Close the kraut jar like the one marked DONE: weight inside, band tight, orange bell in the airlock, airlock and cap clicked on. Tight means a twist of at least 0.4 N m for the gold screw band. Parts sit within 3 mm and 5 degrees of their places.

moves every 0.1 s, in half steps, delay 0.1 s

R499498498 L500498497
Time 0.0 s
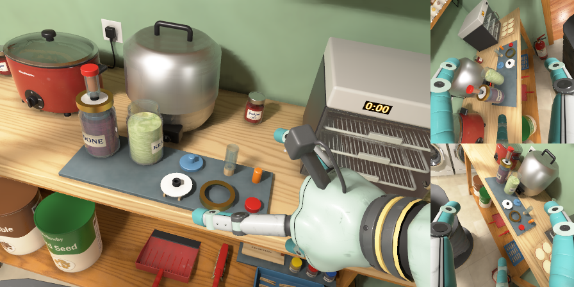C540 R519573310455559567587512547142t500418647i571541647m429541647e592590271 L404569360583550523517516403142t500582647i571459647m429459647e329603337

R499492498 L499492498
R499480498e501484502 L499480498e501484502
R500462497e500464500 L499462498e500464500
R499442496e500446500 L500442497e500444500
R499430496e498434507 L499430496e501434502
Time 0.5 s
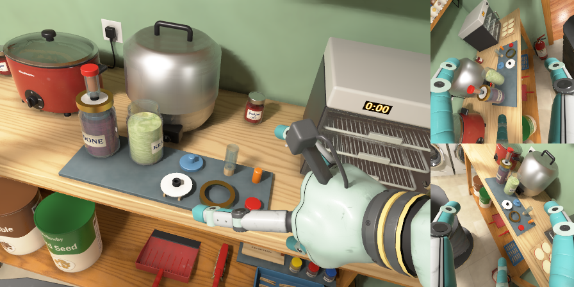C540 R519571310455559567587512547142t500418647i571541647m429541647e591588271 L404567360583550523517516403142t500582647i571459647m429459647e329601337

R499426496e497432510 L499426496e502432503
R499432498e498436507 L498432497e502436503
R499438498e500442503 L499440498e501442502
R499442498e501446502 L500444497e501446502
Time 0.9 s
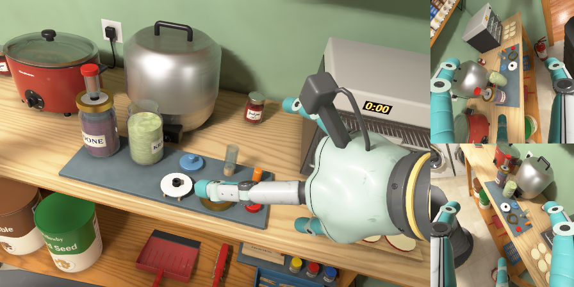C540 R519560310456559567587512547142t500418647i571541647m429541647e591578272 L404557360583550523517516403142t500582647i571459647m429459647e330591338

R499446496e502448496 L500446497e500448500
R499458496e503458490 L500456497e499458498
hold
hold
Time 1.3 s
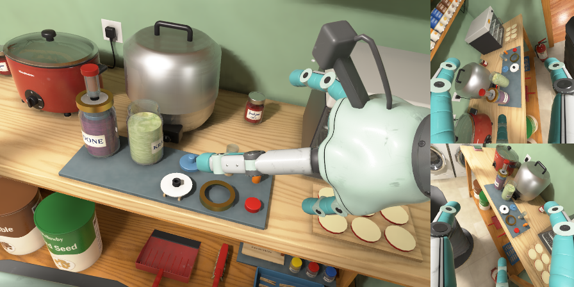C540 R519552310455559567587512547142t500418647i571541647m429541647e591569272 L404548360583550523517516403142t500582647i571459647m429459647e330583338

hold
hold
hold
R499496498
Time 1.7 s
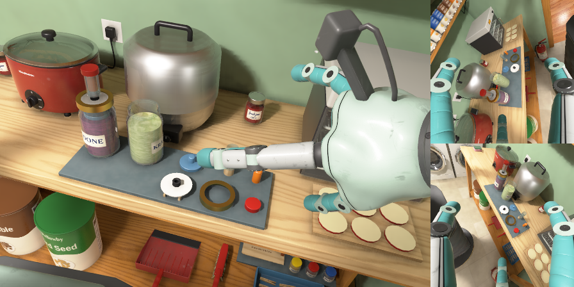C540 R519551310456559567587512547142t500418647i571541647m429541647e592568271 L404547360583550523517516403142t500582647i571459647m429459647e329582337

hold
B502502500
B510508500
B523517500
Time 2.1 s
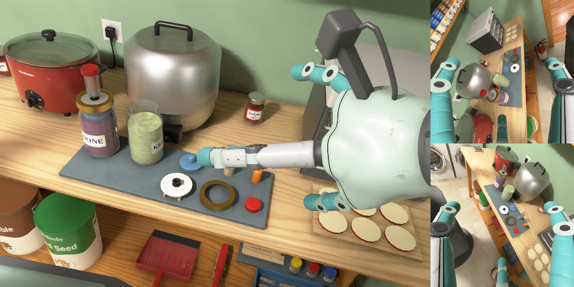C540 R519551310455559567587512547142t500418647i571541647m429541647e591568271 L404547360583550523517516403142t500582647i571459647m429459647e329581337

B536526500
B543532500
B545534500
B540530500
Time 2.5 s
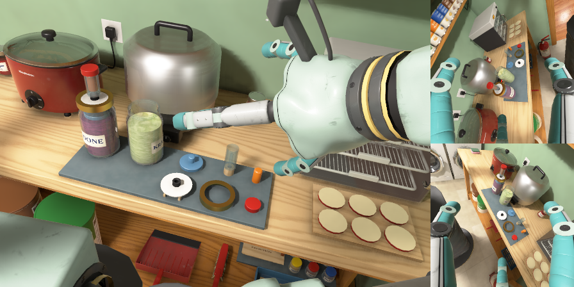C540 R511551326455559567587512547142t500418647i571541647m429541647e584568286 L396547376583550523518516403142t500582647i571459647m429459647e322582351

B530522500
B516512500
hold
L513490478
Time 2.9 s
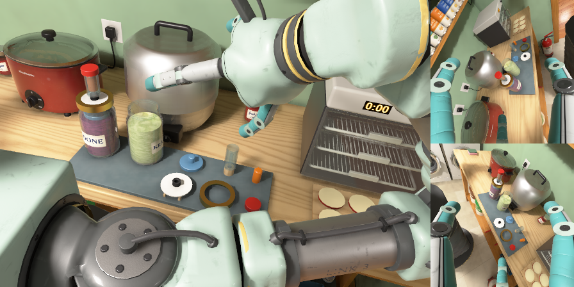C540 R503551340456560567587512547142t500418647i571541647m429541647e577568298 L388548390583550523517515403142t500582647i571459647m429459647e314581365

hold
hold
hold
hold
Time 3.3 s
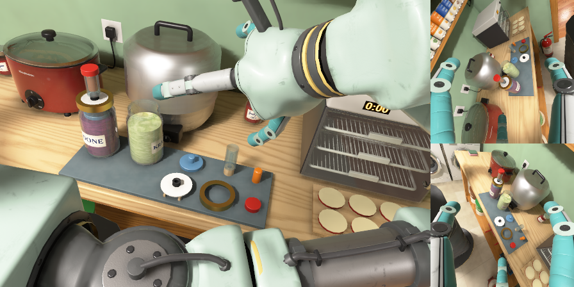C540 R505551336455559568587512547142t500418647i571541647m429541647e577568298 L390547386583550523517516403142t500582647i571459647m429459647e314581365

hold
hold
hold
hold
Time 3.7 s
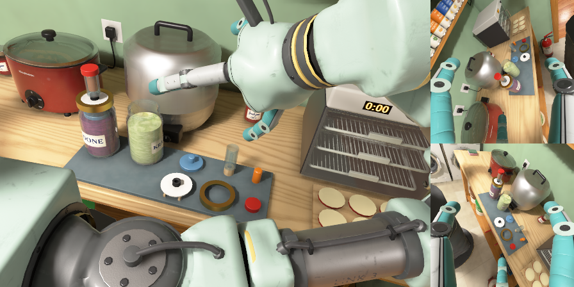C540 R504551338456559567587512547142t500418647i571541647m429541647e577568299 L389547388583550523517516403142t500582647i571459647m429459647e314581365

hold
hold
hold
R490514520499500498500t500502500i499499500m501499500
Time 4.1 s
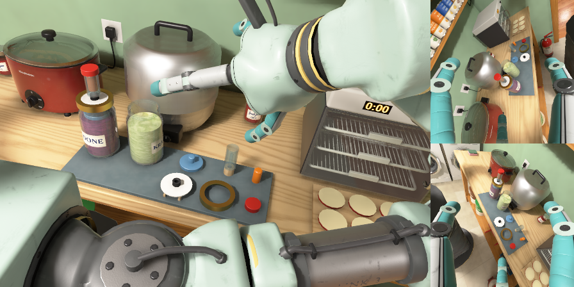C540 R504551338455559567587512547142t500418647i571541647m429541647e577568298 L389547388583550523517516403142t500582647i571459647m429459647e314581365

R484532542498500497500t500510500i492495500m508495500
R478558570492502493500t500512500i490494500m510494500
R476576591486504491500t500511500i491495500m510495500
R478592600479508486500t500507499i491495499m509495499
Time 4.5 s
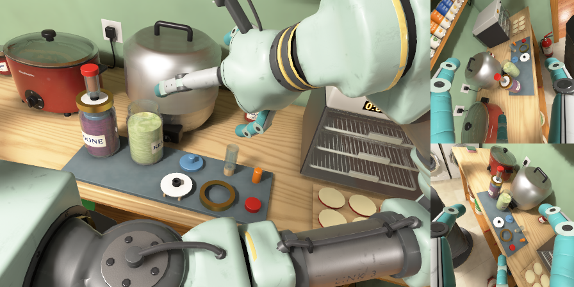C540 R502556345457561566588512546128t500428647i562536647m438536647e576569301 L389547387583550523517516403142t500582647i571459647m429459647e314581365

R482602605473510481500t500506500i491495500m509495500
R488606602469512476500t500505500i491495500m509494500
R490606603467512473500t500506500i490494500m510494500
R493604603465514471500t500507500i490494500m510494500
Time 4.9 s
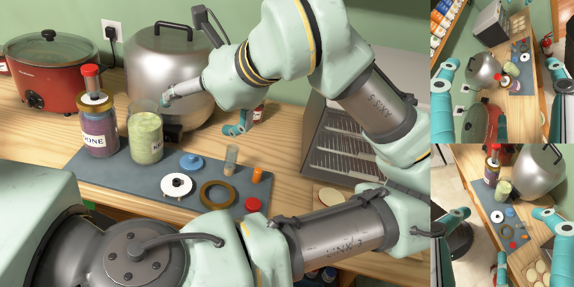C540 R500572361466574558591510541107t500436647i552530647m448530647e574572313 L389547388583550523517516403142t500582647i571459647m429459647e314581365

R496604604465514471500t500508500i490494500m510495500
R500606606464516469500t500508500i490494500m510494500
R503608603464516469500t500508500i490494500m510494500
R504612600466516468500t500508500i490494500m510494500
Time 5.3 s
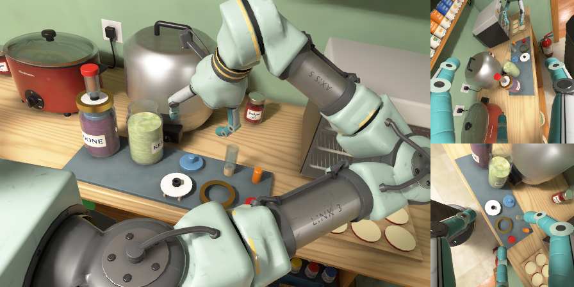C540 R501589377481588544594504533083t500445647i541523647m460523647e568572326 L389547388583550523517516403142t500582647i571459647m429459647e314581365

R504614598469516469500t500508500i489494500m511494500
R497614595475512474500t500511500i491495500m509495500
R488612597483510481500t500512500i495497500m505497500e441538575
R477612595t500512500i497498500m503498500e442556566
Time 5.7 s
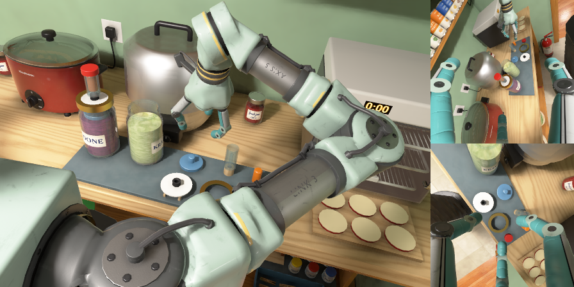C540 R501607392498596529596495526058t500456647i529517647m471517647e560573339 L389547388583550523517516403142t500582647i571459647m429459647e314581365

R472612592t500502499i498499499m502499499e445570560
R470610583t500506498i489494496m511494496
R475604572t500504500i499500500m501500500
R480586556502500499500t500504501
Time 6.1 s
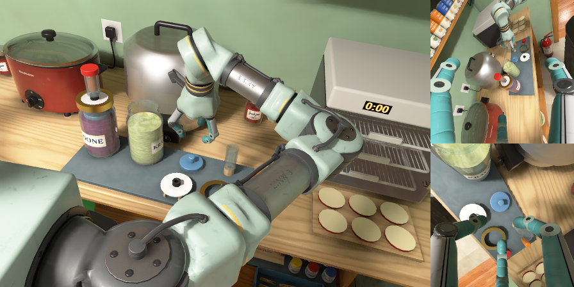C540 R498624406501597525597492524043t500465646i523513645m477513645e552582349 L389547388583550523517516403142t500582647i571459647m429459647e314582365

R486564538t500503501
R491540522
hold
Rm499500500
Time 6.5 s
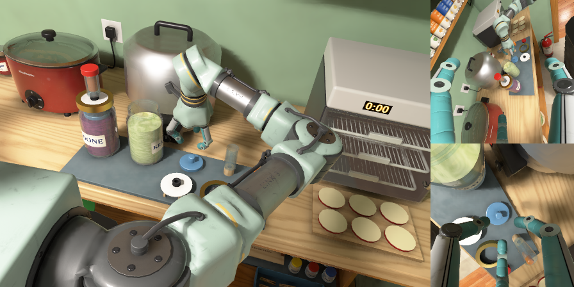C540 R495634413502597526597492524046t500469647i526515647m474515647e547589353 L389547388583550523517516403142t500582647i571459647m429459647e315582365

hold
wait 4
R501496494
R502494493
hold
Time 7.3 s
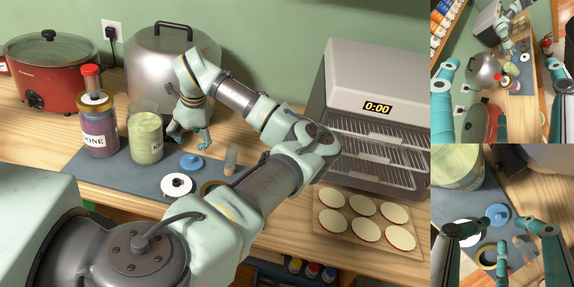C540 R495635413502597526597492524046t500469647i526515647m473515647e547590353 L389547388583550523517516403142t500582647i571459647m429459647e314582365

R502496496
hold
hold
R501514502493502500500t500505500i496497500m505498500
R502530506485504504500
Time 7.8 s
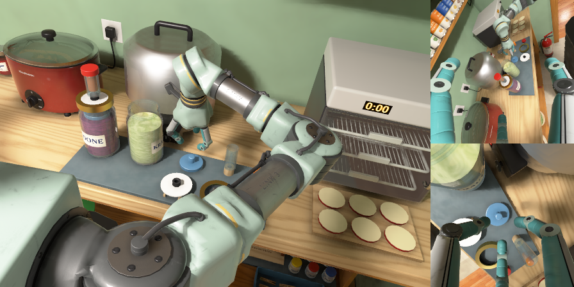C540 R495635413502597526597492524046t500469647i526515647m473515647e547590353 L389547388583550523517516403142t500582647i571459647m429459647e315582365

R503550510475508504500t500505500i496497500m504497500
R502558513468510504500t500503499i496498499m504497499
R501562512464512502500t500507497i490495496m509494496
R502560509467512503500t500502499i497499499m503499499
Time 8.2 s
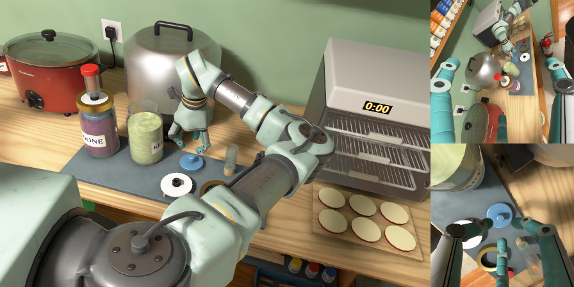C540 R495641414501599516597496522035t500474646i522513647m478513647e544592355 L389547388583550523517516403142t500582647i571459647m429459647e315582365

R501556504476508501500t500506498i493496497m507496497
R503548500t500501502i500500502m500500502
R500532497
Rt500501502i500500502m500500502
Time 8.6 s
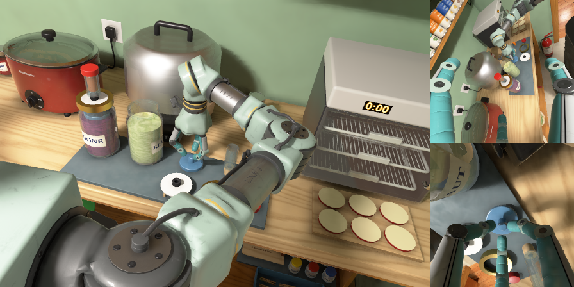C540 R495650415500600500598500518022t500480645i516509644m484509644e539594359 L389547388583550523517516403142t500582647i571459647m429459647e315582365

Rt500504501i498498501m502499501
R502500499t500505500i497498500m504498500
Rt500505500i496498500m504498500
Rt500505500i496498500m504498500
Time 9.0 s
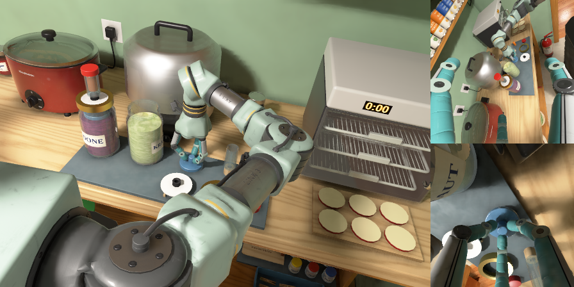C540 R495652415500600500598500517019t500483647i515509647m485509647e539596359 L389547388583550523517516403142t500582647i571459647m429459647e314582365

Rt500501500i496498500m499500500
Rt500504498i495497497m506497497
R502494496t500510494i488493492m514492492
R502470496t500512494i486492491m516491491
R502438496
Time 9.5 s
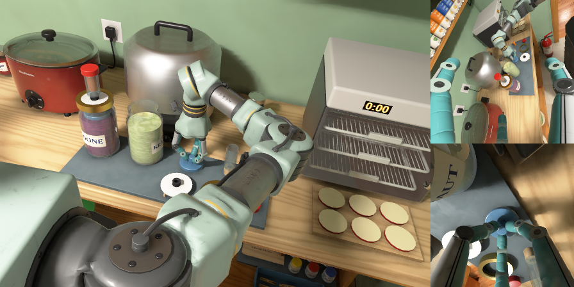C540 R495653415500600500598500517014t500485647i513507646m486508646e538596359 L389547388583550523517516403142t500582647i571459647m429459647e314582365

R502400499i487493493m514492492
R500372497
R499356496511498502500t500512494i485492491m515491491
R494350495527494502500t500513493i483491490m517489489e522428489
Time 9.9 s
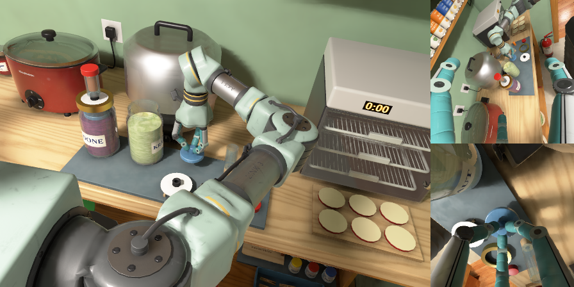C540 R496641415500600500598500517013t500486646i513507646m487508646e539588360 L389547388583550523517516403142t500582647i571459647m429459647e314582365

R484356495545486503500t500515492i481490488m519488488e530448480
R468366497557480502500
R446376501554472499500
R423386508539470495500
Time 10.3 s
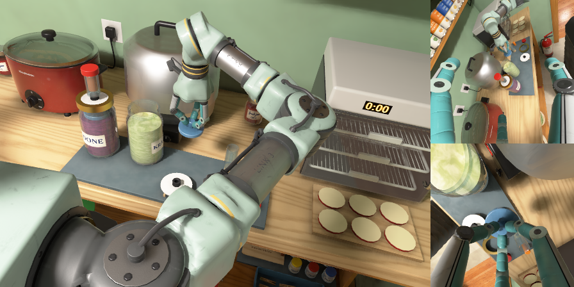C540 R493620415499598518597497523013t500486646i512507646m487508646e543578357 L389547388583550523517516403142t500582647i571459647m429459647e314582365

R399406516507468492500
R384428523474468489500
R380458524452470489500
R387482523444474492500
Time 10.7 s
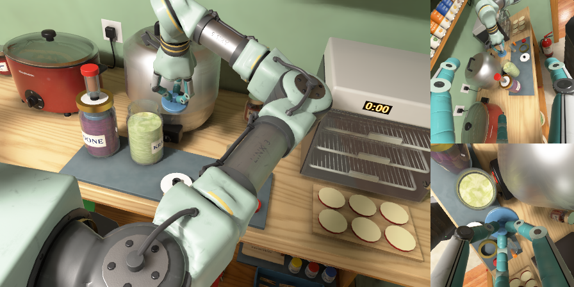C540 R480604418498596529592491537013t500486646i512507646m487508646e535568361 L389547387583550523517516403142t500582647i571459647m429459647e315582365

R409504516454482495500
R436516508470490497500
R466514501484496499500
hold
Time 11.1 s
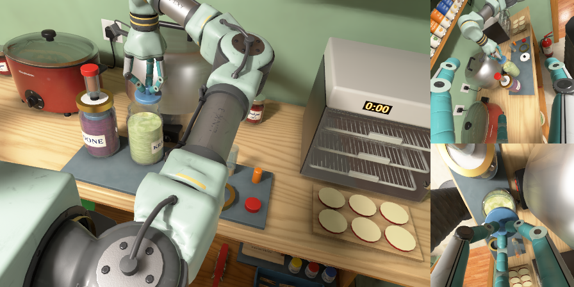C540 R464604421500600502587499549013t500486646i512507646m487508646e513560370 L388548388583550523517516403142t500582647i571459647m429459647e315581365

hold
R500500497
hold
hold
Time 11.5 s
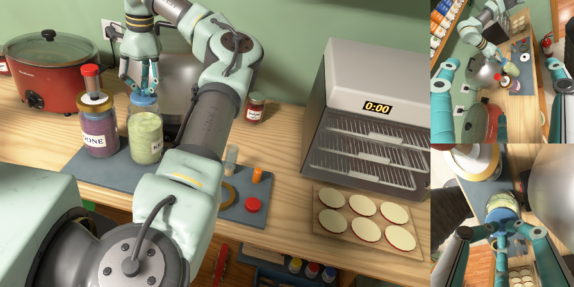C540 R463605421499600499587501550013t500486646i512507646m487508646e510560371 L389547388583550523517516403142t500582647i571459647m429459647e315581365

R500518497502500499500
R499536496
R501558494
R502564496
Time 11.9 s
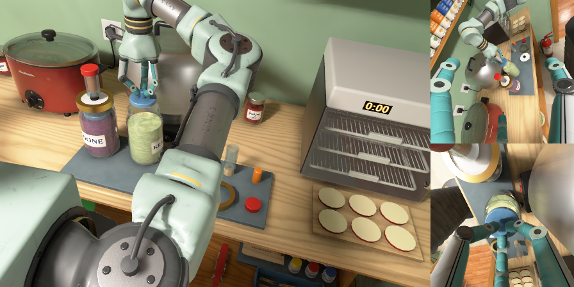C540 R462607422500600500587500550013t500486646i512507646m487508646e510562371 L389547388583550523517516403142t500582647i571459647m429459647e315582365

R503562498
R503552498t500511495i485493492m514490492
R502534496t500504499i495497498m505497498
Rt500499500i501500500m499500500
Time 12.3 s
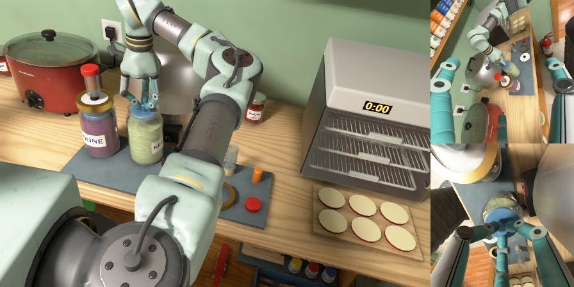C540 R462617422500600500587500550013t500486646i512507646m487508646e512568372 L389547388583550523517516403142t500582647i571459647m429459647e315581365

Rt500498500i502501500m498501500
Rt500497499i503502499m497502499
hold
Rt500498500i502501500m499501500
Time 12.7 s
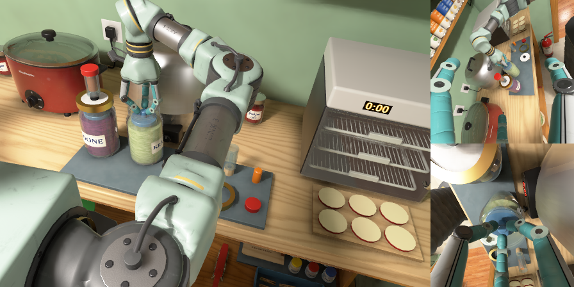C540 R462620421500600500587500550018t500484646i515508646m485509646e512570372 L389547388583550523517516403142t500582647i571459647m429459647e315581365

Rt500498501i501501501m499501501
Ri501501501
hold
Rt500499500
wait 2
R502484496
R502472496
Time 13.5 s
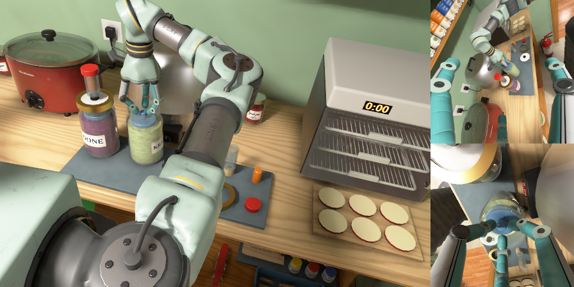C540 R462620421500600500587500550023t500480647i517509646m483510647e512570372 L389547388583550523517516403142t500582647i571459647m429459647e315582365

R502464496
R500464497500502500500t500496500i504502500m496502500
R495470496500514500500t500489500i510506500m490505500
R489476498500530500500
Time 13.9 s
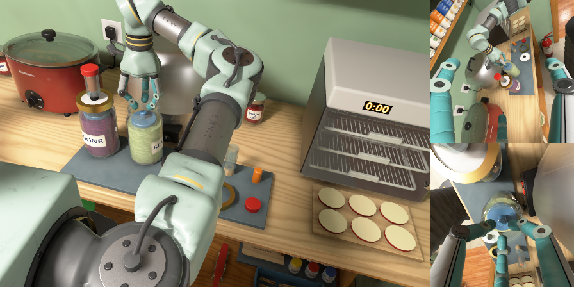C540 R462615421500600500587500549027t500478647i518510646m482511647e512567372 L389547388583550523517516403142t500582647i571459647m429459647e315581365

R484482499500550500500
R483486501500566500500
R482490499500576500500
R480492497500580500500
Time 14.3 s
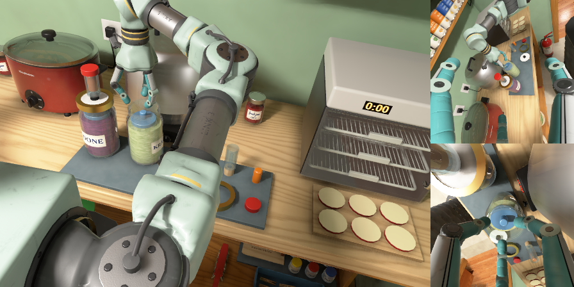C540 R460612422500600500597500526045t500469647i526515646m473515647e509565372 L389547388583550523517516403142t500582647i571459647m429459647e315582365

R482494499502582499500e475520507
R483494498502582499500e473518508
R483496498502582499500
R483498498500582500500
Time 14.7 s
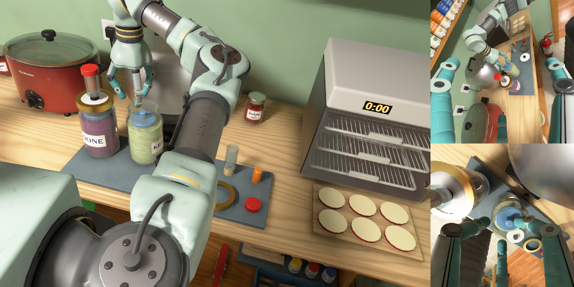C540 R457612422500600500599500483046t500469647i527515646m473515647e506567373 L389547388583550523517516403142t500582647i571459647m429459647e315581365

R483498498501582502500
R482498499501582502500
R482498499501582502500
R483500498500582500500e475502504
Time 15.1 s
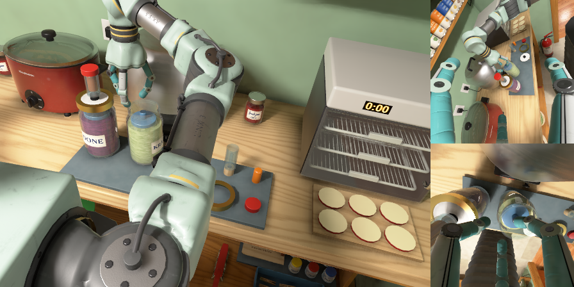C540 R454612422500600500582500443046t500469647i527515646m473515647e503569374 L389547388583550523517516403142t500582647i571459647m429459647e315581365

R484502499500578500500e477496503
R486504498500572500500
R486508498500558500500
R486510498500544500500
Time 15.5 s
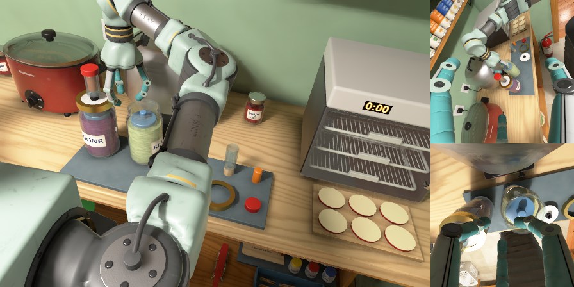C540 R451612423500600500553500415046t500469647i527515646m473515647e501569375 L389547388583550523517516403142t500582647i571459647m429459647e315582365

R490508497500526500500
hold
hold
hold
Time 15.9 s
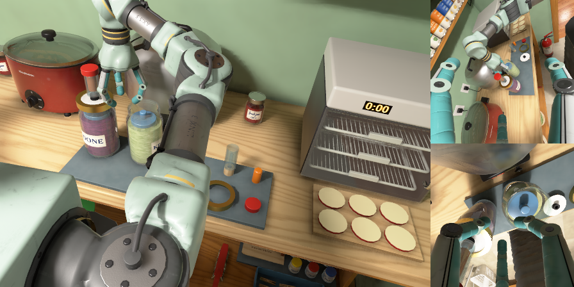C540 R449614423500600500539500408046t500469647i527515646m473515647e499571375 L389547388583550523517516403142t500582647i571459647m429459647e315581365

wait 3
R502514496
R500528497500502500500
R503540498
R503540498
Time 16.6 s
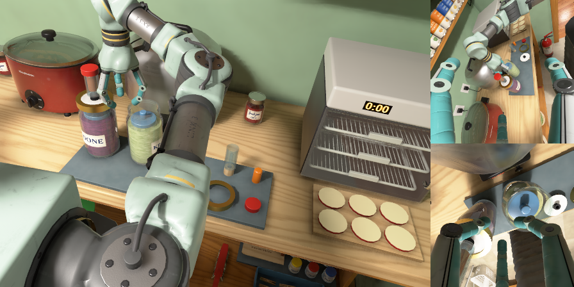C540 R449616423500600500539500408046t500469647i527515646m473515647e499572375 L389547388583550523517516403142t500582647i571459647m429459647e315581365

R505530496
R508516497
R509506496
R509500496
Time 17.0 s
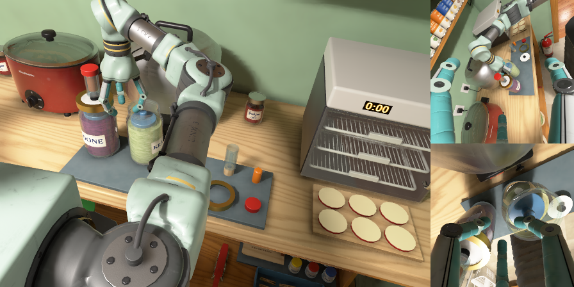C540 R449621423500600500538500408046t500469647i527515646m473515647e500576375 L389547388583550523517516403142t500582647i571459647m429459647e315582365

R505498496
R500494497
R498480497i501501501
R498464497
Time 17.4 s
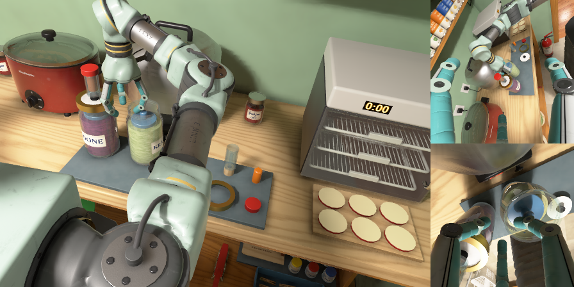C540 R450621423500600500538500408045t500469647i526515646m473515647e500576375 L389547388583550523517516403142t500582647i571459647m429459647e315581365

R498454497
R498454497
R499466496
hold
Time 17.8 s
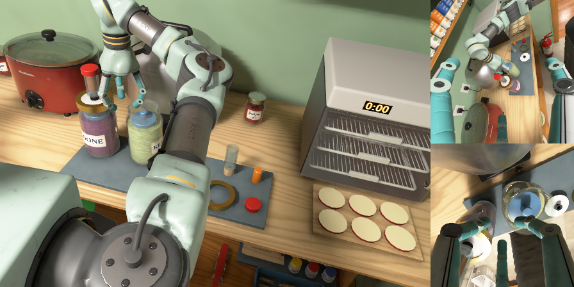C540 R449616423500600500538500408046t500469647i527516647m473515647e499572375 L389547388583550523517516403142t500582647i571459647m429459647e315581365

hold
hold
hold
R502468496
R505440494503500500500t500504500i496497500m504498500
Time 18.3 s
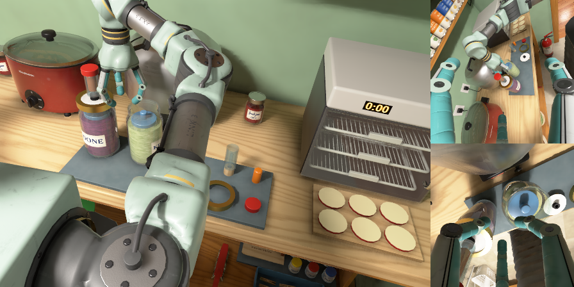C540 R449614423500600500538500408046t500469647i527516647m473515647e499570375 L389547388583550523517516403142t500582647i571459647m429459647e315582365

R521424479508498501500t500505499i494496498m505497498
R543432460514494502500t500503500i497498500m503498500
R564464442525488503500t500505499i494496498m506497498
R576498432534482505500t500509497i489494496m511494496
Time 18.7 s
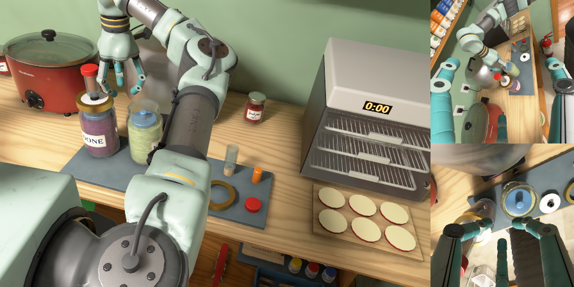C540 R451605421500600503539503408037t500473646i523513646m477513646e502564374 L389547388583550523517516403142t500582647i571459647m429459647e315581365

R586526425541476504500t500500501i500501500m500500501
R593548417545470503500t500497501e652582449
R598562410543464500500e650588436
R598576408531462494500
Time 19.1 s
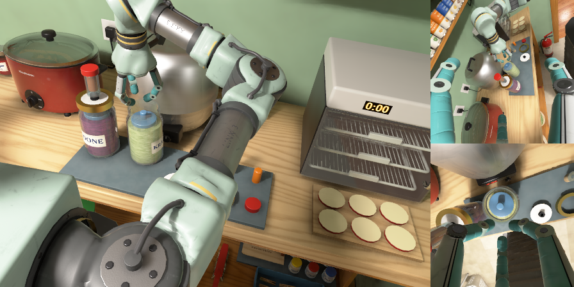C540 R463607411497597522549521415031t500476646i519512645m480511646e524571368 L389547388583550523517516403142t500582647i571459647m429459647e315582365

R595586410517460489500i502500501
R588598418507460482500
R580606427500462480500
R568612438497468480500
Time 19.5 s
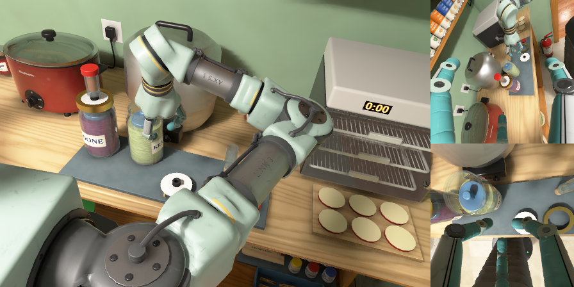C540 R477619398495594535566529431037t500474647i523513647m478513647e544582357 L389547388583550523517516403142t500582647i571459647m429459647e315582365

R554608449497474482500
R537592462496484488500
R522570476497490492500
R512542486
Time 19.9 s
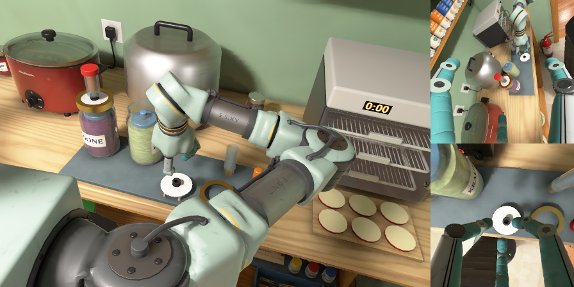C540 R486636390499594533578521441037t500474647i523513647m478513647e552590348 L389547388583550523517516403142t500582647i571459647m429459647e315582365

hold
hold
hold
hold
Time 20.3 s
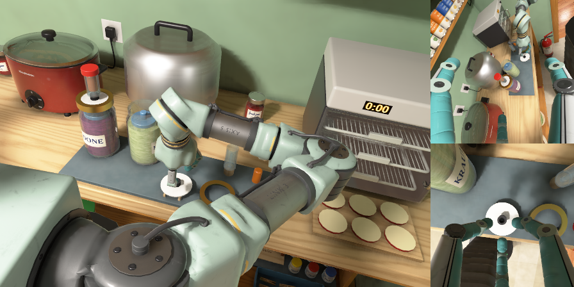C540 R487641388500595532580519443037t500474647i523513647m478513647e553593347 L389547388583550523517516403142t500582647i571459647m429459647e315582365

R501508504493500500500
R498518511483500501500
R499528516470500500500
R498534517462500499500
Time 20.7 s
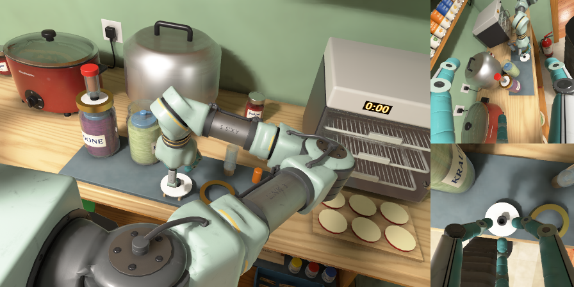C540 R487643389500596528580517442037t500474647i523513647m478513647e553593347 L389547388583550523517516403142t500582647i571459647m429459647e315582365

R498534514459500499500
R498534511460500500500t500504500i496498500m504498500
R499534506470500500500t500505500i495497500m505497500
R500534503480500500500t500505500i495497500
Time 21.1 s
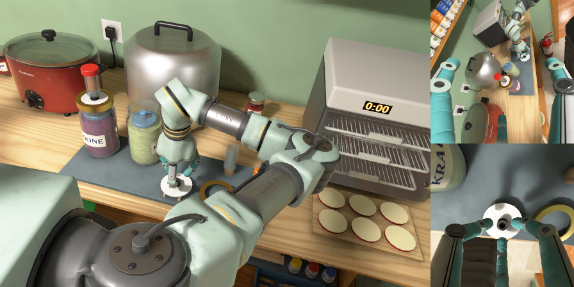C540 R487649391500600507580504440034t500475647i522512647m479512647e548594351 L389547388583550523517516403142t500582647i571459647m429459647e315582365

R502526499t500505500i495497500m505497500
R502514499t500505500i495497500m505497500
Rt500505500i495497500m505497500
Rt500505500i495497500m505497500
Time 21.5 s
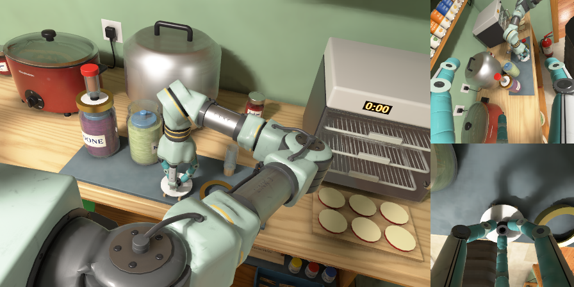C540 R487653391500600500580500439021t500482647i516509647m485509647e546596353 L389547388583550523517516403142t500582647i571459647m429459647e315582365

Rt500501500i498499499m502499499
Rt500506497i491495495m509495495
Rt500512493i483491489m517490489
Rt500516491i479488486m521488486
R502494499i480489488
R500472497i481488488
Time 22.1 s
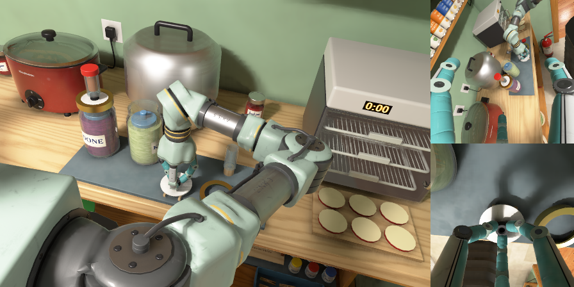C540 R487653391500600501580500440015t500484646i513508646m487508646e546596353 L389547388583550523517516403142t500582647i571459647m429459647e315582365

R500444497m519488488
R500408497503500500500
R500382500508498501500
R494368505524488502500
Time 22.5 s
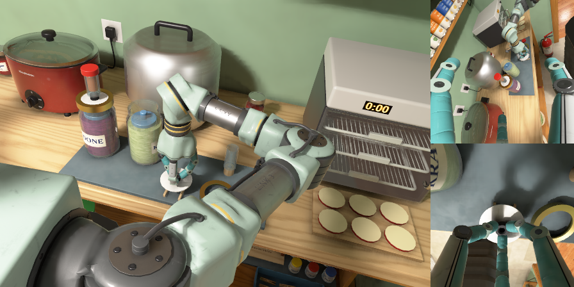C540 R487647391500600501580501439015t500484646i513508646m487508646e546593353 L389547388583550523517516403142t500582647i571459647m429459647e315582365

R486366511541478501500
R473374523553468500500
R462382539554462499500
R448396557538458494500
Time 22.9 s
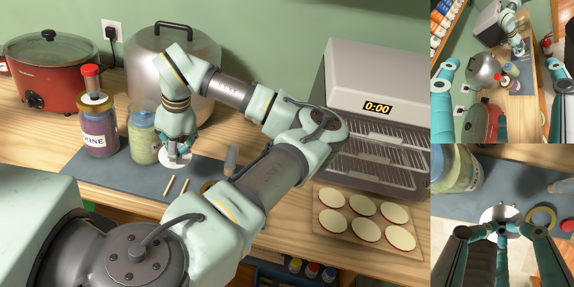C540 R485628394499598518584510448015t500484646i513508646m487508646e548581353 L389547388583550523517516403142t500582647i571459647m429459647e315582365

R436406571516456491500
R427424583488458487500i482488489e402434562
R424440588466460485500
R425458587455464487500
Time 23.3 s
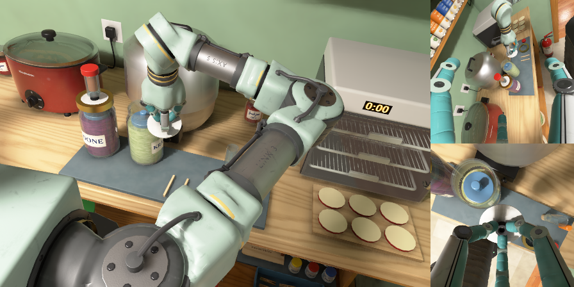C540 R477613404497595530594513469015t500484646i513508646m487508646e541570358 L389547388583550523517516403142t500582647i571459647m429459647e315582365

R430470583453470491500
R441484568461478495500
R456492551475488497500
R473498531487494500500
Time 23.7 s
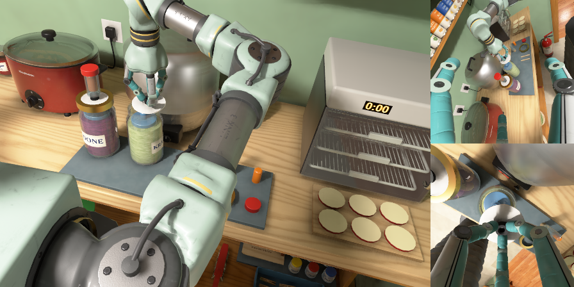C540 R466608417500600506599501484015t500484646i514508646m488508646e519561368 L389547388583550523517516403142t500582647i571459647m429459647e315582365

hold
hold
Ri482487489m518487488
R502498499
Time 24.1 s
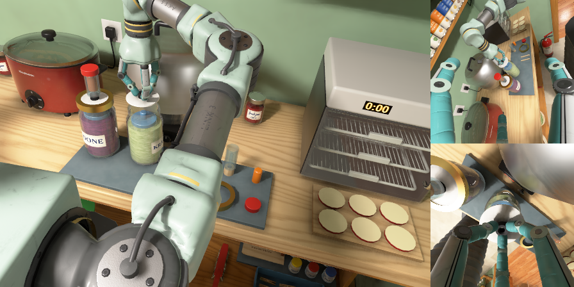C540 R462608421500600500599500487015t500484646i514508646m488508646e511559371 L389547388583550523517516403142t500582647i571459647m429459647e315581365

hold
hold
R503512498
R506526495
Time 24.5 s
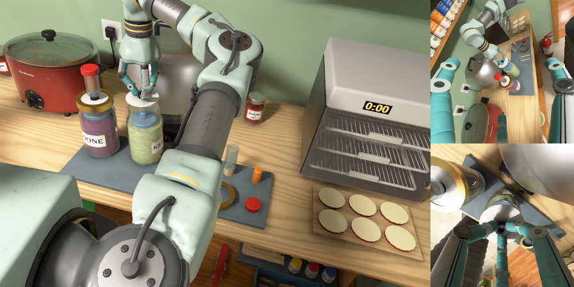C540 R462608422500600500599500487015t500483646i514507646m487507646e510560371 L389547388583550523517516403142t500582647i571459647m429459647e315582365

R506538495
R505538494t500512494i486491492m514490492
R504526495t500504499i495497498m505497498
R502512496t500499500i501500500m499500500
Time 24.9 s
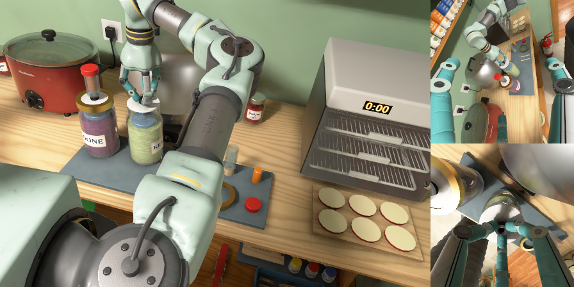C540 R463613421500600500599500487015t500483646i514507646m487507646e512563371 L389547388583550523517516403142t500582647i571459647m429459647e315582365

Rt500498500i502501500m498501500
Rt500497499i503501499m498502499
Rt500496499i503502499m497502499
Rt500494500i505503500m494504500
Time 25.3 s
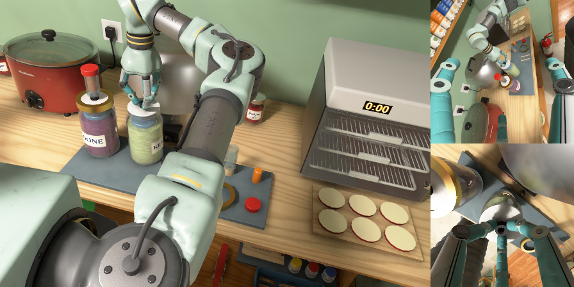C540 R463615421500600500599500487020t500481646i516509646m485508646e512564371 L389547388583550523517516403142t500582647i571459647m429459647e315582365

Rt500497501
hold
R502492496t500496500i505503500m495503500
R502470496t500488500i511507500m489506500
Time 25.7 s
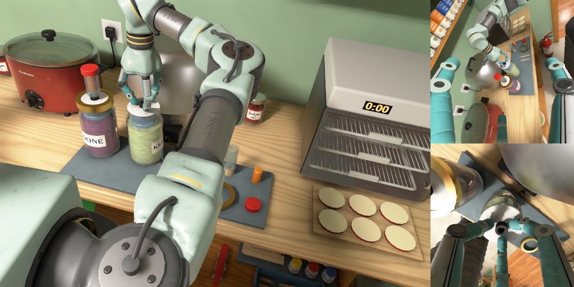C540 R463615421500600500599500487031t500476647i520511646m480512646e512564371 L389547388583550523517516403142t500582647i571459647m429459647e315582365

R505446494502498499500t500480500i518511500m483510500
R527436477510496500500t500475500i522513500m478513500
R553444457522492499500t500479500i519511500m481511500
R582478435532486499500
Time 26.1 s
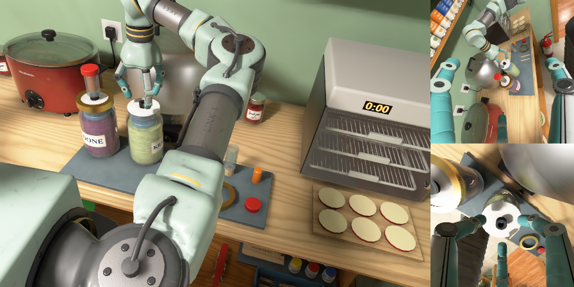C540 R463609421500600501599500488067t500458647i536520647m465520647e512560370 L389547388583550523517516403142t500582647i571459647m429459647e315582365

R600516424540478497500
R607550419545472496500
R605568420545468493500e648568420
R601578421534466492500e633572417
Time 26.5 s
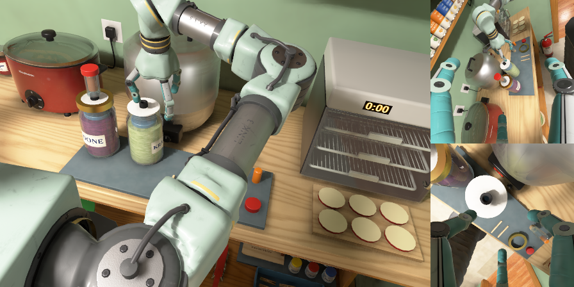C540 R476609411501598520600499497094t500445647i547527647m453527647e534561361 L389547388583550523517516403142t500582647i571459647m429459647e315582365

R595580423520466490500
R594584426508466487500
R593586427499468483500
R594590429495468481500
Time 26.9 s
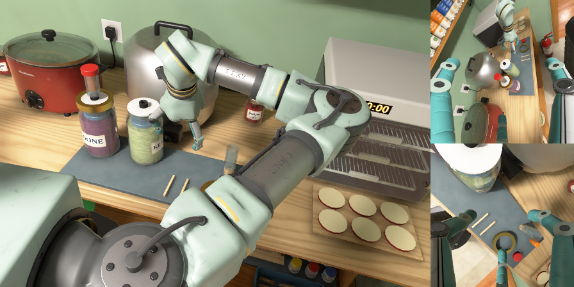C540 R491621400501594535599493514094t500445647i548527647m453527647e553571348 L389547388583550523517516403142t500582647i571459647m429459647e315582365

R592590430494470479500
R586588435493476480500
R578580441494482482500
R562566453496488488500
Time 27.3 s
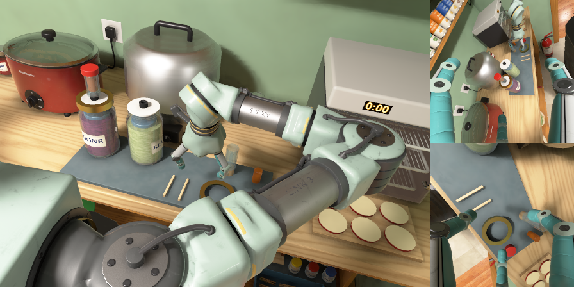C540 R505635390506594533594484530094t500445647i548527647m453527647e563577336 L389547388583550523517516403142t500582647i571459647m429459647e314582365

R546550465
R527530477
R513514488
hold
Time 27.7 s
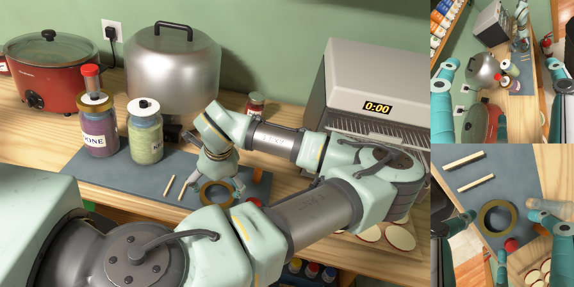C540 R513644383509594532591480535094t500445647i548527647m453527647e568581328 L389547388583550523517516403142t500582647i571459647m429459647e315582365

hold
hold
R501508504491500502500t500496500i504502500m496502500
R502520509481500505500t500494500i506503500m494503500
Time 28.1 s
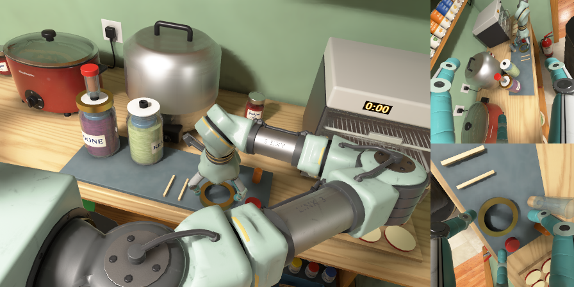C540 R514645383509595531591480535094t500445647i548527647m452527647e568582327 L389547388583550523517516403142t500582647i571459647m429459647e315582365

R501532514470500507500t500494500i505503500
R502536516462500509500m497502500
R501536514458500512500
R501534512460500510500t500508500i496498500m504498500
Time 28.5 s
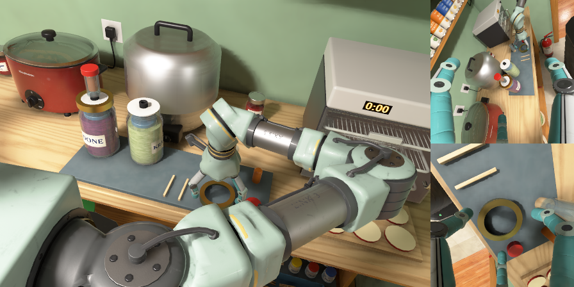C540 R514650385505598517592489538106t500439647i553530647m447530647e566583331 L389547388583550523517516403142t500582647i571459647m429459647e315582365

R499536506469500509500
R500536503t500506500i496498500
R500526500490500503500i496498500m504498500
Rt500499500i496498500m504498500
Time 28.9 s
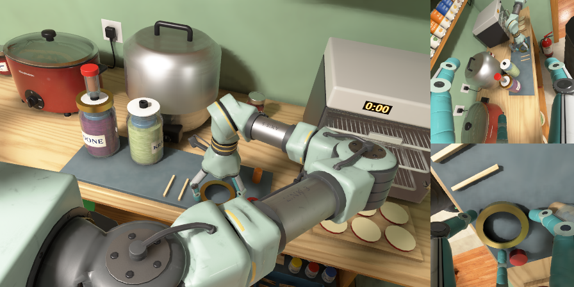C540 R514656386501600501592499539096t500446647i549528647m451528647e563585336 L389547388583550523517516403142t500582647i571459647m429459647e315582365

R500504497t500500499i496497500m504498500
Rt500502500i496497500m504497500
Rt500503500i496497500m504497500
Rt500504500i499500500m501500500
Rt500499500i498500500m502500500
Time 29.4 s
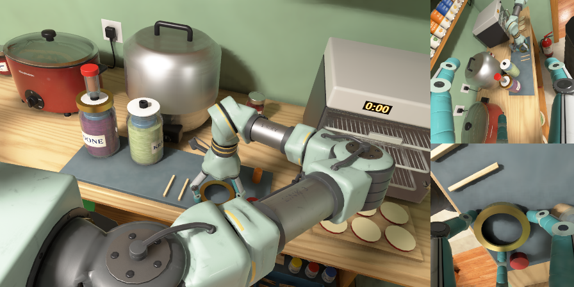C540 R514657386500600499592500539088t500447647i545525646m455526647e562586336 L389547388583550523517516403142t500582647i571459647m429459647e315582365

Rt500510499i485492498m515492498
R502494499t500521497i472484494m528484494
R499472498503500500500t500529495i464479489m536479489
R496442501507498500500
R483406508520490500500i465481489
R470384513532482499500
R453374524540472497500
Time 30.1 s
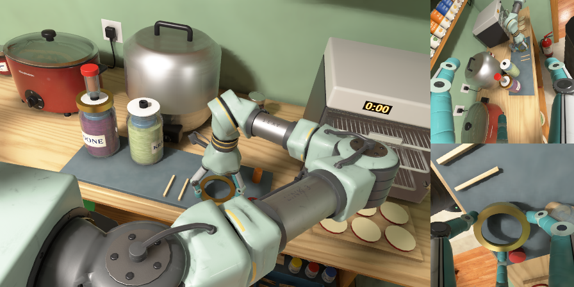C540 R513651386500600502592499540085t500449647i543524646m456525646e563582336 L389547388583550523517516403142t500582647i571459647m429459647e315582365

R437376533544466494500
R424384543542462493500
R415392550537460489500
R407402556524458489500
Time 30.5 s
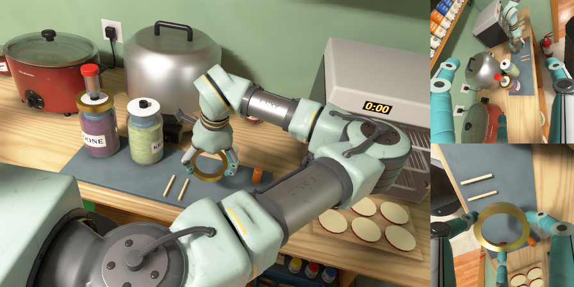C540 R505632392501597524584486552085t500449647i543525646m456525646e562574337 L389547387583550523517516403142t500582647i571459647m429459647e315582365

R402408562510458487500
R397416566493458488500
R392422570476458488500
R389430572464458489500
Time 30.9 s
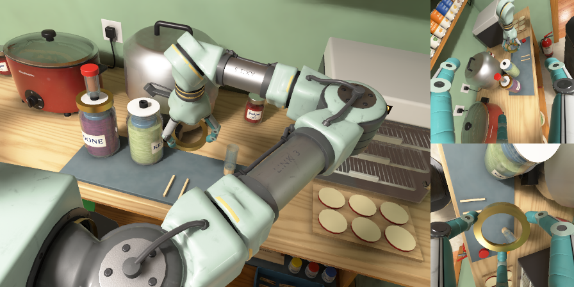C540 R491618402501595533570476568085t500449647i543525646m456525646e552564347 L389547388583550523517516403142t500582647i571459647m429459647e315582365

R387440576458460492500
R390454574458466494500
R397470569463474498500
R417488553474484499500
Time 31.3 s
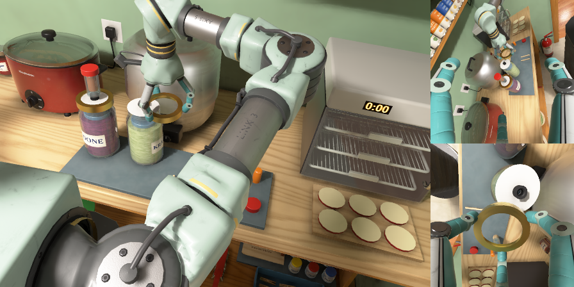C540 R474609413501599513552489584085t500449647i543525646m456525646e529554362 L389547388583550523517516403142t500582647i571459647m429459647e315582365

R438500537486490501500
R466506521
hold
hold
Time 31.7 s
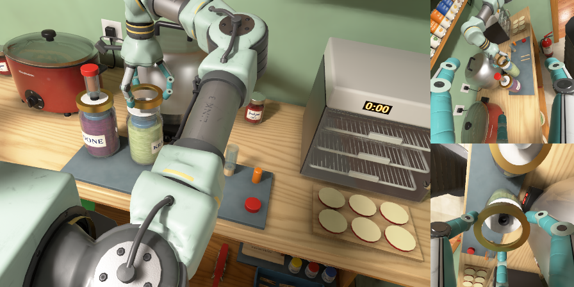C540 R463608421500600501546499589085t500449647i543525646m456525646e511552369 L389547388583550523517516403142t500582647i571459647m429459647e315581365

hold
hold
hold
R502514496
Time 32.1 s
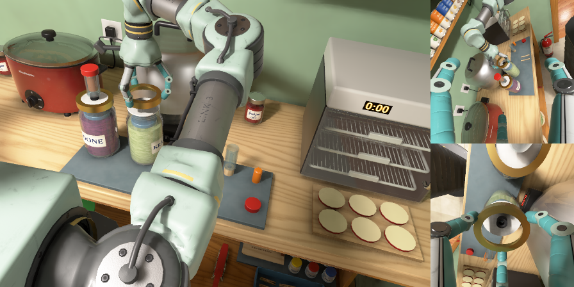C540 R462609422500600501546499589085t500449647i543525646m456525646e510553369 L389547388583550523517516403142t500582647i571459647m429459647e315581365

R502528496498500501500
R502542496
R503542498497506500500
R503532498500528500500
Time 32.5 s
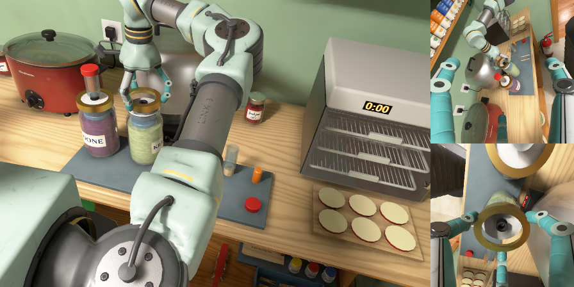C540 R462612421500600500546500589085t500449647i543525646m456525646e511555370 L389547388583550523517516403142t500582647i571459647m429459647e315581365

R502518496500556500500e498524507
R502506496500594500500e499524506
R502500496500624500500
R502500496500644500500
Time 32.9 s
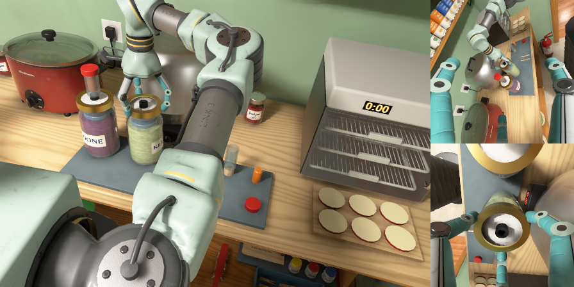C540 R462616421500600500564500577085t500449647i543524646m456525646e511558370 L389547388583550523517516403142t500582647i571459647m429459647e315582365

R501500494502654499500
R501500494502656499500
R499500496502658499500e496530508
R499500496500656500500
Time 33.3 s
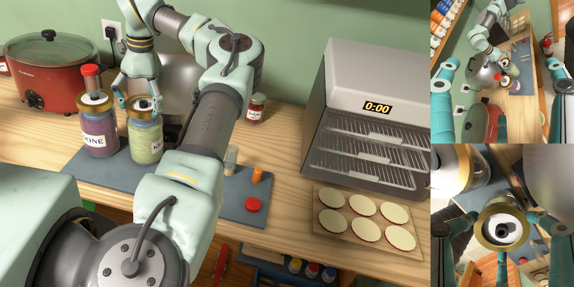C540 R463616421500600500599500510085t500449647i543524646m456525646e512561371 L389547388583550523517516403142t500582647i571459647m429459647e315582365

R499498496500658500500
R499498496500658500500
R499498496500658497500
R499498496500658497500
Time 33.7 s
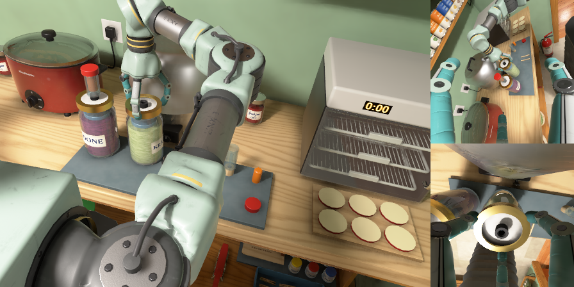C540 R462617421500600500575500434085t500450647i543524646m456525646e512565372 L389547388583550523517516403142t500582647i571459647m429459647e314582365

R498498497500656497500e486532508
R498498497500656500500
R498498497500656500500
R498498497500658500500
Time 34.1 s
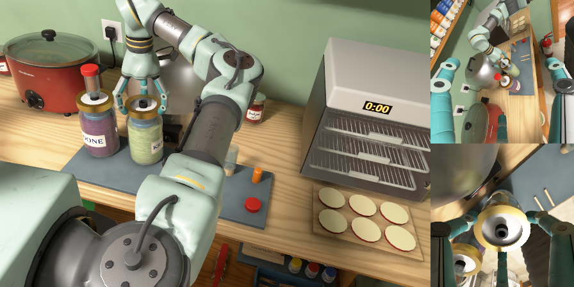C540 R462617421500600500502500400085t500450647i544524646m456526646e512569372 L389547388583550523517516403142t500582647i571459647m429459647e314582365

R502498499499658498500
R502498499499658498500
R502498499499658498500e490504503
R502498499499658498500
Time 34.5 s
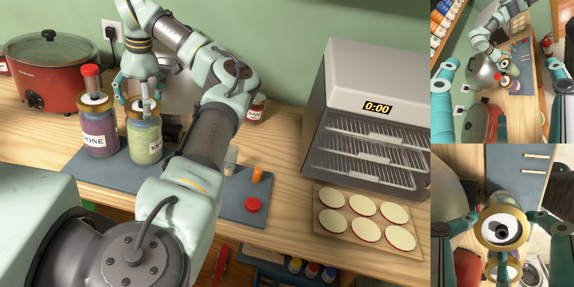C540 R462617421500600500428500430085t500450647i544524646m456526646e511574373 L389547388583550523517516403142t500582647i571459647m429459647e314581365

R503498500499658498500e493494500
R503498500500658500500e493498500
R503498500500658500500t500526494i464482488
R504498499500658500500e494502502
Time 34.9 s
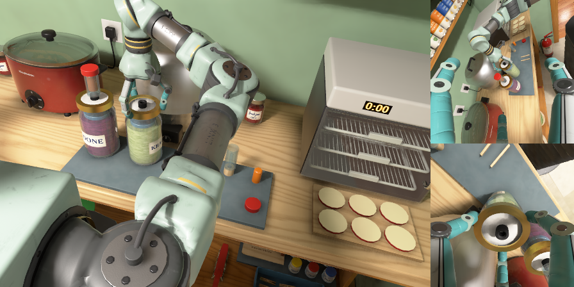C540 R462617421500600500400500506085t500450647i544524646m456525646e511574373 L389547388583550523517516403142t500582647i571459647m429459647e314581365

R504498499500654500500t500520497i472486494m527484494
R504498499500638500500t500507499i490495499m510494499
R504498499500616500500t500499500i501500500m499500500
R505498496500578500500t500497500i501501500m498501500
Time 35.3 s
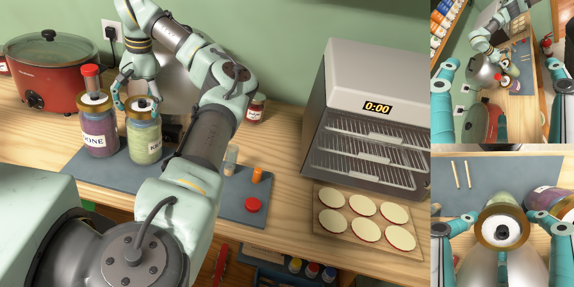C540 R462617422500600500435500576086t500450646i544525647m456526646e511575373 L389547388583550523517516403142t500582647i571459647m429459647e315581365

Rt500497500i502501500m497501500
R503498498500518500500t500496500i502502500m496502500
Rt500493500i505505500m494503500
Ri505505500
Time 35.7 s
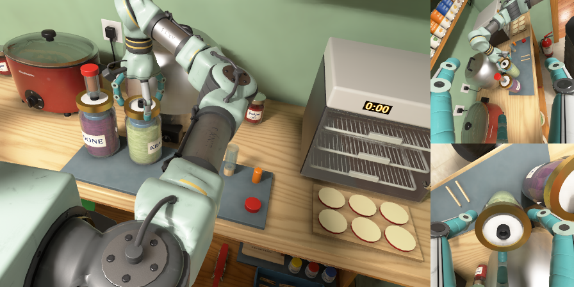C540 R462617421500600500464500593093t500446646i548526647m454527646e510576373 L389547388583550523517516403142t500582647i571459647m429459647e315581365

Rt500497500i503504500
R502496496500496500500i501501500
R501496494500474500500i499500500m499500500
R501496494500446500500
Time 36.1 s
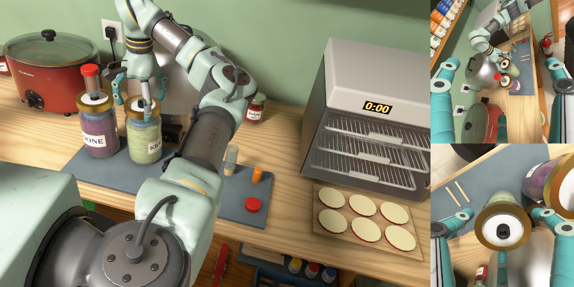C540 R462617422500600500465500594103t500441646i552530647m449530646e510576373 L389547388583550523517516403142t500582647i571459647m429459647e315581365

R499498496500410500500
R499498496500384500500
R499498496498366501500
R499496496498356501500
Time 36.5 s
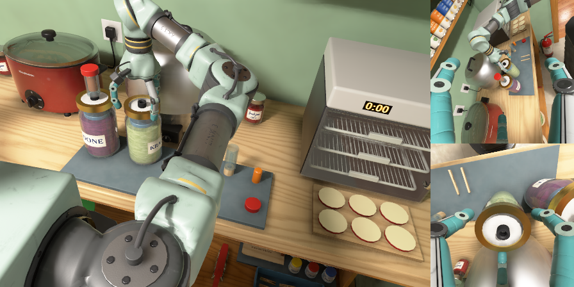C540 R462617421500600500433500574103t500441646i552530647m449529646e511574373 L389547388583550523517516403142t500582647i571459647m429459647e315581365

R499496496498354501500
R502498496500352503500
R502498496501352502500
R503498498501352502500
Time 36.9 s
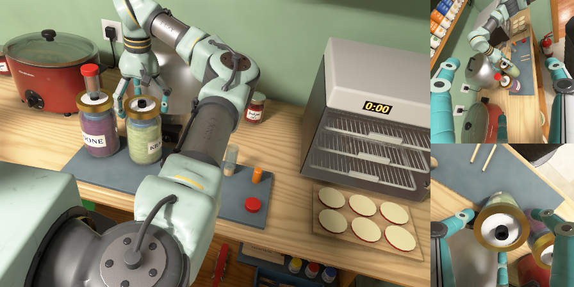C540 R461617421500600499400500508103t500441646i552530647m449529646e511569373 L389547388583550523517516403142t500582647i571459647m429459647e315581365

R502496496501352502500e494480499
R502498496500352500500
R502496496500352500500
R502498496500352500500
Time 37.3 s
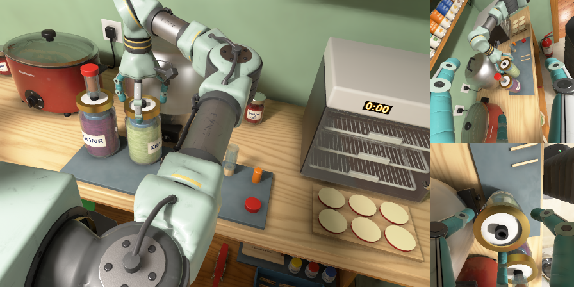C540 R461617421500600500424500435103t500441646i552530647m449529646e511566372 L389547388583550523517516403142t500582647i571459647m429459647e315582365

R502496496498352501500
R502498496498352501500
R503498498498352501500
R502496499501350502500
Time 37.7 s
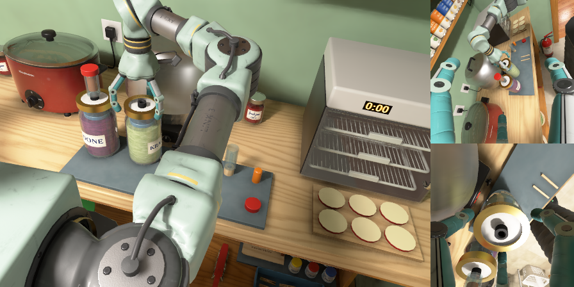C540 R461617421500600499491499400103t500441646i552530647m449529646e511562371 L389547388583550523517516403142t500582647i571459647m429459647e315581365

R503496498501350502500e496494501
R502498496501352502500
R502498496500352503500
R502498496498352501500
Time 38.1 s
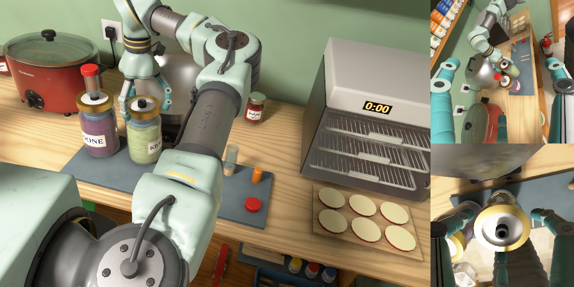C540 R461617421500600500564500423103t500441646i552530647m449529646e511560371 L389547388583550523517516403142t500582647i571459647m429459647e315581365

R503498498500352500500
R503496498500352500500
R502498496501352502500
R502498496498354501500t500504500i497498500m504498500
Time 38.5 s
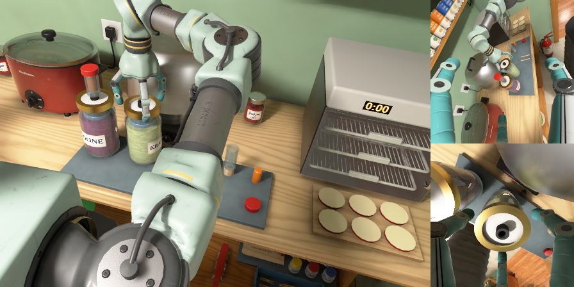C540 R461617421500600500600500491103t500441646i552530647m449529646e510557370 L389547388583550523517516403142t500582647i571459647m429459647e315581365

R502498496498370501500t500505500i496497500m505497500
R503498498500392500500
R502496499501428502500i496497500m505497500
R500496497501460502500t500501500i496498500m505497500
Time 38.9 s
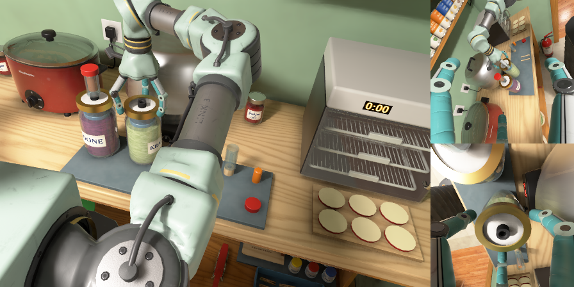C540 R461617421500600499581500558095t500445646i549528647m453527646e510555370 L389547388583550523517516403142t500582647i571459647m429459647e315581365

R502496496t500501500i496498500
R502498496500494500500t500502500i496498500m501500500
Rt500504500i500499500m500501500
Rt500504500i500499500
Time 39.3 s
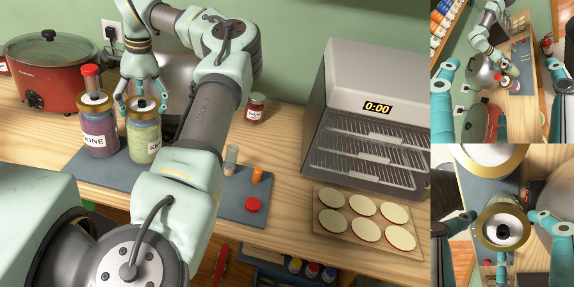C540 R461617421500600500570500571090t500446646i546527647m454525646e510555370 L389547388583550523517516403142t500582647i571459647m429459647e315581365

Rt500505500
Rt500505500i492496500m509496500
Rt500515498i478488496m523487496
Rt500525495i465481491m535480491
Rt500528494i463480489m536479489
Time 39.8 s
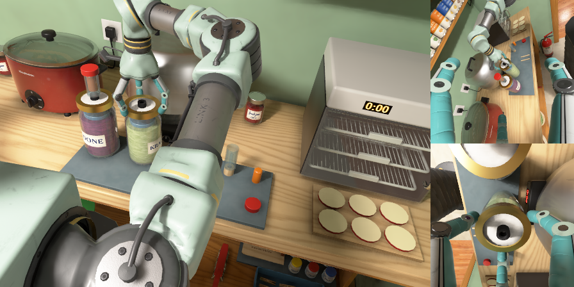C540 R461617421500600500570500572086t500450646i545526647m456525647e510555370 L389547388583550523517516403142t500582647i571459647m429459647e315581365

R505496496t500527494i464481489m536480489
hold
Rm536481489
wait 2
R503498498500526500500
R503500498500554500500
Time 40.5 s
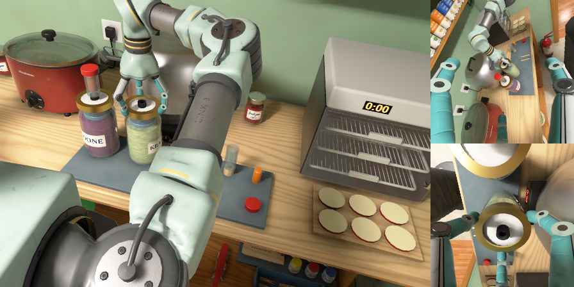C540 R461617421500600500570500572084t500451646i545525646m456524646e510555370 L389547388583550523517516403142t500582647i571459647m429459647e315581365

R503502498500592500500
R502504496500620500500i463483489
R502504496500638500500e498524507
R503506498500644500500
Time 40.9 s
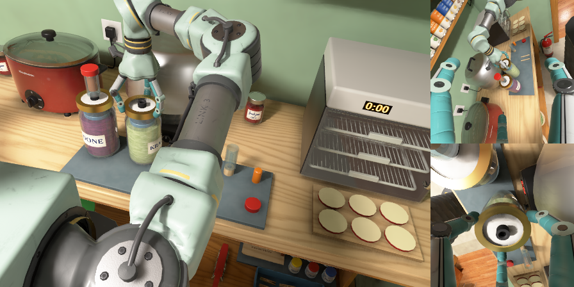C540 R461617421500600500594500533084t500451646i545525646m456525646e510556370 L389547388583550523517516403142t500582647i571459647m429459647e315581365

R503508498502648499500
R503508498502648499500
R503510498500650497500
R503510498500650500500
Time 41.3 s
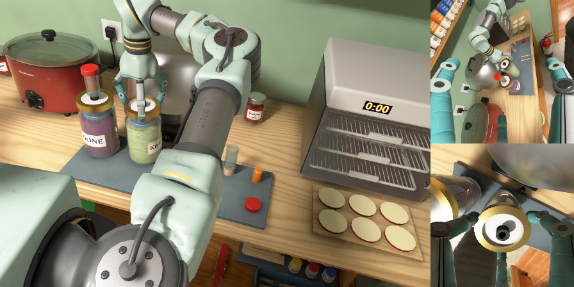C540 R461618421500600500591500458084t500451646i544525646m456525646e511558370 L389547388583550523517516403142t500582647i571459647m429459647e315581365

R503512498500650500500
R503514498500650500500e499534508
R503514498499648498500e496536508
R503516498499650498500
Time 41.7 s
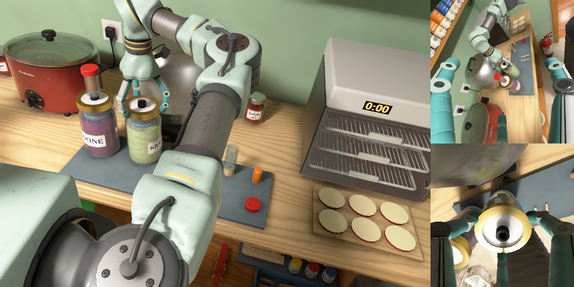C540 R461618422500600500534500406084t500451646i544526646m456525646e511561371 L389547388583550523517516403142t500582647i571459647m429459647e315581365

R502516496499650498500
R502518496499650498500
R502520496499648498500
R502520496499648498500
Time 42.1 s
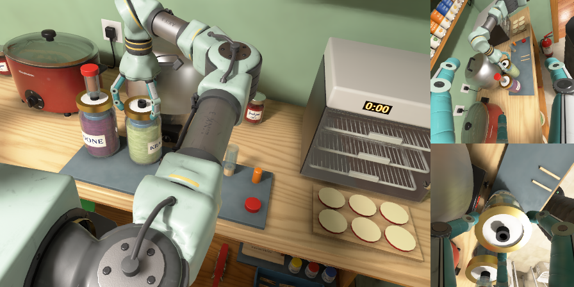C540 R462618422500600500458500409084t500452646i544526646m456525646e511565372 L389547387583550523517516403142t500582647i571459647m429459647e315582365

R502522496499648498500i463483489
R502524496499646498500i465480489m535480489
R502524496499632498500
R502526496497612500500
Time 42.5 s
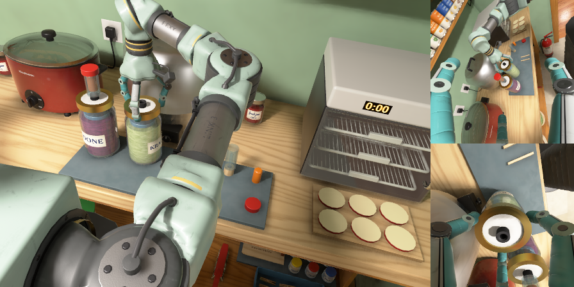C540 R462618422500600501406500465084t500451646i545525646m456525646e511568372 L389547387583550523517516403142t500582647i571459647m429459647e315582365

R502524496497586500500
R503524498497564500500e494534505
R503524498497548500500
R503524498497542500500
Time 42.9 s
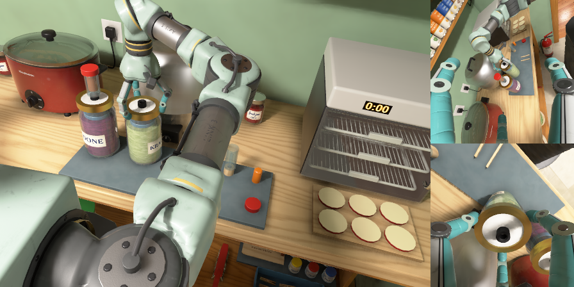C540 R462619422500600501401500511084t500451646i545524646m457525646e511570372 L389547387583550523517516403142t500582647i571459647m429459647e315582365

R502524496497540500500
R502524496497540500500
R502524496497540500500
R502524496497538500500
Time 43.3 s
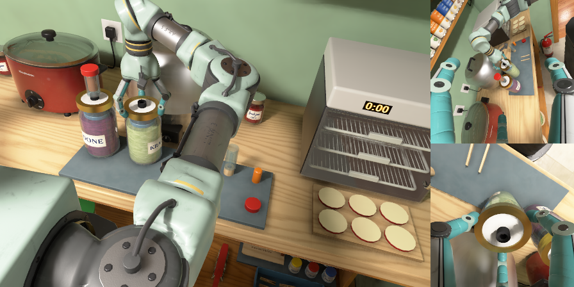C540 R462619422500600500405500532084t500451646i545524646m457525646e511572373 L389547387583550523517516403142t500582647i571459647m429459647e315582365

R502524496498538501500
R502524496498538501500
R502524496498540501500
R502524496497538500500
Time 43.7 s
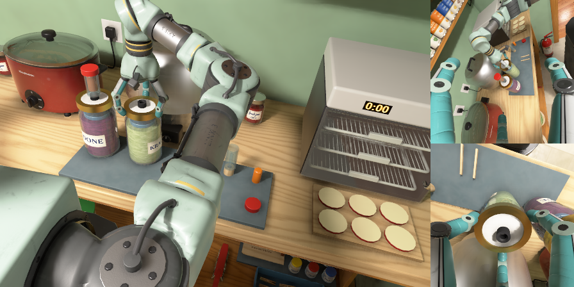C540 R462619422500600501414500550084t500451646i546524646m457525646e511573373 L389547387583550523517516403142t500582647i571459647m429459647e315582365

R502524496497532500500
R500524497497526500500
R502498499500498500500
hold
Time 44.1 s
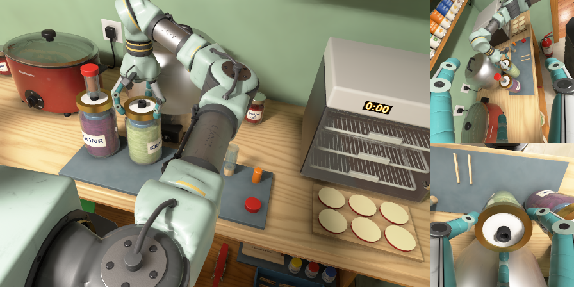C540 R462619422500600500423500563084t500451646i548522646m460527645e511574373 L389547388583550523517516403142t500582647i571459647m429459647e315582365

hold
hold
Ri463482490m533480490
Rt500522496i470485494m527484493
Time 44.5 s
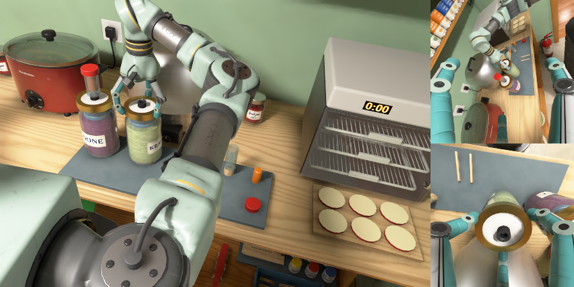C540 R462618422500600500420500560084t500451646i547523646m459526646e511573373 L389547388583550523517516403142t500582647i571459647m429459647e315582365

R502502499t500508499i488494499m511494499
Rt500499500i501500500m499500500
Rt500498500i502501500m498501500
Rt500497500i502502500m497501500
R502502496t500497500i502502500m497502500
R502500496t500491500i505506500m492504500
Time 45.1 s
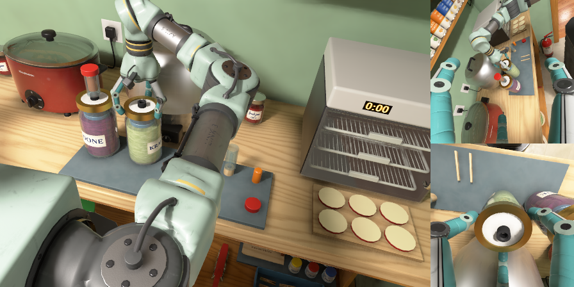C540 R462619422500600500420500560090t500448646i550524646m457527646e511574373 L389547388583550523517516403142t500582647i571459647m429459647e315582365

Rt500493500i504506500m493503500
Ri501504501
Rt500499500i498501500
Rm499500501
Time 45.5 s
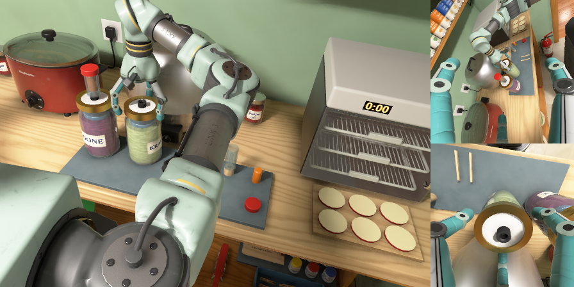C540 R462619422500600500420500559104t500440646i554530646m450530646e511574373 L389547388583550523517516403142t500582647i571459647m429459647e315582365

R502484496i498500500
R503456498
R515426493503500500500t500509500i492496500m507495500
R540406487510500500500t500512501i489494501m510494500
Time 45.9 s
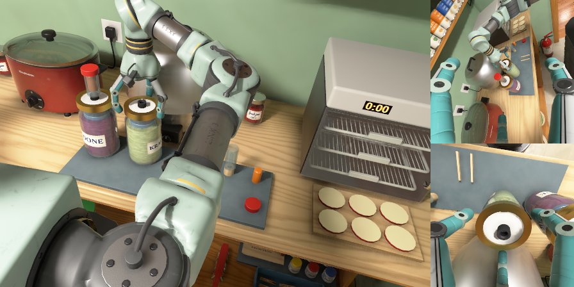C540 R462616422500600500420500559103t500440646i551530646m449530647e511573373 L389547388583550523517516403142t500582647i571459647m429459647e315582365

R575410476522500499500t500511500i489494500m510494499
R610436466532500499500t500507500i489494500m510494500
R635468460540500497500i490494500m510494500
R649498454543500497500t500506500i490494500m510494500
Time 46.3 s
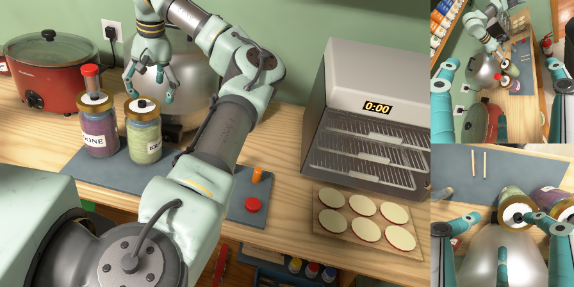C540 R473604419501599512419494559076t500453646i539523646m460523646e520565369 L389547388583550523517516403142t500582647i571459647m429459647e315582365

R652516455540500497500t500511500i490494500m510494500
R650528456533500497500t500512500i491494500m510494500
R646538457523500497500t500512500i496497500m504497500
R643546459t500505500i496498500m504497500
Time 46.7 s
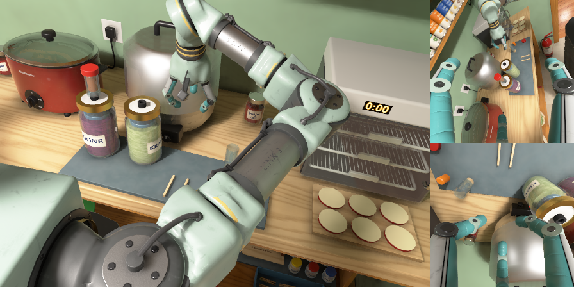C540 R496606413503595532419483557051t500464647i528516647m472516647e544571355 L389547388583550523517516403142t500582647i571459647m429459647e315582365

R641556461505500496500t500505500i498499500
R638564463500502493500t500502499i496498499m504498499
R633574464499502488500t500507498i490494497m510494497
R627584466496502485500t500501500i498499500m502499500
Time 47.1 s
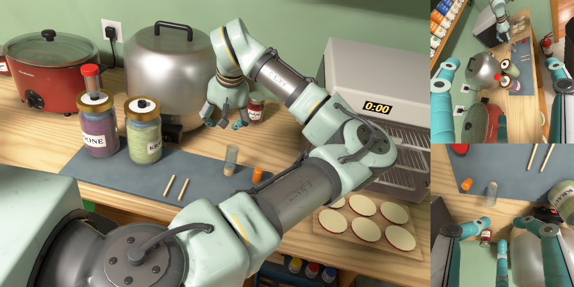C540 R517615407505593535419483556042t500470646i525514646m475514646e560578340 L389547388583550523517516403142t500582647i571459647m429459647e315582365

R616592467496502485500t500505499i494497498m506497498
R601598471498502487500t500498502i505503502m495503502
R580594477499502488500t500499501
R557580482
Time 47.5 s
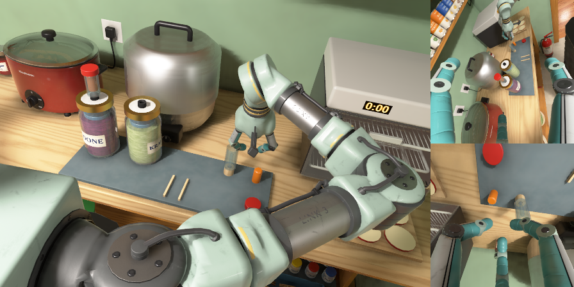C540 R535629402512593534419490557035t500473646i521512646m479512646e568585327 L389547388583550523517516403142t500582647i571459647m429459647e315582365

R534558489499502496500
R518532494
hold
hold
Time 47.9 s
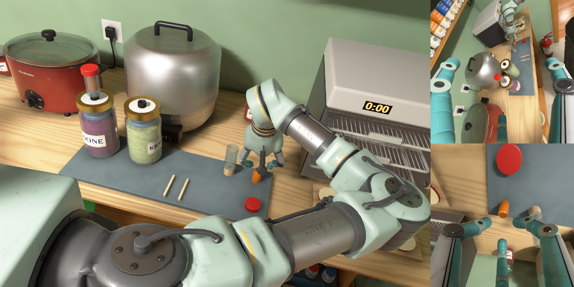C540 R541638401515593533419492558042t500471647i525514647m475514647e570590322 L389547388583550523517516403142t500582647i571459647m429459647e315582365

R500500497
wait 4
R496496498
hold
hold
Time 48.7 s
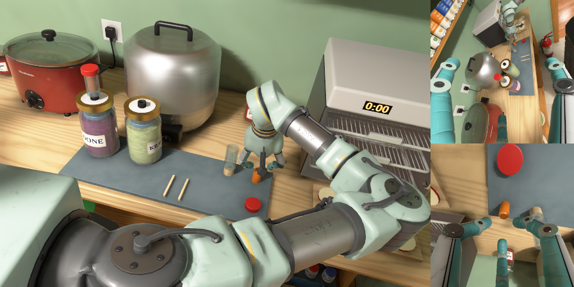C540 R541639401515593533419492558042t500471647i525514647m475514647e570590322 L389547388583550523517516403142t500582647i571459647m429459647e315582365

hold
hold
R502508503492500503500t500502500i498499500m502499500e492492513
R504518509480500507500t500504499i495497498m505497498e483496531
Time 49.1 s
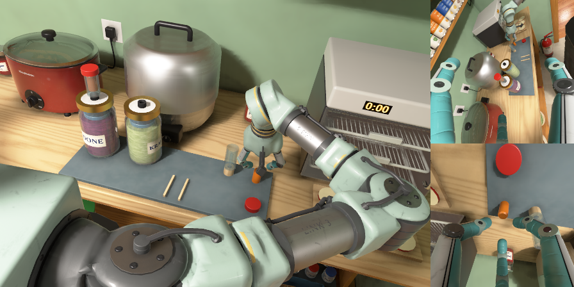C540 R540639401515593533419492558042t500471647i525514647m475514647e570590322 L389547388583550523517516403142t500582647i571459647m429459647e315582365

R508528514470500513500t500502500i498499500m502499500e476498544
R507534515461500517500e468500557
R507536512458500517500
R506532511459500519500t500504500i497498500m503498500
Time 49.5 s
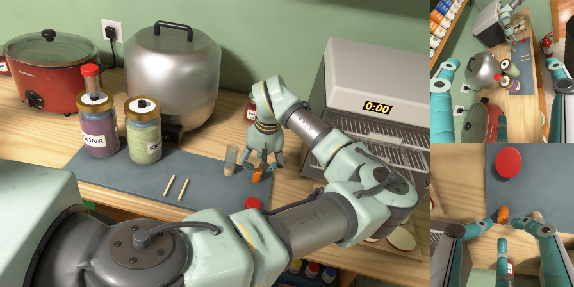C540 R541644402508598518419496559037t500474647i522513647m477513647e567589327 L389547388583550523517516403142t500582647i571459647m429459647e314581365

R503534508468500514500t500505500i495497500m505497500
R502534503479500509500t500505500
R500526500t500505500i495497500m505497500
R500514497496500501500t500505500i495497500m505497500
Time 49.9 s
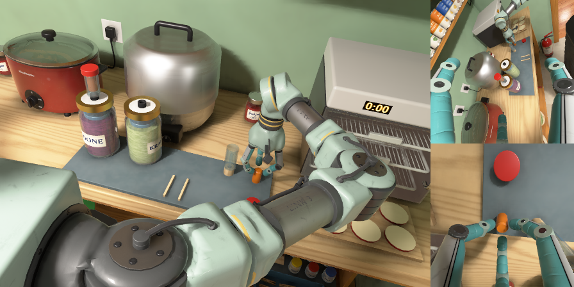C540 R542649403501600501420500559027t500479647i518511647m481511647e563590335 L389547388583550523517516403142t500582647i571459647m429459647e314581365

Rt500505500i495497500m505497500
Rt500505500i495497500m505497500
Rt500502499i497498498m504498498
Rt500506497i492495495m509495495
Rt500510495i487492492m513492492
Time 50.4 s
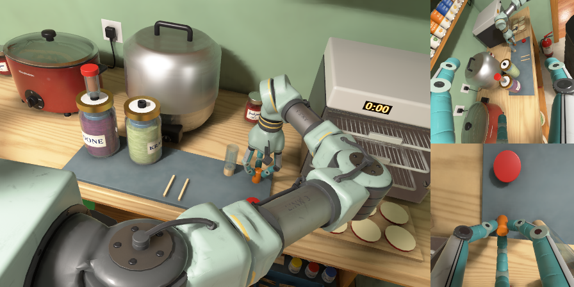C540 R542650403500600500420500559019t500482647i515509648m485509648e562590336 L389547388583550523517516403142t500582647i571459647m429459647e314581365

Rt500511495i486492492m514492492
R500494497m513493493
R500474497t500510495
R499446498503500500500
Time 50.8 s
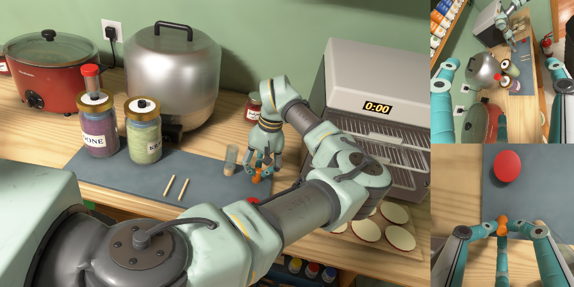C540 R542651403500600500420500559017t500483646i514508646m486508646e562590336 L389547388583550523517516403142t500582647i571459647m429459647e314581365

R492412499516500495500
R478390501531500491500
R456382506533500490500
R437388513
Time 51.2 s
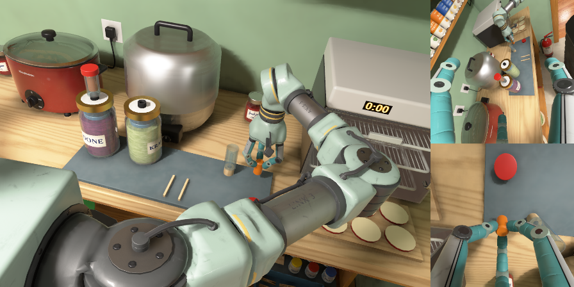C540 R541641404502600506420498559017t500483646i514508646m486508646e564586334 L389547388583550523517516403142t500582647i571459647m429459647e314581365

R420408521498500501500
R414432525478500507500
R423460524470500510500
R439482519474500509500
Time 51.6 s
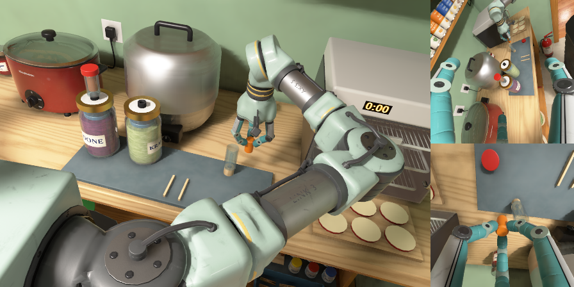C540 R531626407504599511420496559017t500483646i514508646m486508646e561579339 L389547387583550523517516403142t500582647i571459647m429459647e314581365

R462494509
hold
hold
R499496496500500500500
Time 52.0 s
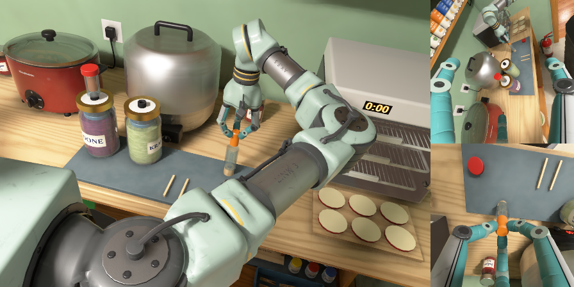C540 R523624410500600500420500559017t500483646i514508646m486508646e554576347 L389547388583550523517516403142t500582647i571459647m429459647e314581365

hold
hold
R500512500498500501500
R502526499497500502500
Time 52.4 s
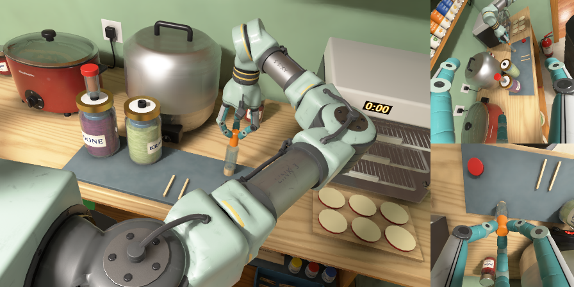C540 R523624409500600500420500559017t500483646i514508646m486508646e554576347 L389547388583550523517516403142t500582647i571459647m429459647e314581365

R502538499
R503544498
R502542499
R500536497t500507497i490494495m510494495
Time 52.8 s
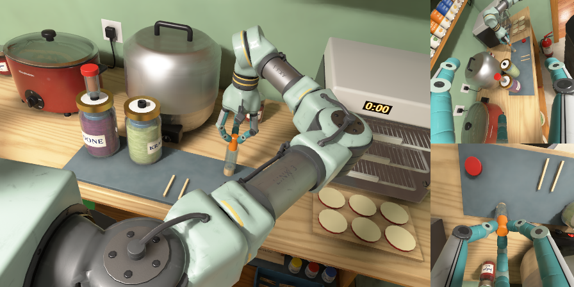C540 R523629410499600499420500560017t500483646i514508646m486508646e554579347 L389547388583550523517516403142t500582647i571459647m429459647e314581365

R500524497t500503499i497498499m503498499
R500510497t500499500i501500500m499500500
Rt500498500i502501500m498501500
Rt500497500i503502500m497502500
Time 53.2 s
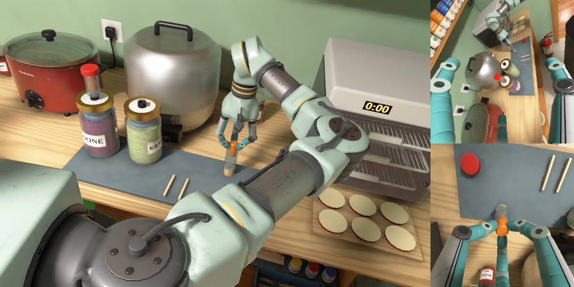C540 R523634410499600499420500559019t500482647i515509647m485509647e554582347 L389547388583550523517516403142t500582647i571459647m429459647e314581365

Rt500496500i503502500m497502500
Rt500490500i509505500m492505500
Rt500492500
Rt500494500
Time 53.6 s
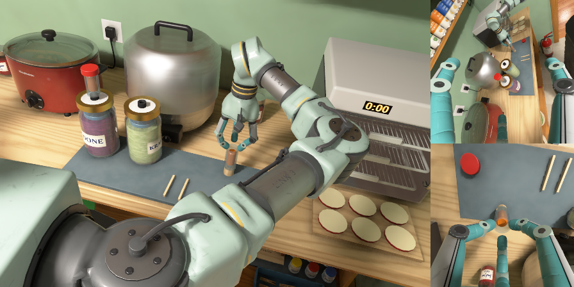C540 R523634410499600499420500559029t500477647i519511647m481511647e554582347 L389547388583550523517516403142t500582647i571459647m429459647e314581365

Rm497502500
R500502497t500497500i503502500m496502500
R499524496500500497500t500497500
R499548496t500505500i496498500m504497500
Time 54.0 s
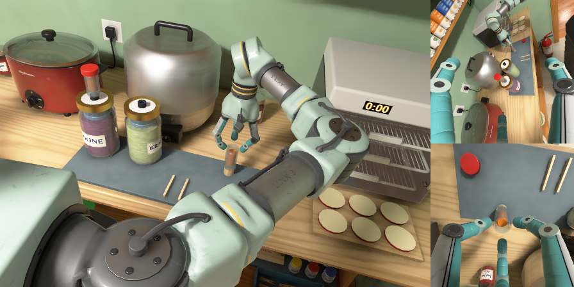C540 R523634410499600499420500559042t500471647i525515647m475514647e554582347 L389547388583550523517516403142t500582647i571459647m429459647e314581365

R501562494t500505500m505497500
R499558496502498499500t500505500
R502540496t500505500i495497500m505497500
R500522497502500499500t500505500i495497500m505497500
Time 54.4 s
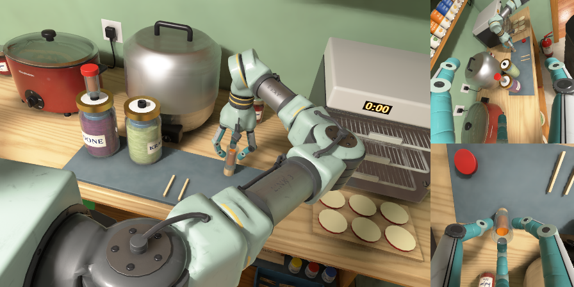C540 R523642409500600499420501559035t500475647i522513647m478513647e554587347 L389547388583550523517516403142t500582647i571459647m429459647e314581365

Rt500505500m505497500
Rt500501500i498499499m502499499
Rt500510495i486492493m514493493
Rt500519490i475486485m525486485
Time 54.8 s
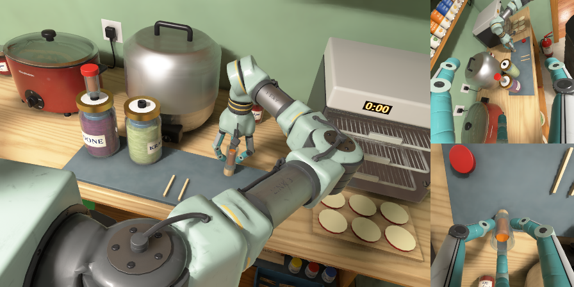C540 R523644409500600500420501559030t500478647i520512647m480511648e554588346 L389547388583550523517516403142t500582647i571459647m429459647e314581365

Rt500525486i468482478m531482478
hold
R500494497i469483479
R500472497m531484479
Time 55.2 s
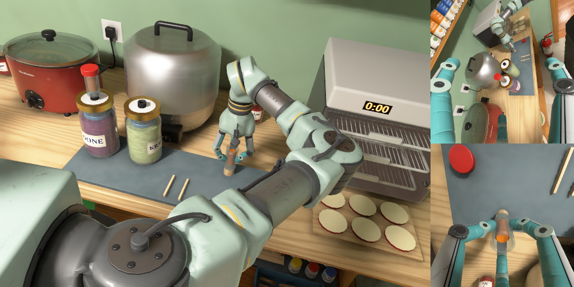C540 R523644409500600499420501559026t500480646i519511646m481510646e554588346 L389547388583550523517516403142t500582647i571459647m429459647e314581365

R500440497
R492404499t500517491i476486485m525487485
R479378499t500515493i478488487m523488487
R457368503
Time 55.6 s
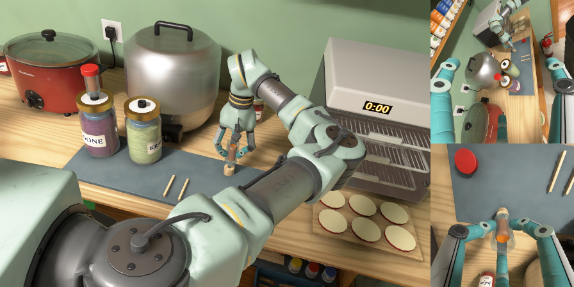C540 R523638409500600499420501559026t500480645i519511646m481510646e554585347 L389547388583550523517516403142t500582647i571459647m429459647e314581365

R435368507t500516493i477488487
R414380513
R400392514500500500500
R387404516
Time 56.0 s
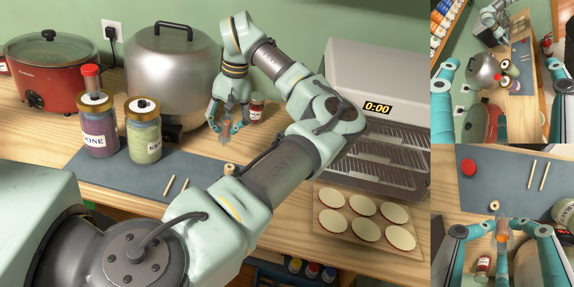C540 R515619411500600500419500559027t500479646i519511646m481510646e550573351 L389547388583550523517516403142t500582647i571459647m429459647e314581365

R379414516
R373424519
R368432518
R365442520
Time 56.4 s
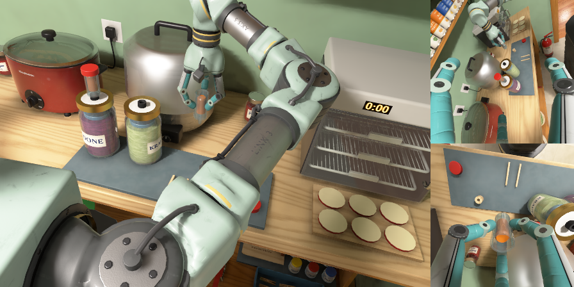C540 R497605414500600499419501559027t500479646i519511646m481510646e538564360 L389547388583550523517516403142t500582647i571459647m429459647e314581365

R363450519
R368462518503500500500
R379472516
R401482512
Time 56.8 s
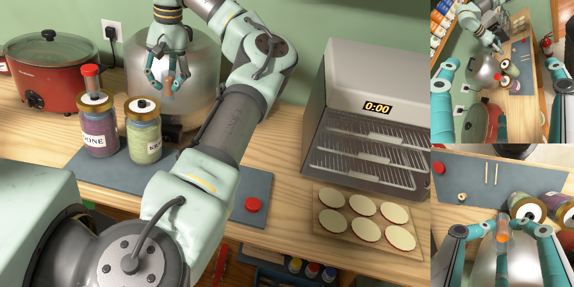C540 R476597418501600499420501559027t500479646i519511646m481510646e521557367 L389547388583550523517516403142t500582647i571459647m429459647e314581365

R426490509501500502500
R455496504
hold
Ri477489487m523490487
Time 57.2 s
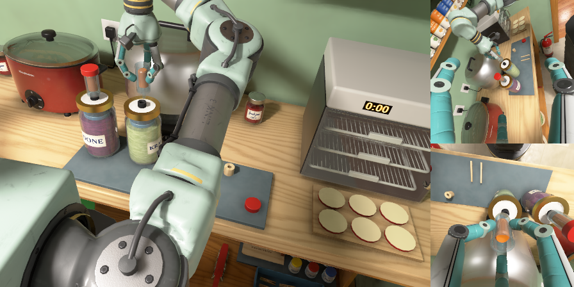C540 R462596421500600500420500559027t500479646i519511646m481510646e509555371 L389547388583550523517516403142t500582647i571459647m429459647e314581365

hold
hold
hold
hold
hold
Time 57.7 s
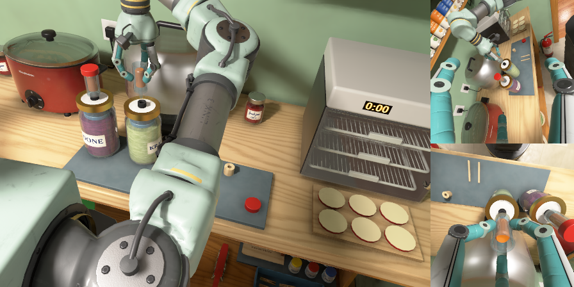C540 R461596421500600500419500559027t500480646i519511646m481510646e508556371 L389547388583550523517516403142t500582647i571459647m429459647e314581365

hold
R505498496
hold
hold
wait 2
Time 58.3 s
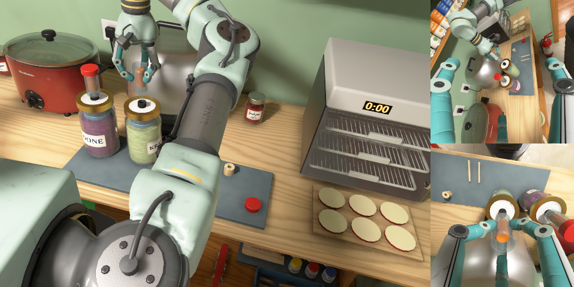C540 R461596421500600500419500559027t500480646i519511646m481510646e508556371 L389547388583550523517516403142t500582647i571459647m429459647e314581365

R503508498
R503518500498500501500
R503528500
R504532499
R503534498
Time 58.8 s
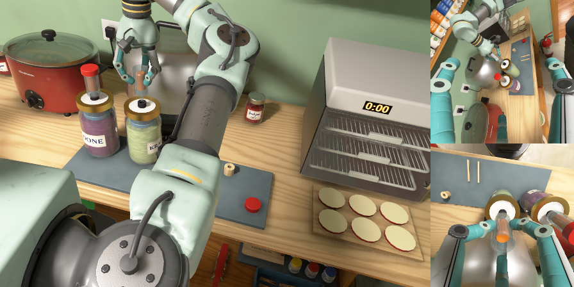C540 R462599421500600499419500559027t500480646i519511646m481510646e508557371 L389547388583550523517516403142t500582647i571459647m429459647e314581365

R502534496
R502532496
R502528496
R502520496
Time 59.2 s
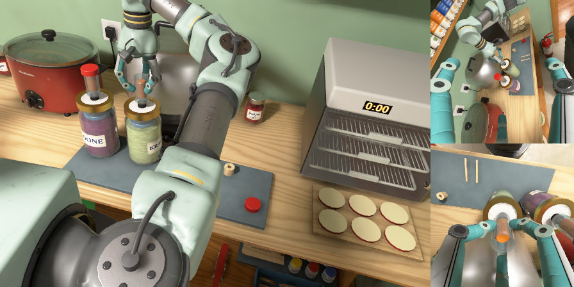C540 R462604421500600499420500559027t500480646i519511646m481510646e509561372 L389547388583550523517516403142t500582647i571459647m429459647e314581365

R502512496t500517492i475488486m525489486
R503504498t500519490i472486483m528487483
R503496498t500521489i470485481m531485480
R503494498t500522488i469484479m532484479
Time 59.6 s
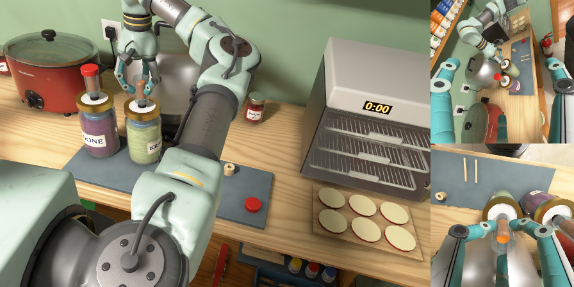C540 R462605421499600500420500559026t500480645i519511646m481511646e510562372 L389547387583550523517516403142t500582647i571459647m429459647e314581365

hold
Rm532485479
hold
hold
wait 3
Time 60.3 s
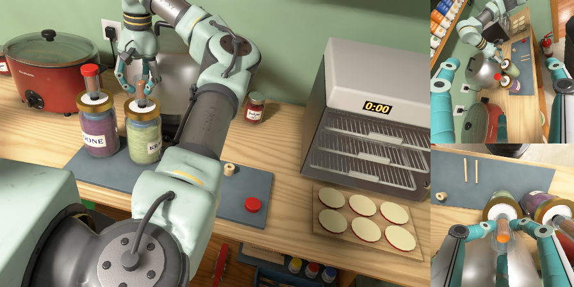C540 R462604421500600499419500559026t500480645i519511646m481511646e510562372 L389547388583550523517516403142t500582647i571459647m429459647e314581365

Rt500511495i483491492m518492492
Rt500499500i499500500m501500500
Rt500498500i501501500m499501500
R502498496t500497500i502501500m498501500
Rt500497499i502501499m497502499
Rt500493500i506503499m494504499
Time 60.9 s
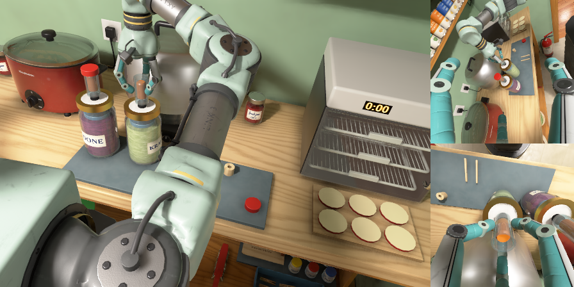C540 R462604421499600499420500559032t500477646i522513647m479512647e510562372 L389547388583550523517516403142t500582647i571459647m429459647e314581365

Rt500493501i506503500m494503500
Rt500494501
Ri502501501
hold
Rt500499500
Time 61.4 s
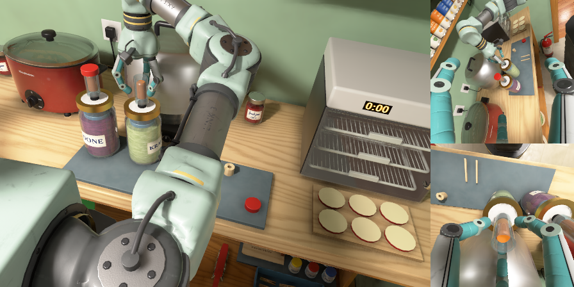C540 R462604421500600499419500559047t500469646i527516647m473515646e510562372 L389547388583550523517516403142t500582647i571459647m429459647e314581365

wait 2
R503470498
R502440499
R502400499
R505378494t500496500i503502499m496503500
R525382481504500499500
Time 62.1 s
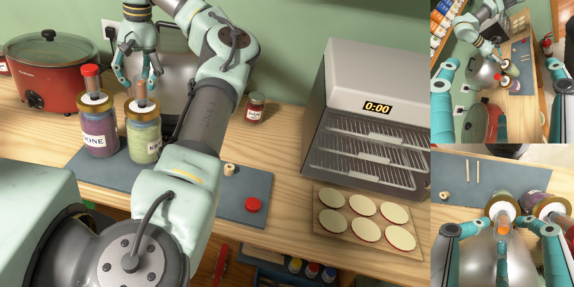C540 R462598422499600499419500559047t500469646i527516647m473515646e508557371 L389547388583550523517516403142t500582647i571459647m429459647e314581365

R552402466509500498500i503502500e539448473
R582450450519500498500e599488468
R604494438526500498500e638528463
R616534432530500497500
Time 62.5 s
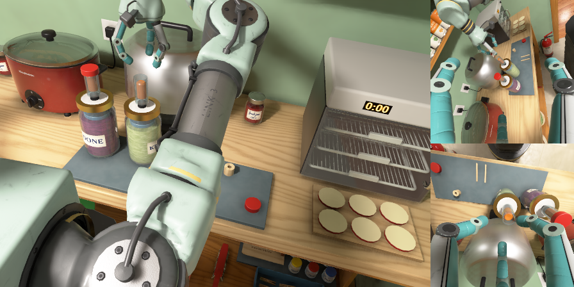C540 R467582418500600503419498559055t500465646i530518647m469518646e512547367 L388547388583550523517516403142t500582647i571459647m429459647e314581365

R617554429533500497500
R614566428535500496500
R611572431535500496500
R608578430528500497500
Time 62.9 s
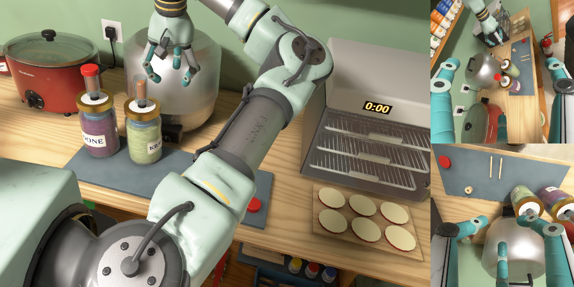C540 R484589408502598520419490558055t500465646i531518647m469518646e536556358 L389547388583550523517516403142t500582647i571459647m429459647e314581365

R609582432519500498500
R608584433
R606588437504500499500
R602590440500500497500
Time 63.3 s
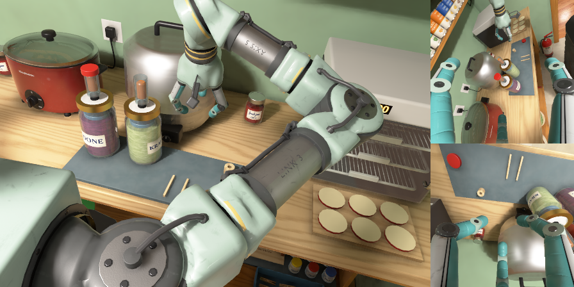C540 R501601399504594533419484556055t500465646i531518647m469518646e555569345 L389547388583550523517516403142t500582647i571459647m429459647e314581365

R601594441498502494500
R596596442496502491500
R593600444494502489500
R590604447495502486500
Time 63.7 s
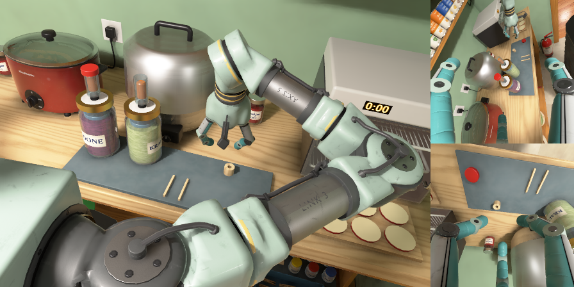C540 R516615390506594533419485557055t500465646i531518647m469518646e567579330 L389547388583550523517516403142t500582647i571459647m429459647e314581365

R584608449495502486500
R575608453496502488500
R564604459496502491500
R549588468
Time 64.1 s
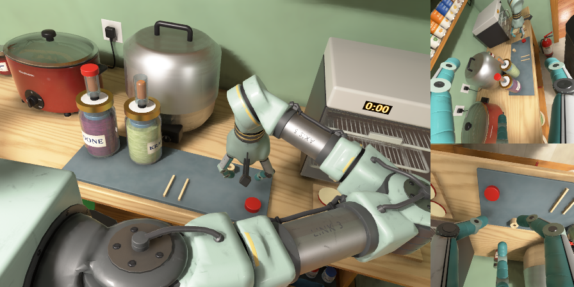C540 R529632382513595530419492558055t500465646i531518647m469518646e572585316 L389547388583550523517516403142t500582647i571459647m429459647e314581365

R536568478499500496500
R520542487
hold
hold
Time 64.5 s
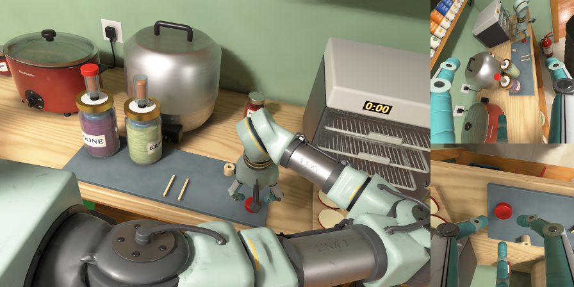C540 R536644378515595529419495558055t500465646i531518647m469518646e574590309 L389547388583550523517516403142t500582647i571459647m429459647e314581365

hold
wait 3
R498498497
R496498498
hold
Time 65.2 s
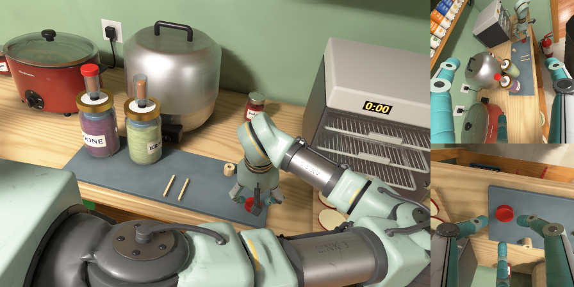C540 R536645377515595529419496558055t500465646i531518647m469518646e575590308 L389547388583550523517516403142t500582647i571459647m429459647e314581365

hold
hold
hold
R502508503492500503500
R504518509483500508500
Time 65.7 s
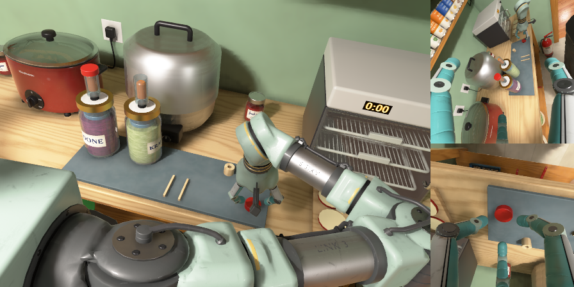C540 R536645377515595529419496558055t500465646i531518647m469518646e574590309 L389547388583550523517516403142t500582647i571459647m429459647e314581365

R508530514472500513500
R508534514466500518500
R507536512463500521500
R504534509465500519500t500503500i496498500m503498500
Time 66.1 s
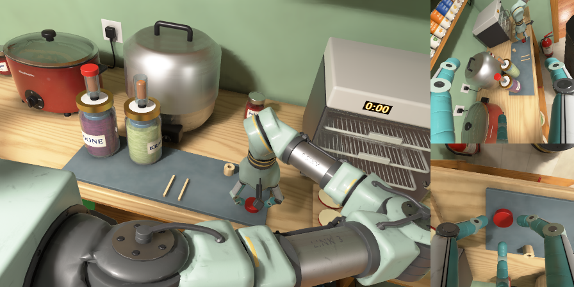C540 R537650379509598515419498559055t500465646i531518647m469518646e573591312 L389547388583550523517516403142t500582647i571459647m429459647e314581365

R503536508472500513500t500504500i495497500m504497500
R502534503482500509500
R500526500t500504500i495497500m504498500
Rt500504500i495497500m504498500
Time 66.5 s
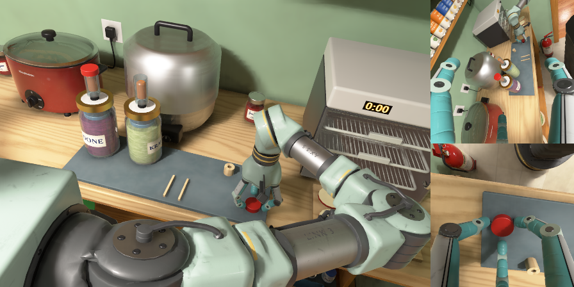C540 R537656380501600501419500559046t500469646i526515647m473516646e571594318 L389547388583550523517516403142t500582647i571459647m429459647e314581365

Rt500504500m504498500
Rt500504500i495497500m504498500
Rt500501500i498499500m504498500
Rt500506498i490494496m509495497
Rt500515494i481488489m519489490
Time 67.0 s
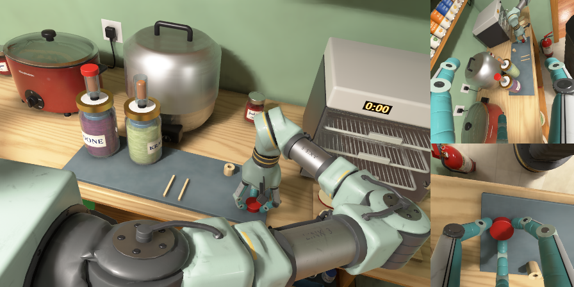C540 R537657380500600500419500559039t500472647i522513647m476514647e571594318 L389547388583550523517516403142t500582647i571459647m429459647e314581365

Rt500521490i473484483m526485484
R500494497i474486484m525485485
R500470497i475487486
R497438500m524485487
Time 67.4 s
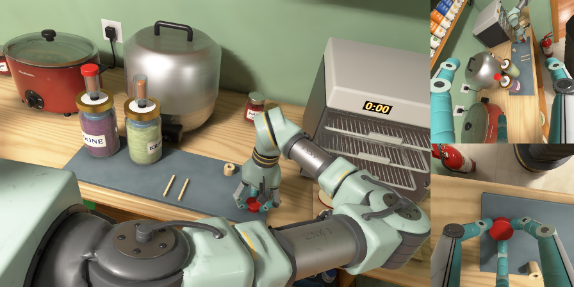C540 R537657380500600500419500559035t500474646i521512646m478513646e571594318 L389547388583550523517516403142t500582647i571459647m429459647e314581365

R479404509507500500500
R459382519516500498500
R435376530526500498500
R419378536533500497500
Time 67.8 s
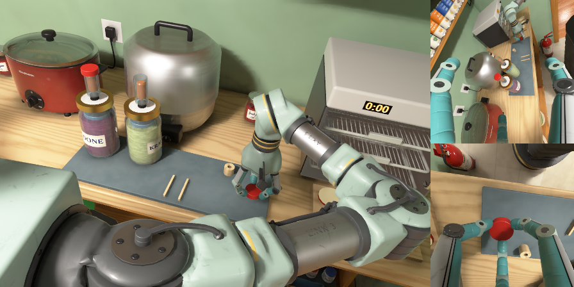C540 R534644382501600504419498559035t500474645i520512646m478513646e571590319 L389547388583550523517516403142t500582647i571459647m429459647e314581365

R406386541538500497500e475464557
R401392545538500497500e470464563
R395398547536500498500
R395400550529500498500
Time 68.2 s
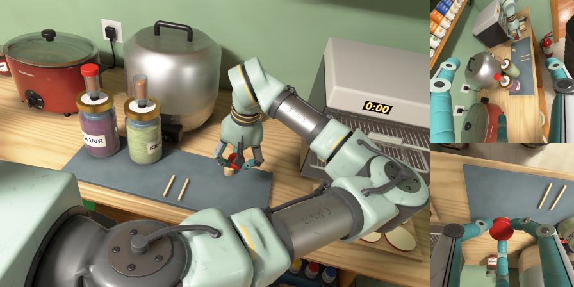C540 R521627389503597523419489558035t500474645i520512646m478513646e568585326 L389547388583550523517516403142t500582647i571459647m429459647e314582365

R392402552522500499500
R388406555510500500500
R387408556498500501500
R385412557488500501500
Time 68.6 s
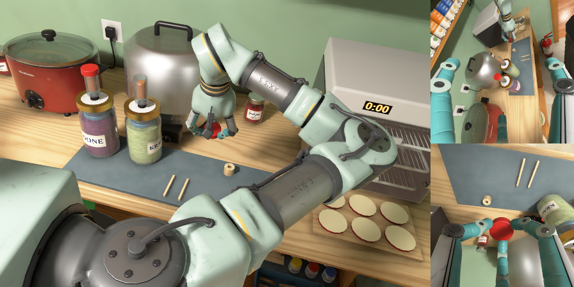C540 R504612399504594533419484556035t500474645i520512646m478513646e560578340 L389547388583550523517516403142t500582647i571459647m429459647e314581365

R384414558477500503500
R380418561470500503500m524484486
R379422562465500504500
R377428563465500504500
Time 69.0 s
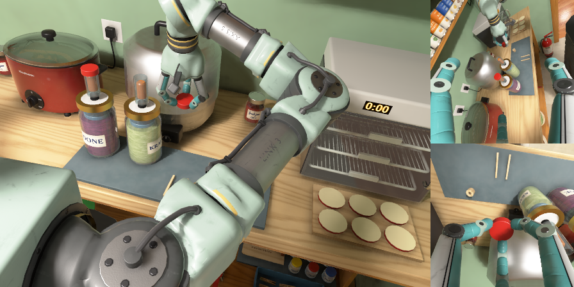C540 R487600408502598522419489558035t500474645i520512646m478513646e543566356 L389547388583550523517516403142t500582647i571459647m429459647e314581365

R382440562467500503500
R388452558472500503500
R410472546480500503500
R433490534
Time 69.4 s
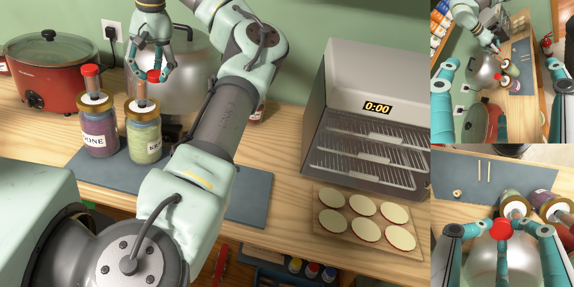C540 R468591418501600504419499559035t500474645i520512646m477513646e518554367 L389547388583550523517516403142t500582647i571459647m429459647e314581365

R462498519
hold
hold
hold
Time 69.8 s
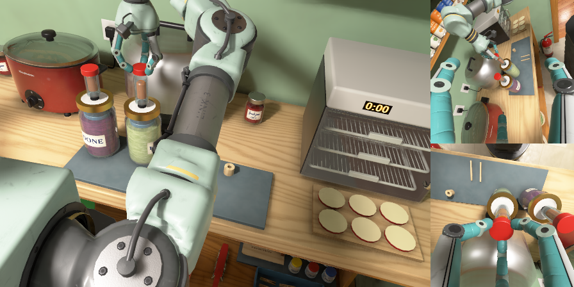C540 R462591422500600500419500559035t500474645i520512646m477513646e506552370 L389547388583550523517516403142t500582647i571459647m429459647e314581365

hold
hold
hold
hold
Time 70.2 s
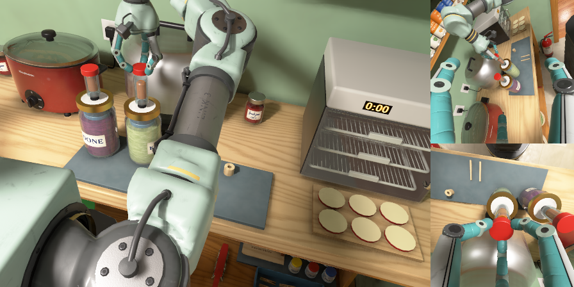C540 R461591422500600500419500559035t500474645i520512646m477513646e506552370 L389547388583550523517516403142t500582647i571459647m429459647e314581365

hold
R506500495
hold
hold
R502498496
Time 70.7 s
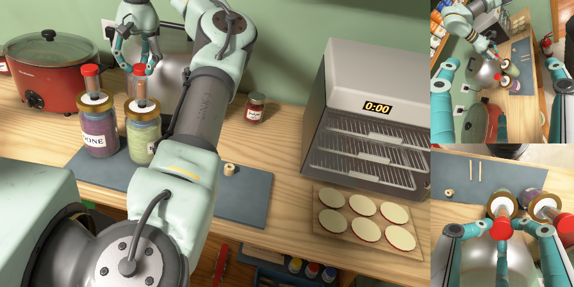C540 R462591422500600500419500559035t500474645i520512646m477513646e506552370 L389547388583550523517516403142t500582647i571459647m429459647e314581365

hold
Ri477485486m524484485
hold
R501502494
R498512494499500498500
R497522492
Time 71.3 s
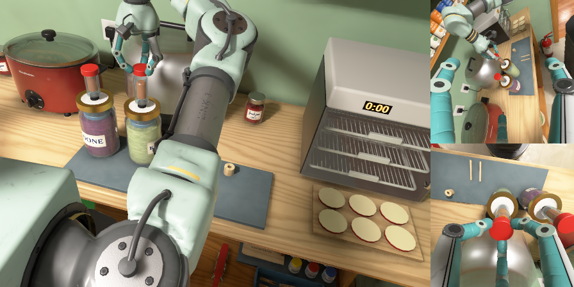C540 R462591422500600500419500559035t500473645i521511646m478513646e506552370 L389547388583550523517516403142t500582647i571459647m429459647e314581365

R498530494
R498532494i476487487m524484486
R502532496
R502526496
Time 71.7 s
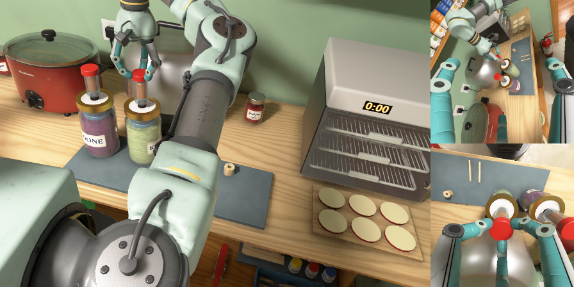C540 R461595421501600500419501559035t500473645i521511646m478513646e507555371 L389547388583550523517516403142t500582647i571459647m429459647e314581365

R502518496
R503512498498500501500
R503504498
R503500498
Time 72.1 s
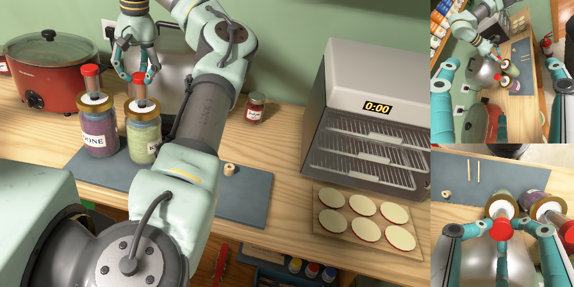C540 R461597421500600501419500559035t500474645i521512646m478513646e507556371 L389547387583550523517516403142t500582647i571459647m429459647e314581365

hold
R502500496
hold
hold
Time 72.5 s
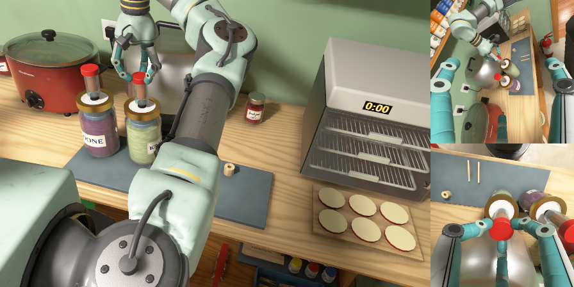C540 R461596421500600499419500559035t500474645i521512646m478513646e507556371 L389547388583550523517516403142t500582647i571459647m429459647e314581365

R502498496
R502494496
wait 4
R502496496t500515494i482489491m518487490
R502498496t500505498i493496497m507495497
Rt500499500i501500500m499500500
Rt500498500i502501500m499501500
Rt500497500i503502500m498502500
Rt500496500i503502500m497502500
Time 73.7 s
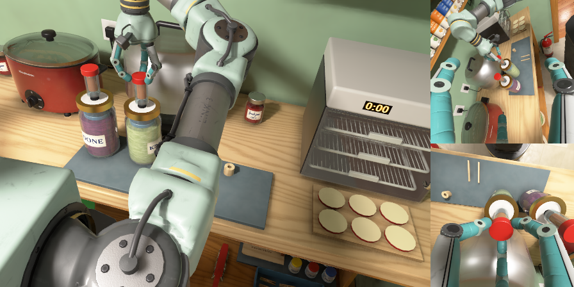C540 R461596421500600499419500559040t500471646i523513646m475514646e507556371 L389547388583550523517516403142t500582647i571459647m429459647e314581365

Rt500495500i507504500m495503500
hold
Rt500498501
hold
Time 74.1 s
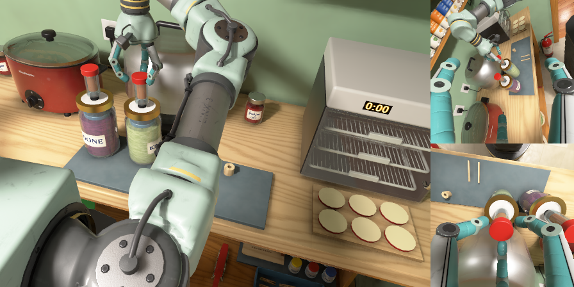C540 R461596421500600499419500559051t500466646i529516646m471517646e507556371 L389547388583550523517516403142t500582647i571459647m429459647e314581365

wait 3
R504470495t500496500i503502500m497502500
R504444489504500502500t500488500i511506500m489506500
R509418463515500503500t500480500i517510500m482510500
R515412433526500505500t500480500i518510500m482510500
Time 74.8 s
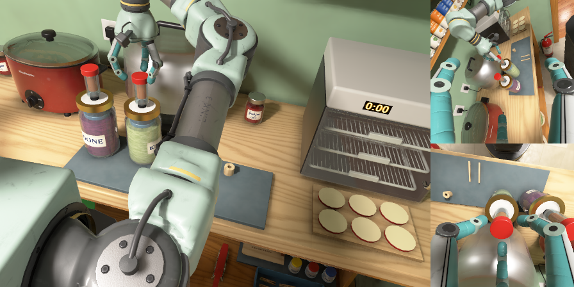C540 R461593421500600500419500559060t500462647i533519646m468519646e507554371 L389547388583550523517516403142t500582647i571459647m429459647e314581365

R523430402535500506500
R529456383538500507500
R531484376536500508500
R528506378534500509500i501501500e588546473
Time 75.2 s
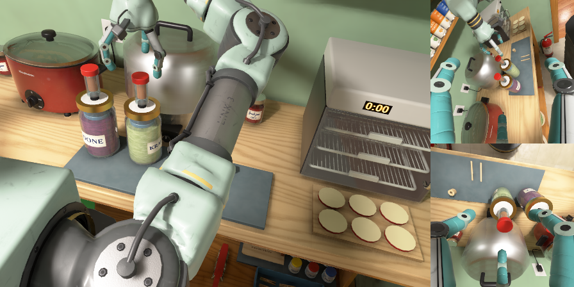C540 R463582410498599515419489558098t500443647i549528646m451528646e519550366 L389547388583550523517516403142t500582647i571459647m429459647e314581365

R523516395526500508500e568550481
R517522417516500505500e546542488
R512516446
hold
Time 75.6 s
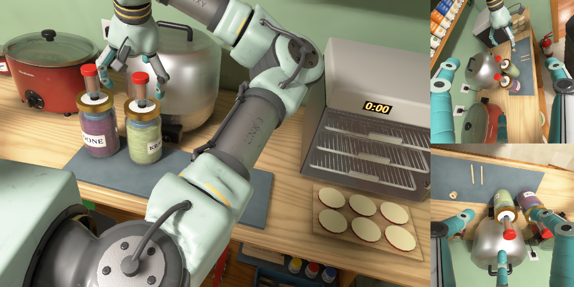C540 R466584394494595531420477555100t500442647i550529646m450529646e532556362 L389547388583550523517516403142t500582647i571459647m429459647e314581365

R505504486
hold
R502500496500500500500
R502498496
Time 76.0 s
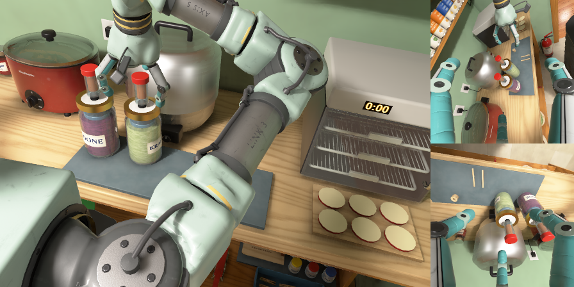C540 R467585391494595532420476555100t500442647i550529646m450529646e533558361 L389547388583550523517516403142t500582647i571459647m429459647e314581365

hold
hold
hold
hold
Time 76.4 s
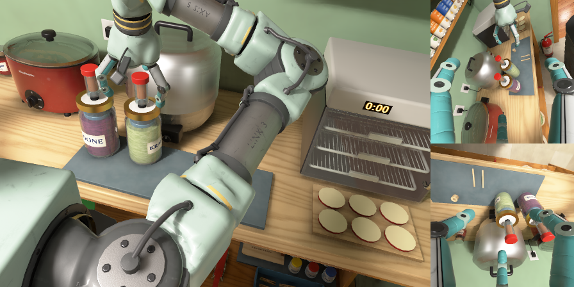C540 R467585391494595532420476555100t500442647i550529646m450529646e533558361 L389547388583550523517516403142t500582647i571459647m429459647e314581365

hold
hold
hold
hold
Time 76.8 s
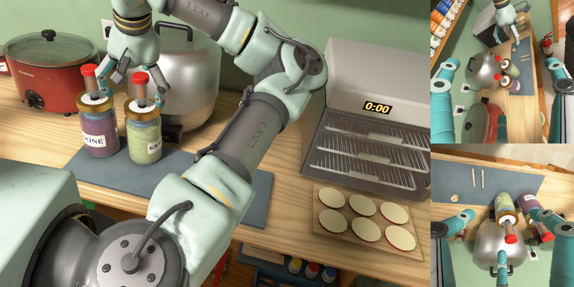C540 R467585391494595532420476555100t500442647i550529646m450529646e533558361 L389547388583550523517516403142t500582647i571459647m429459647e314581365

done
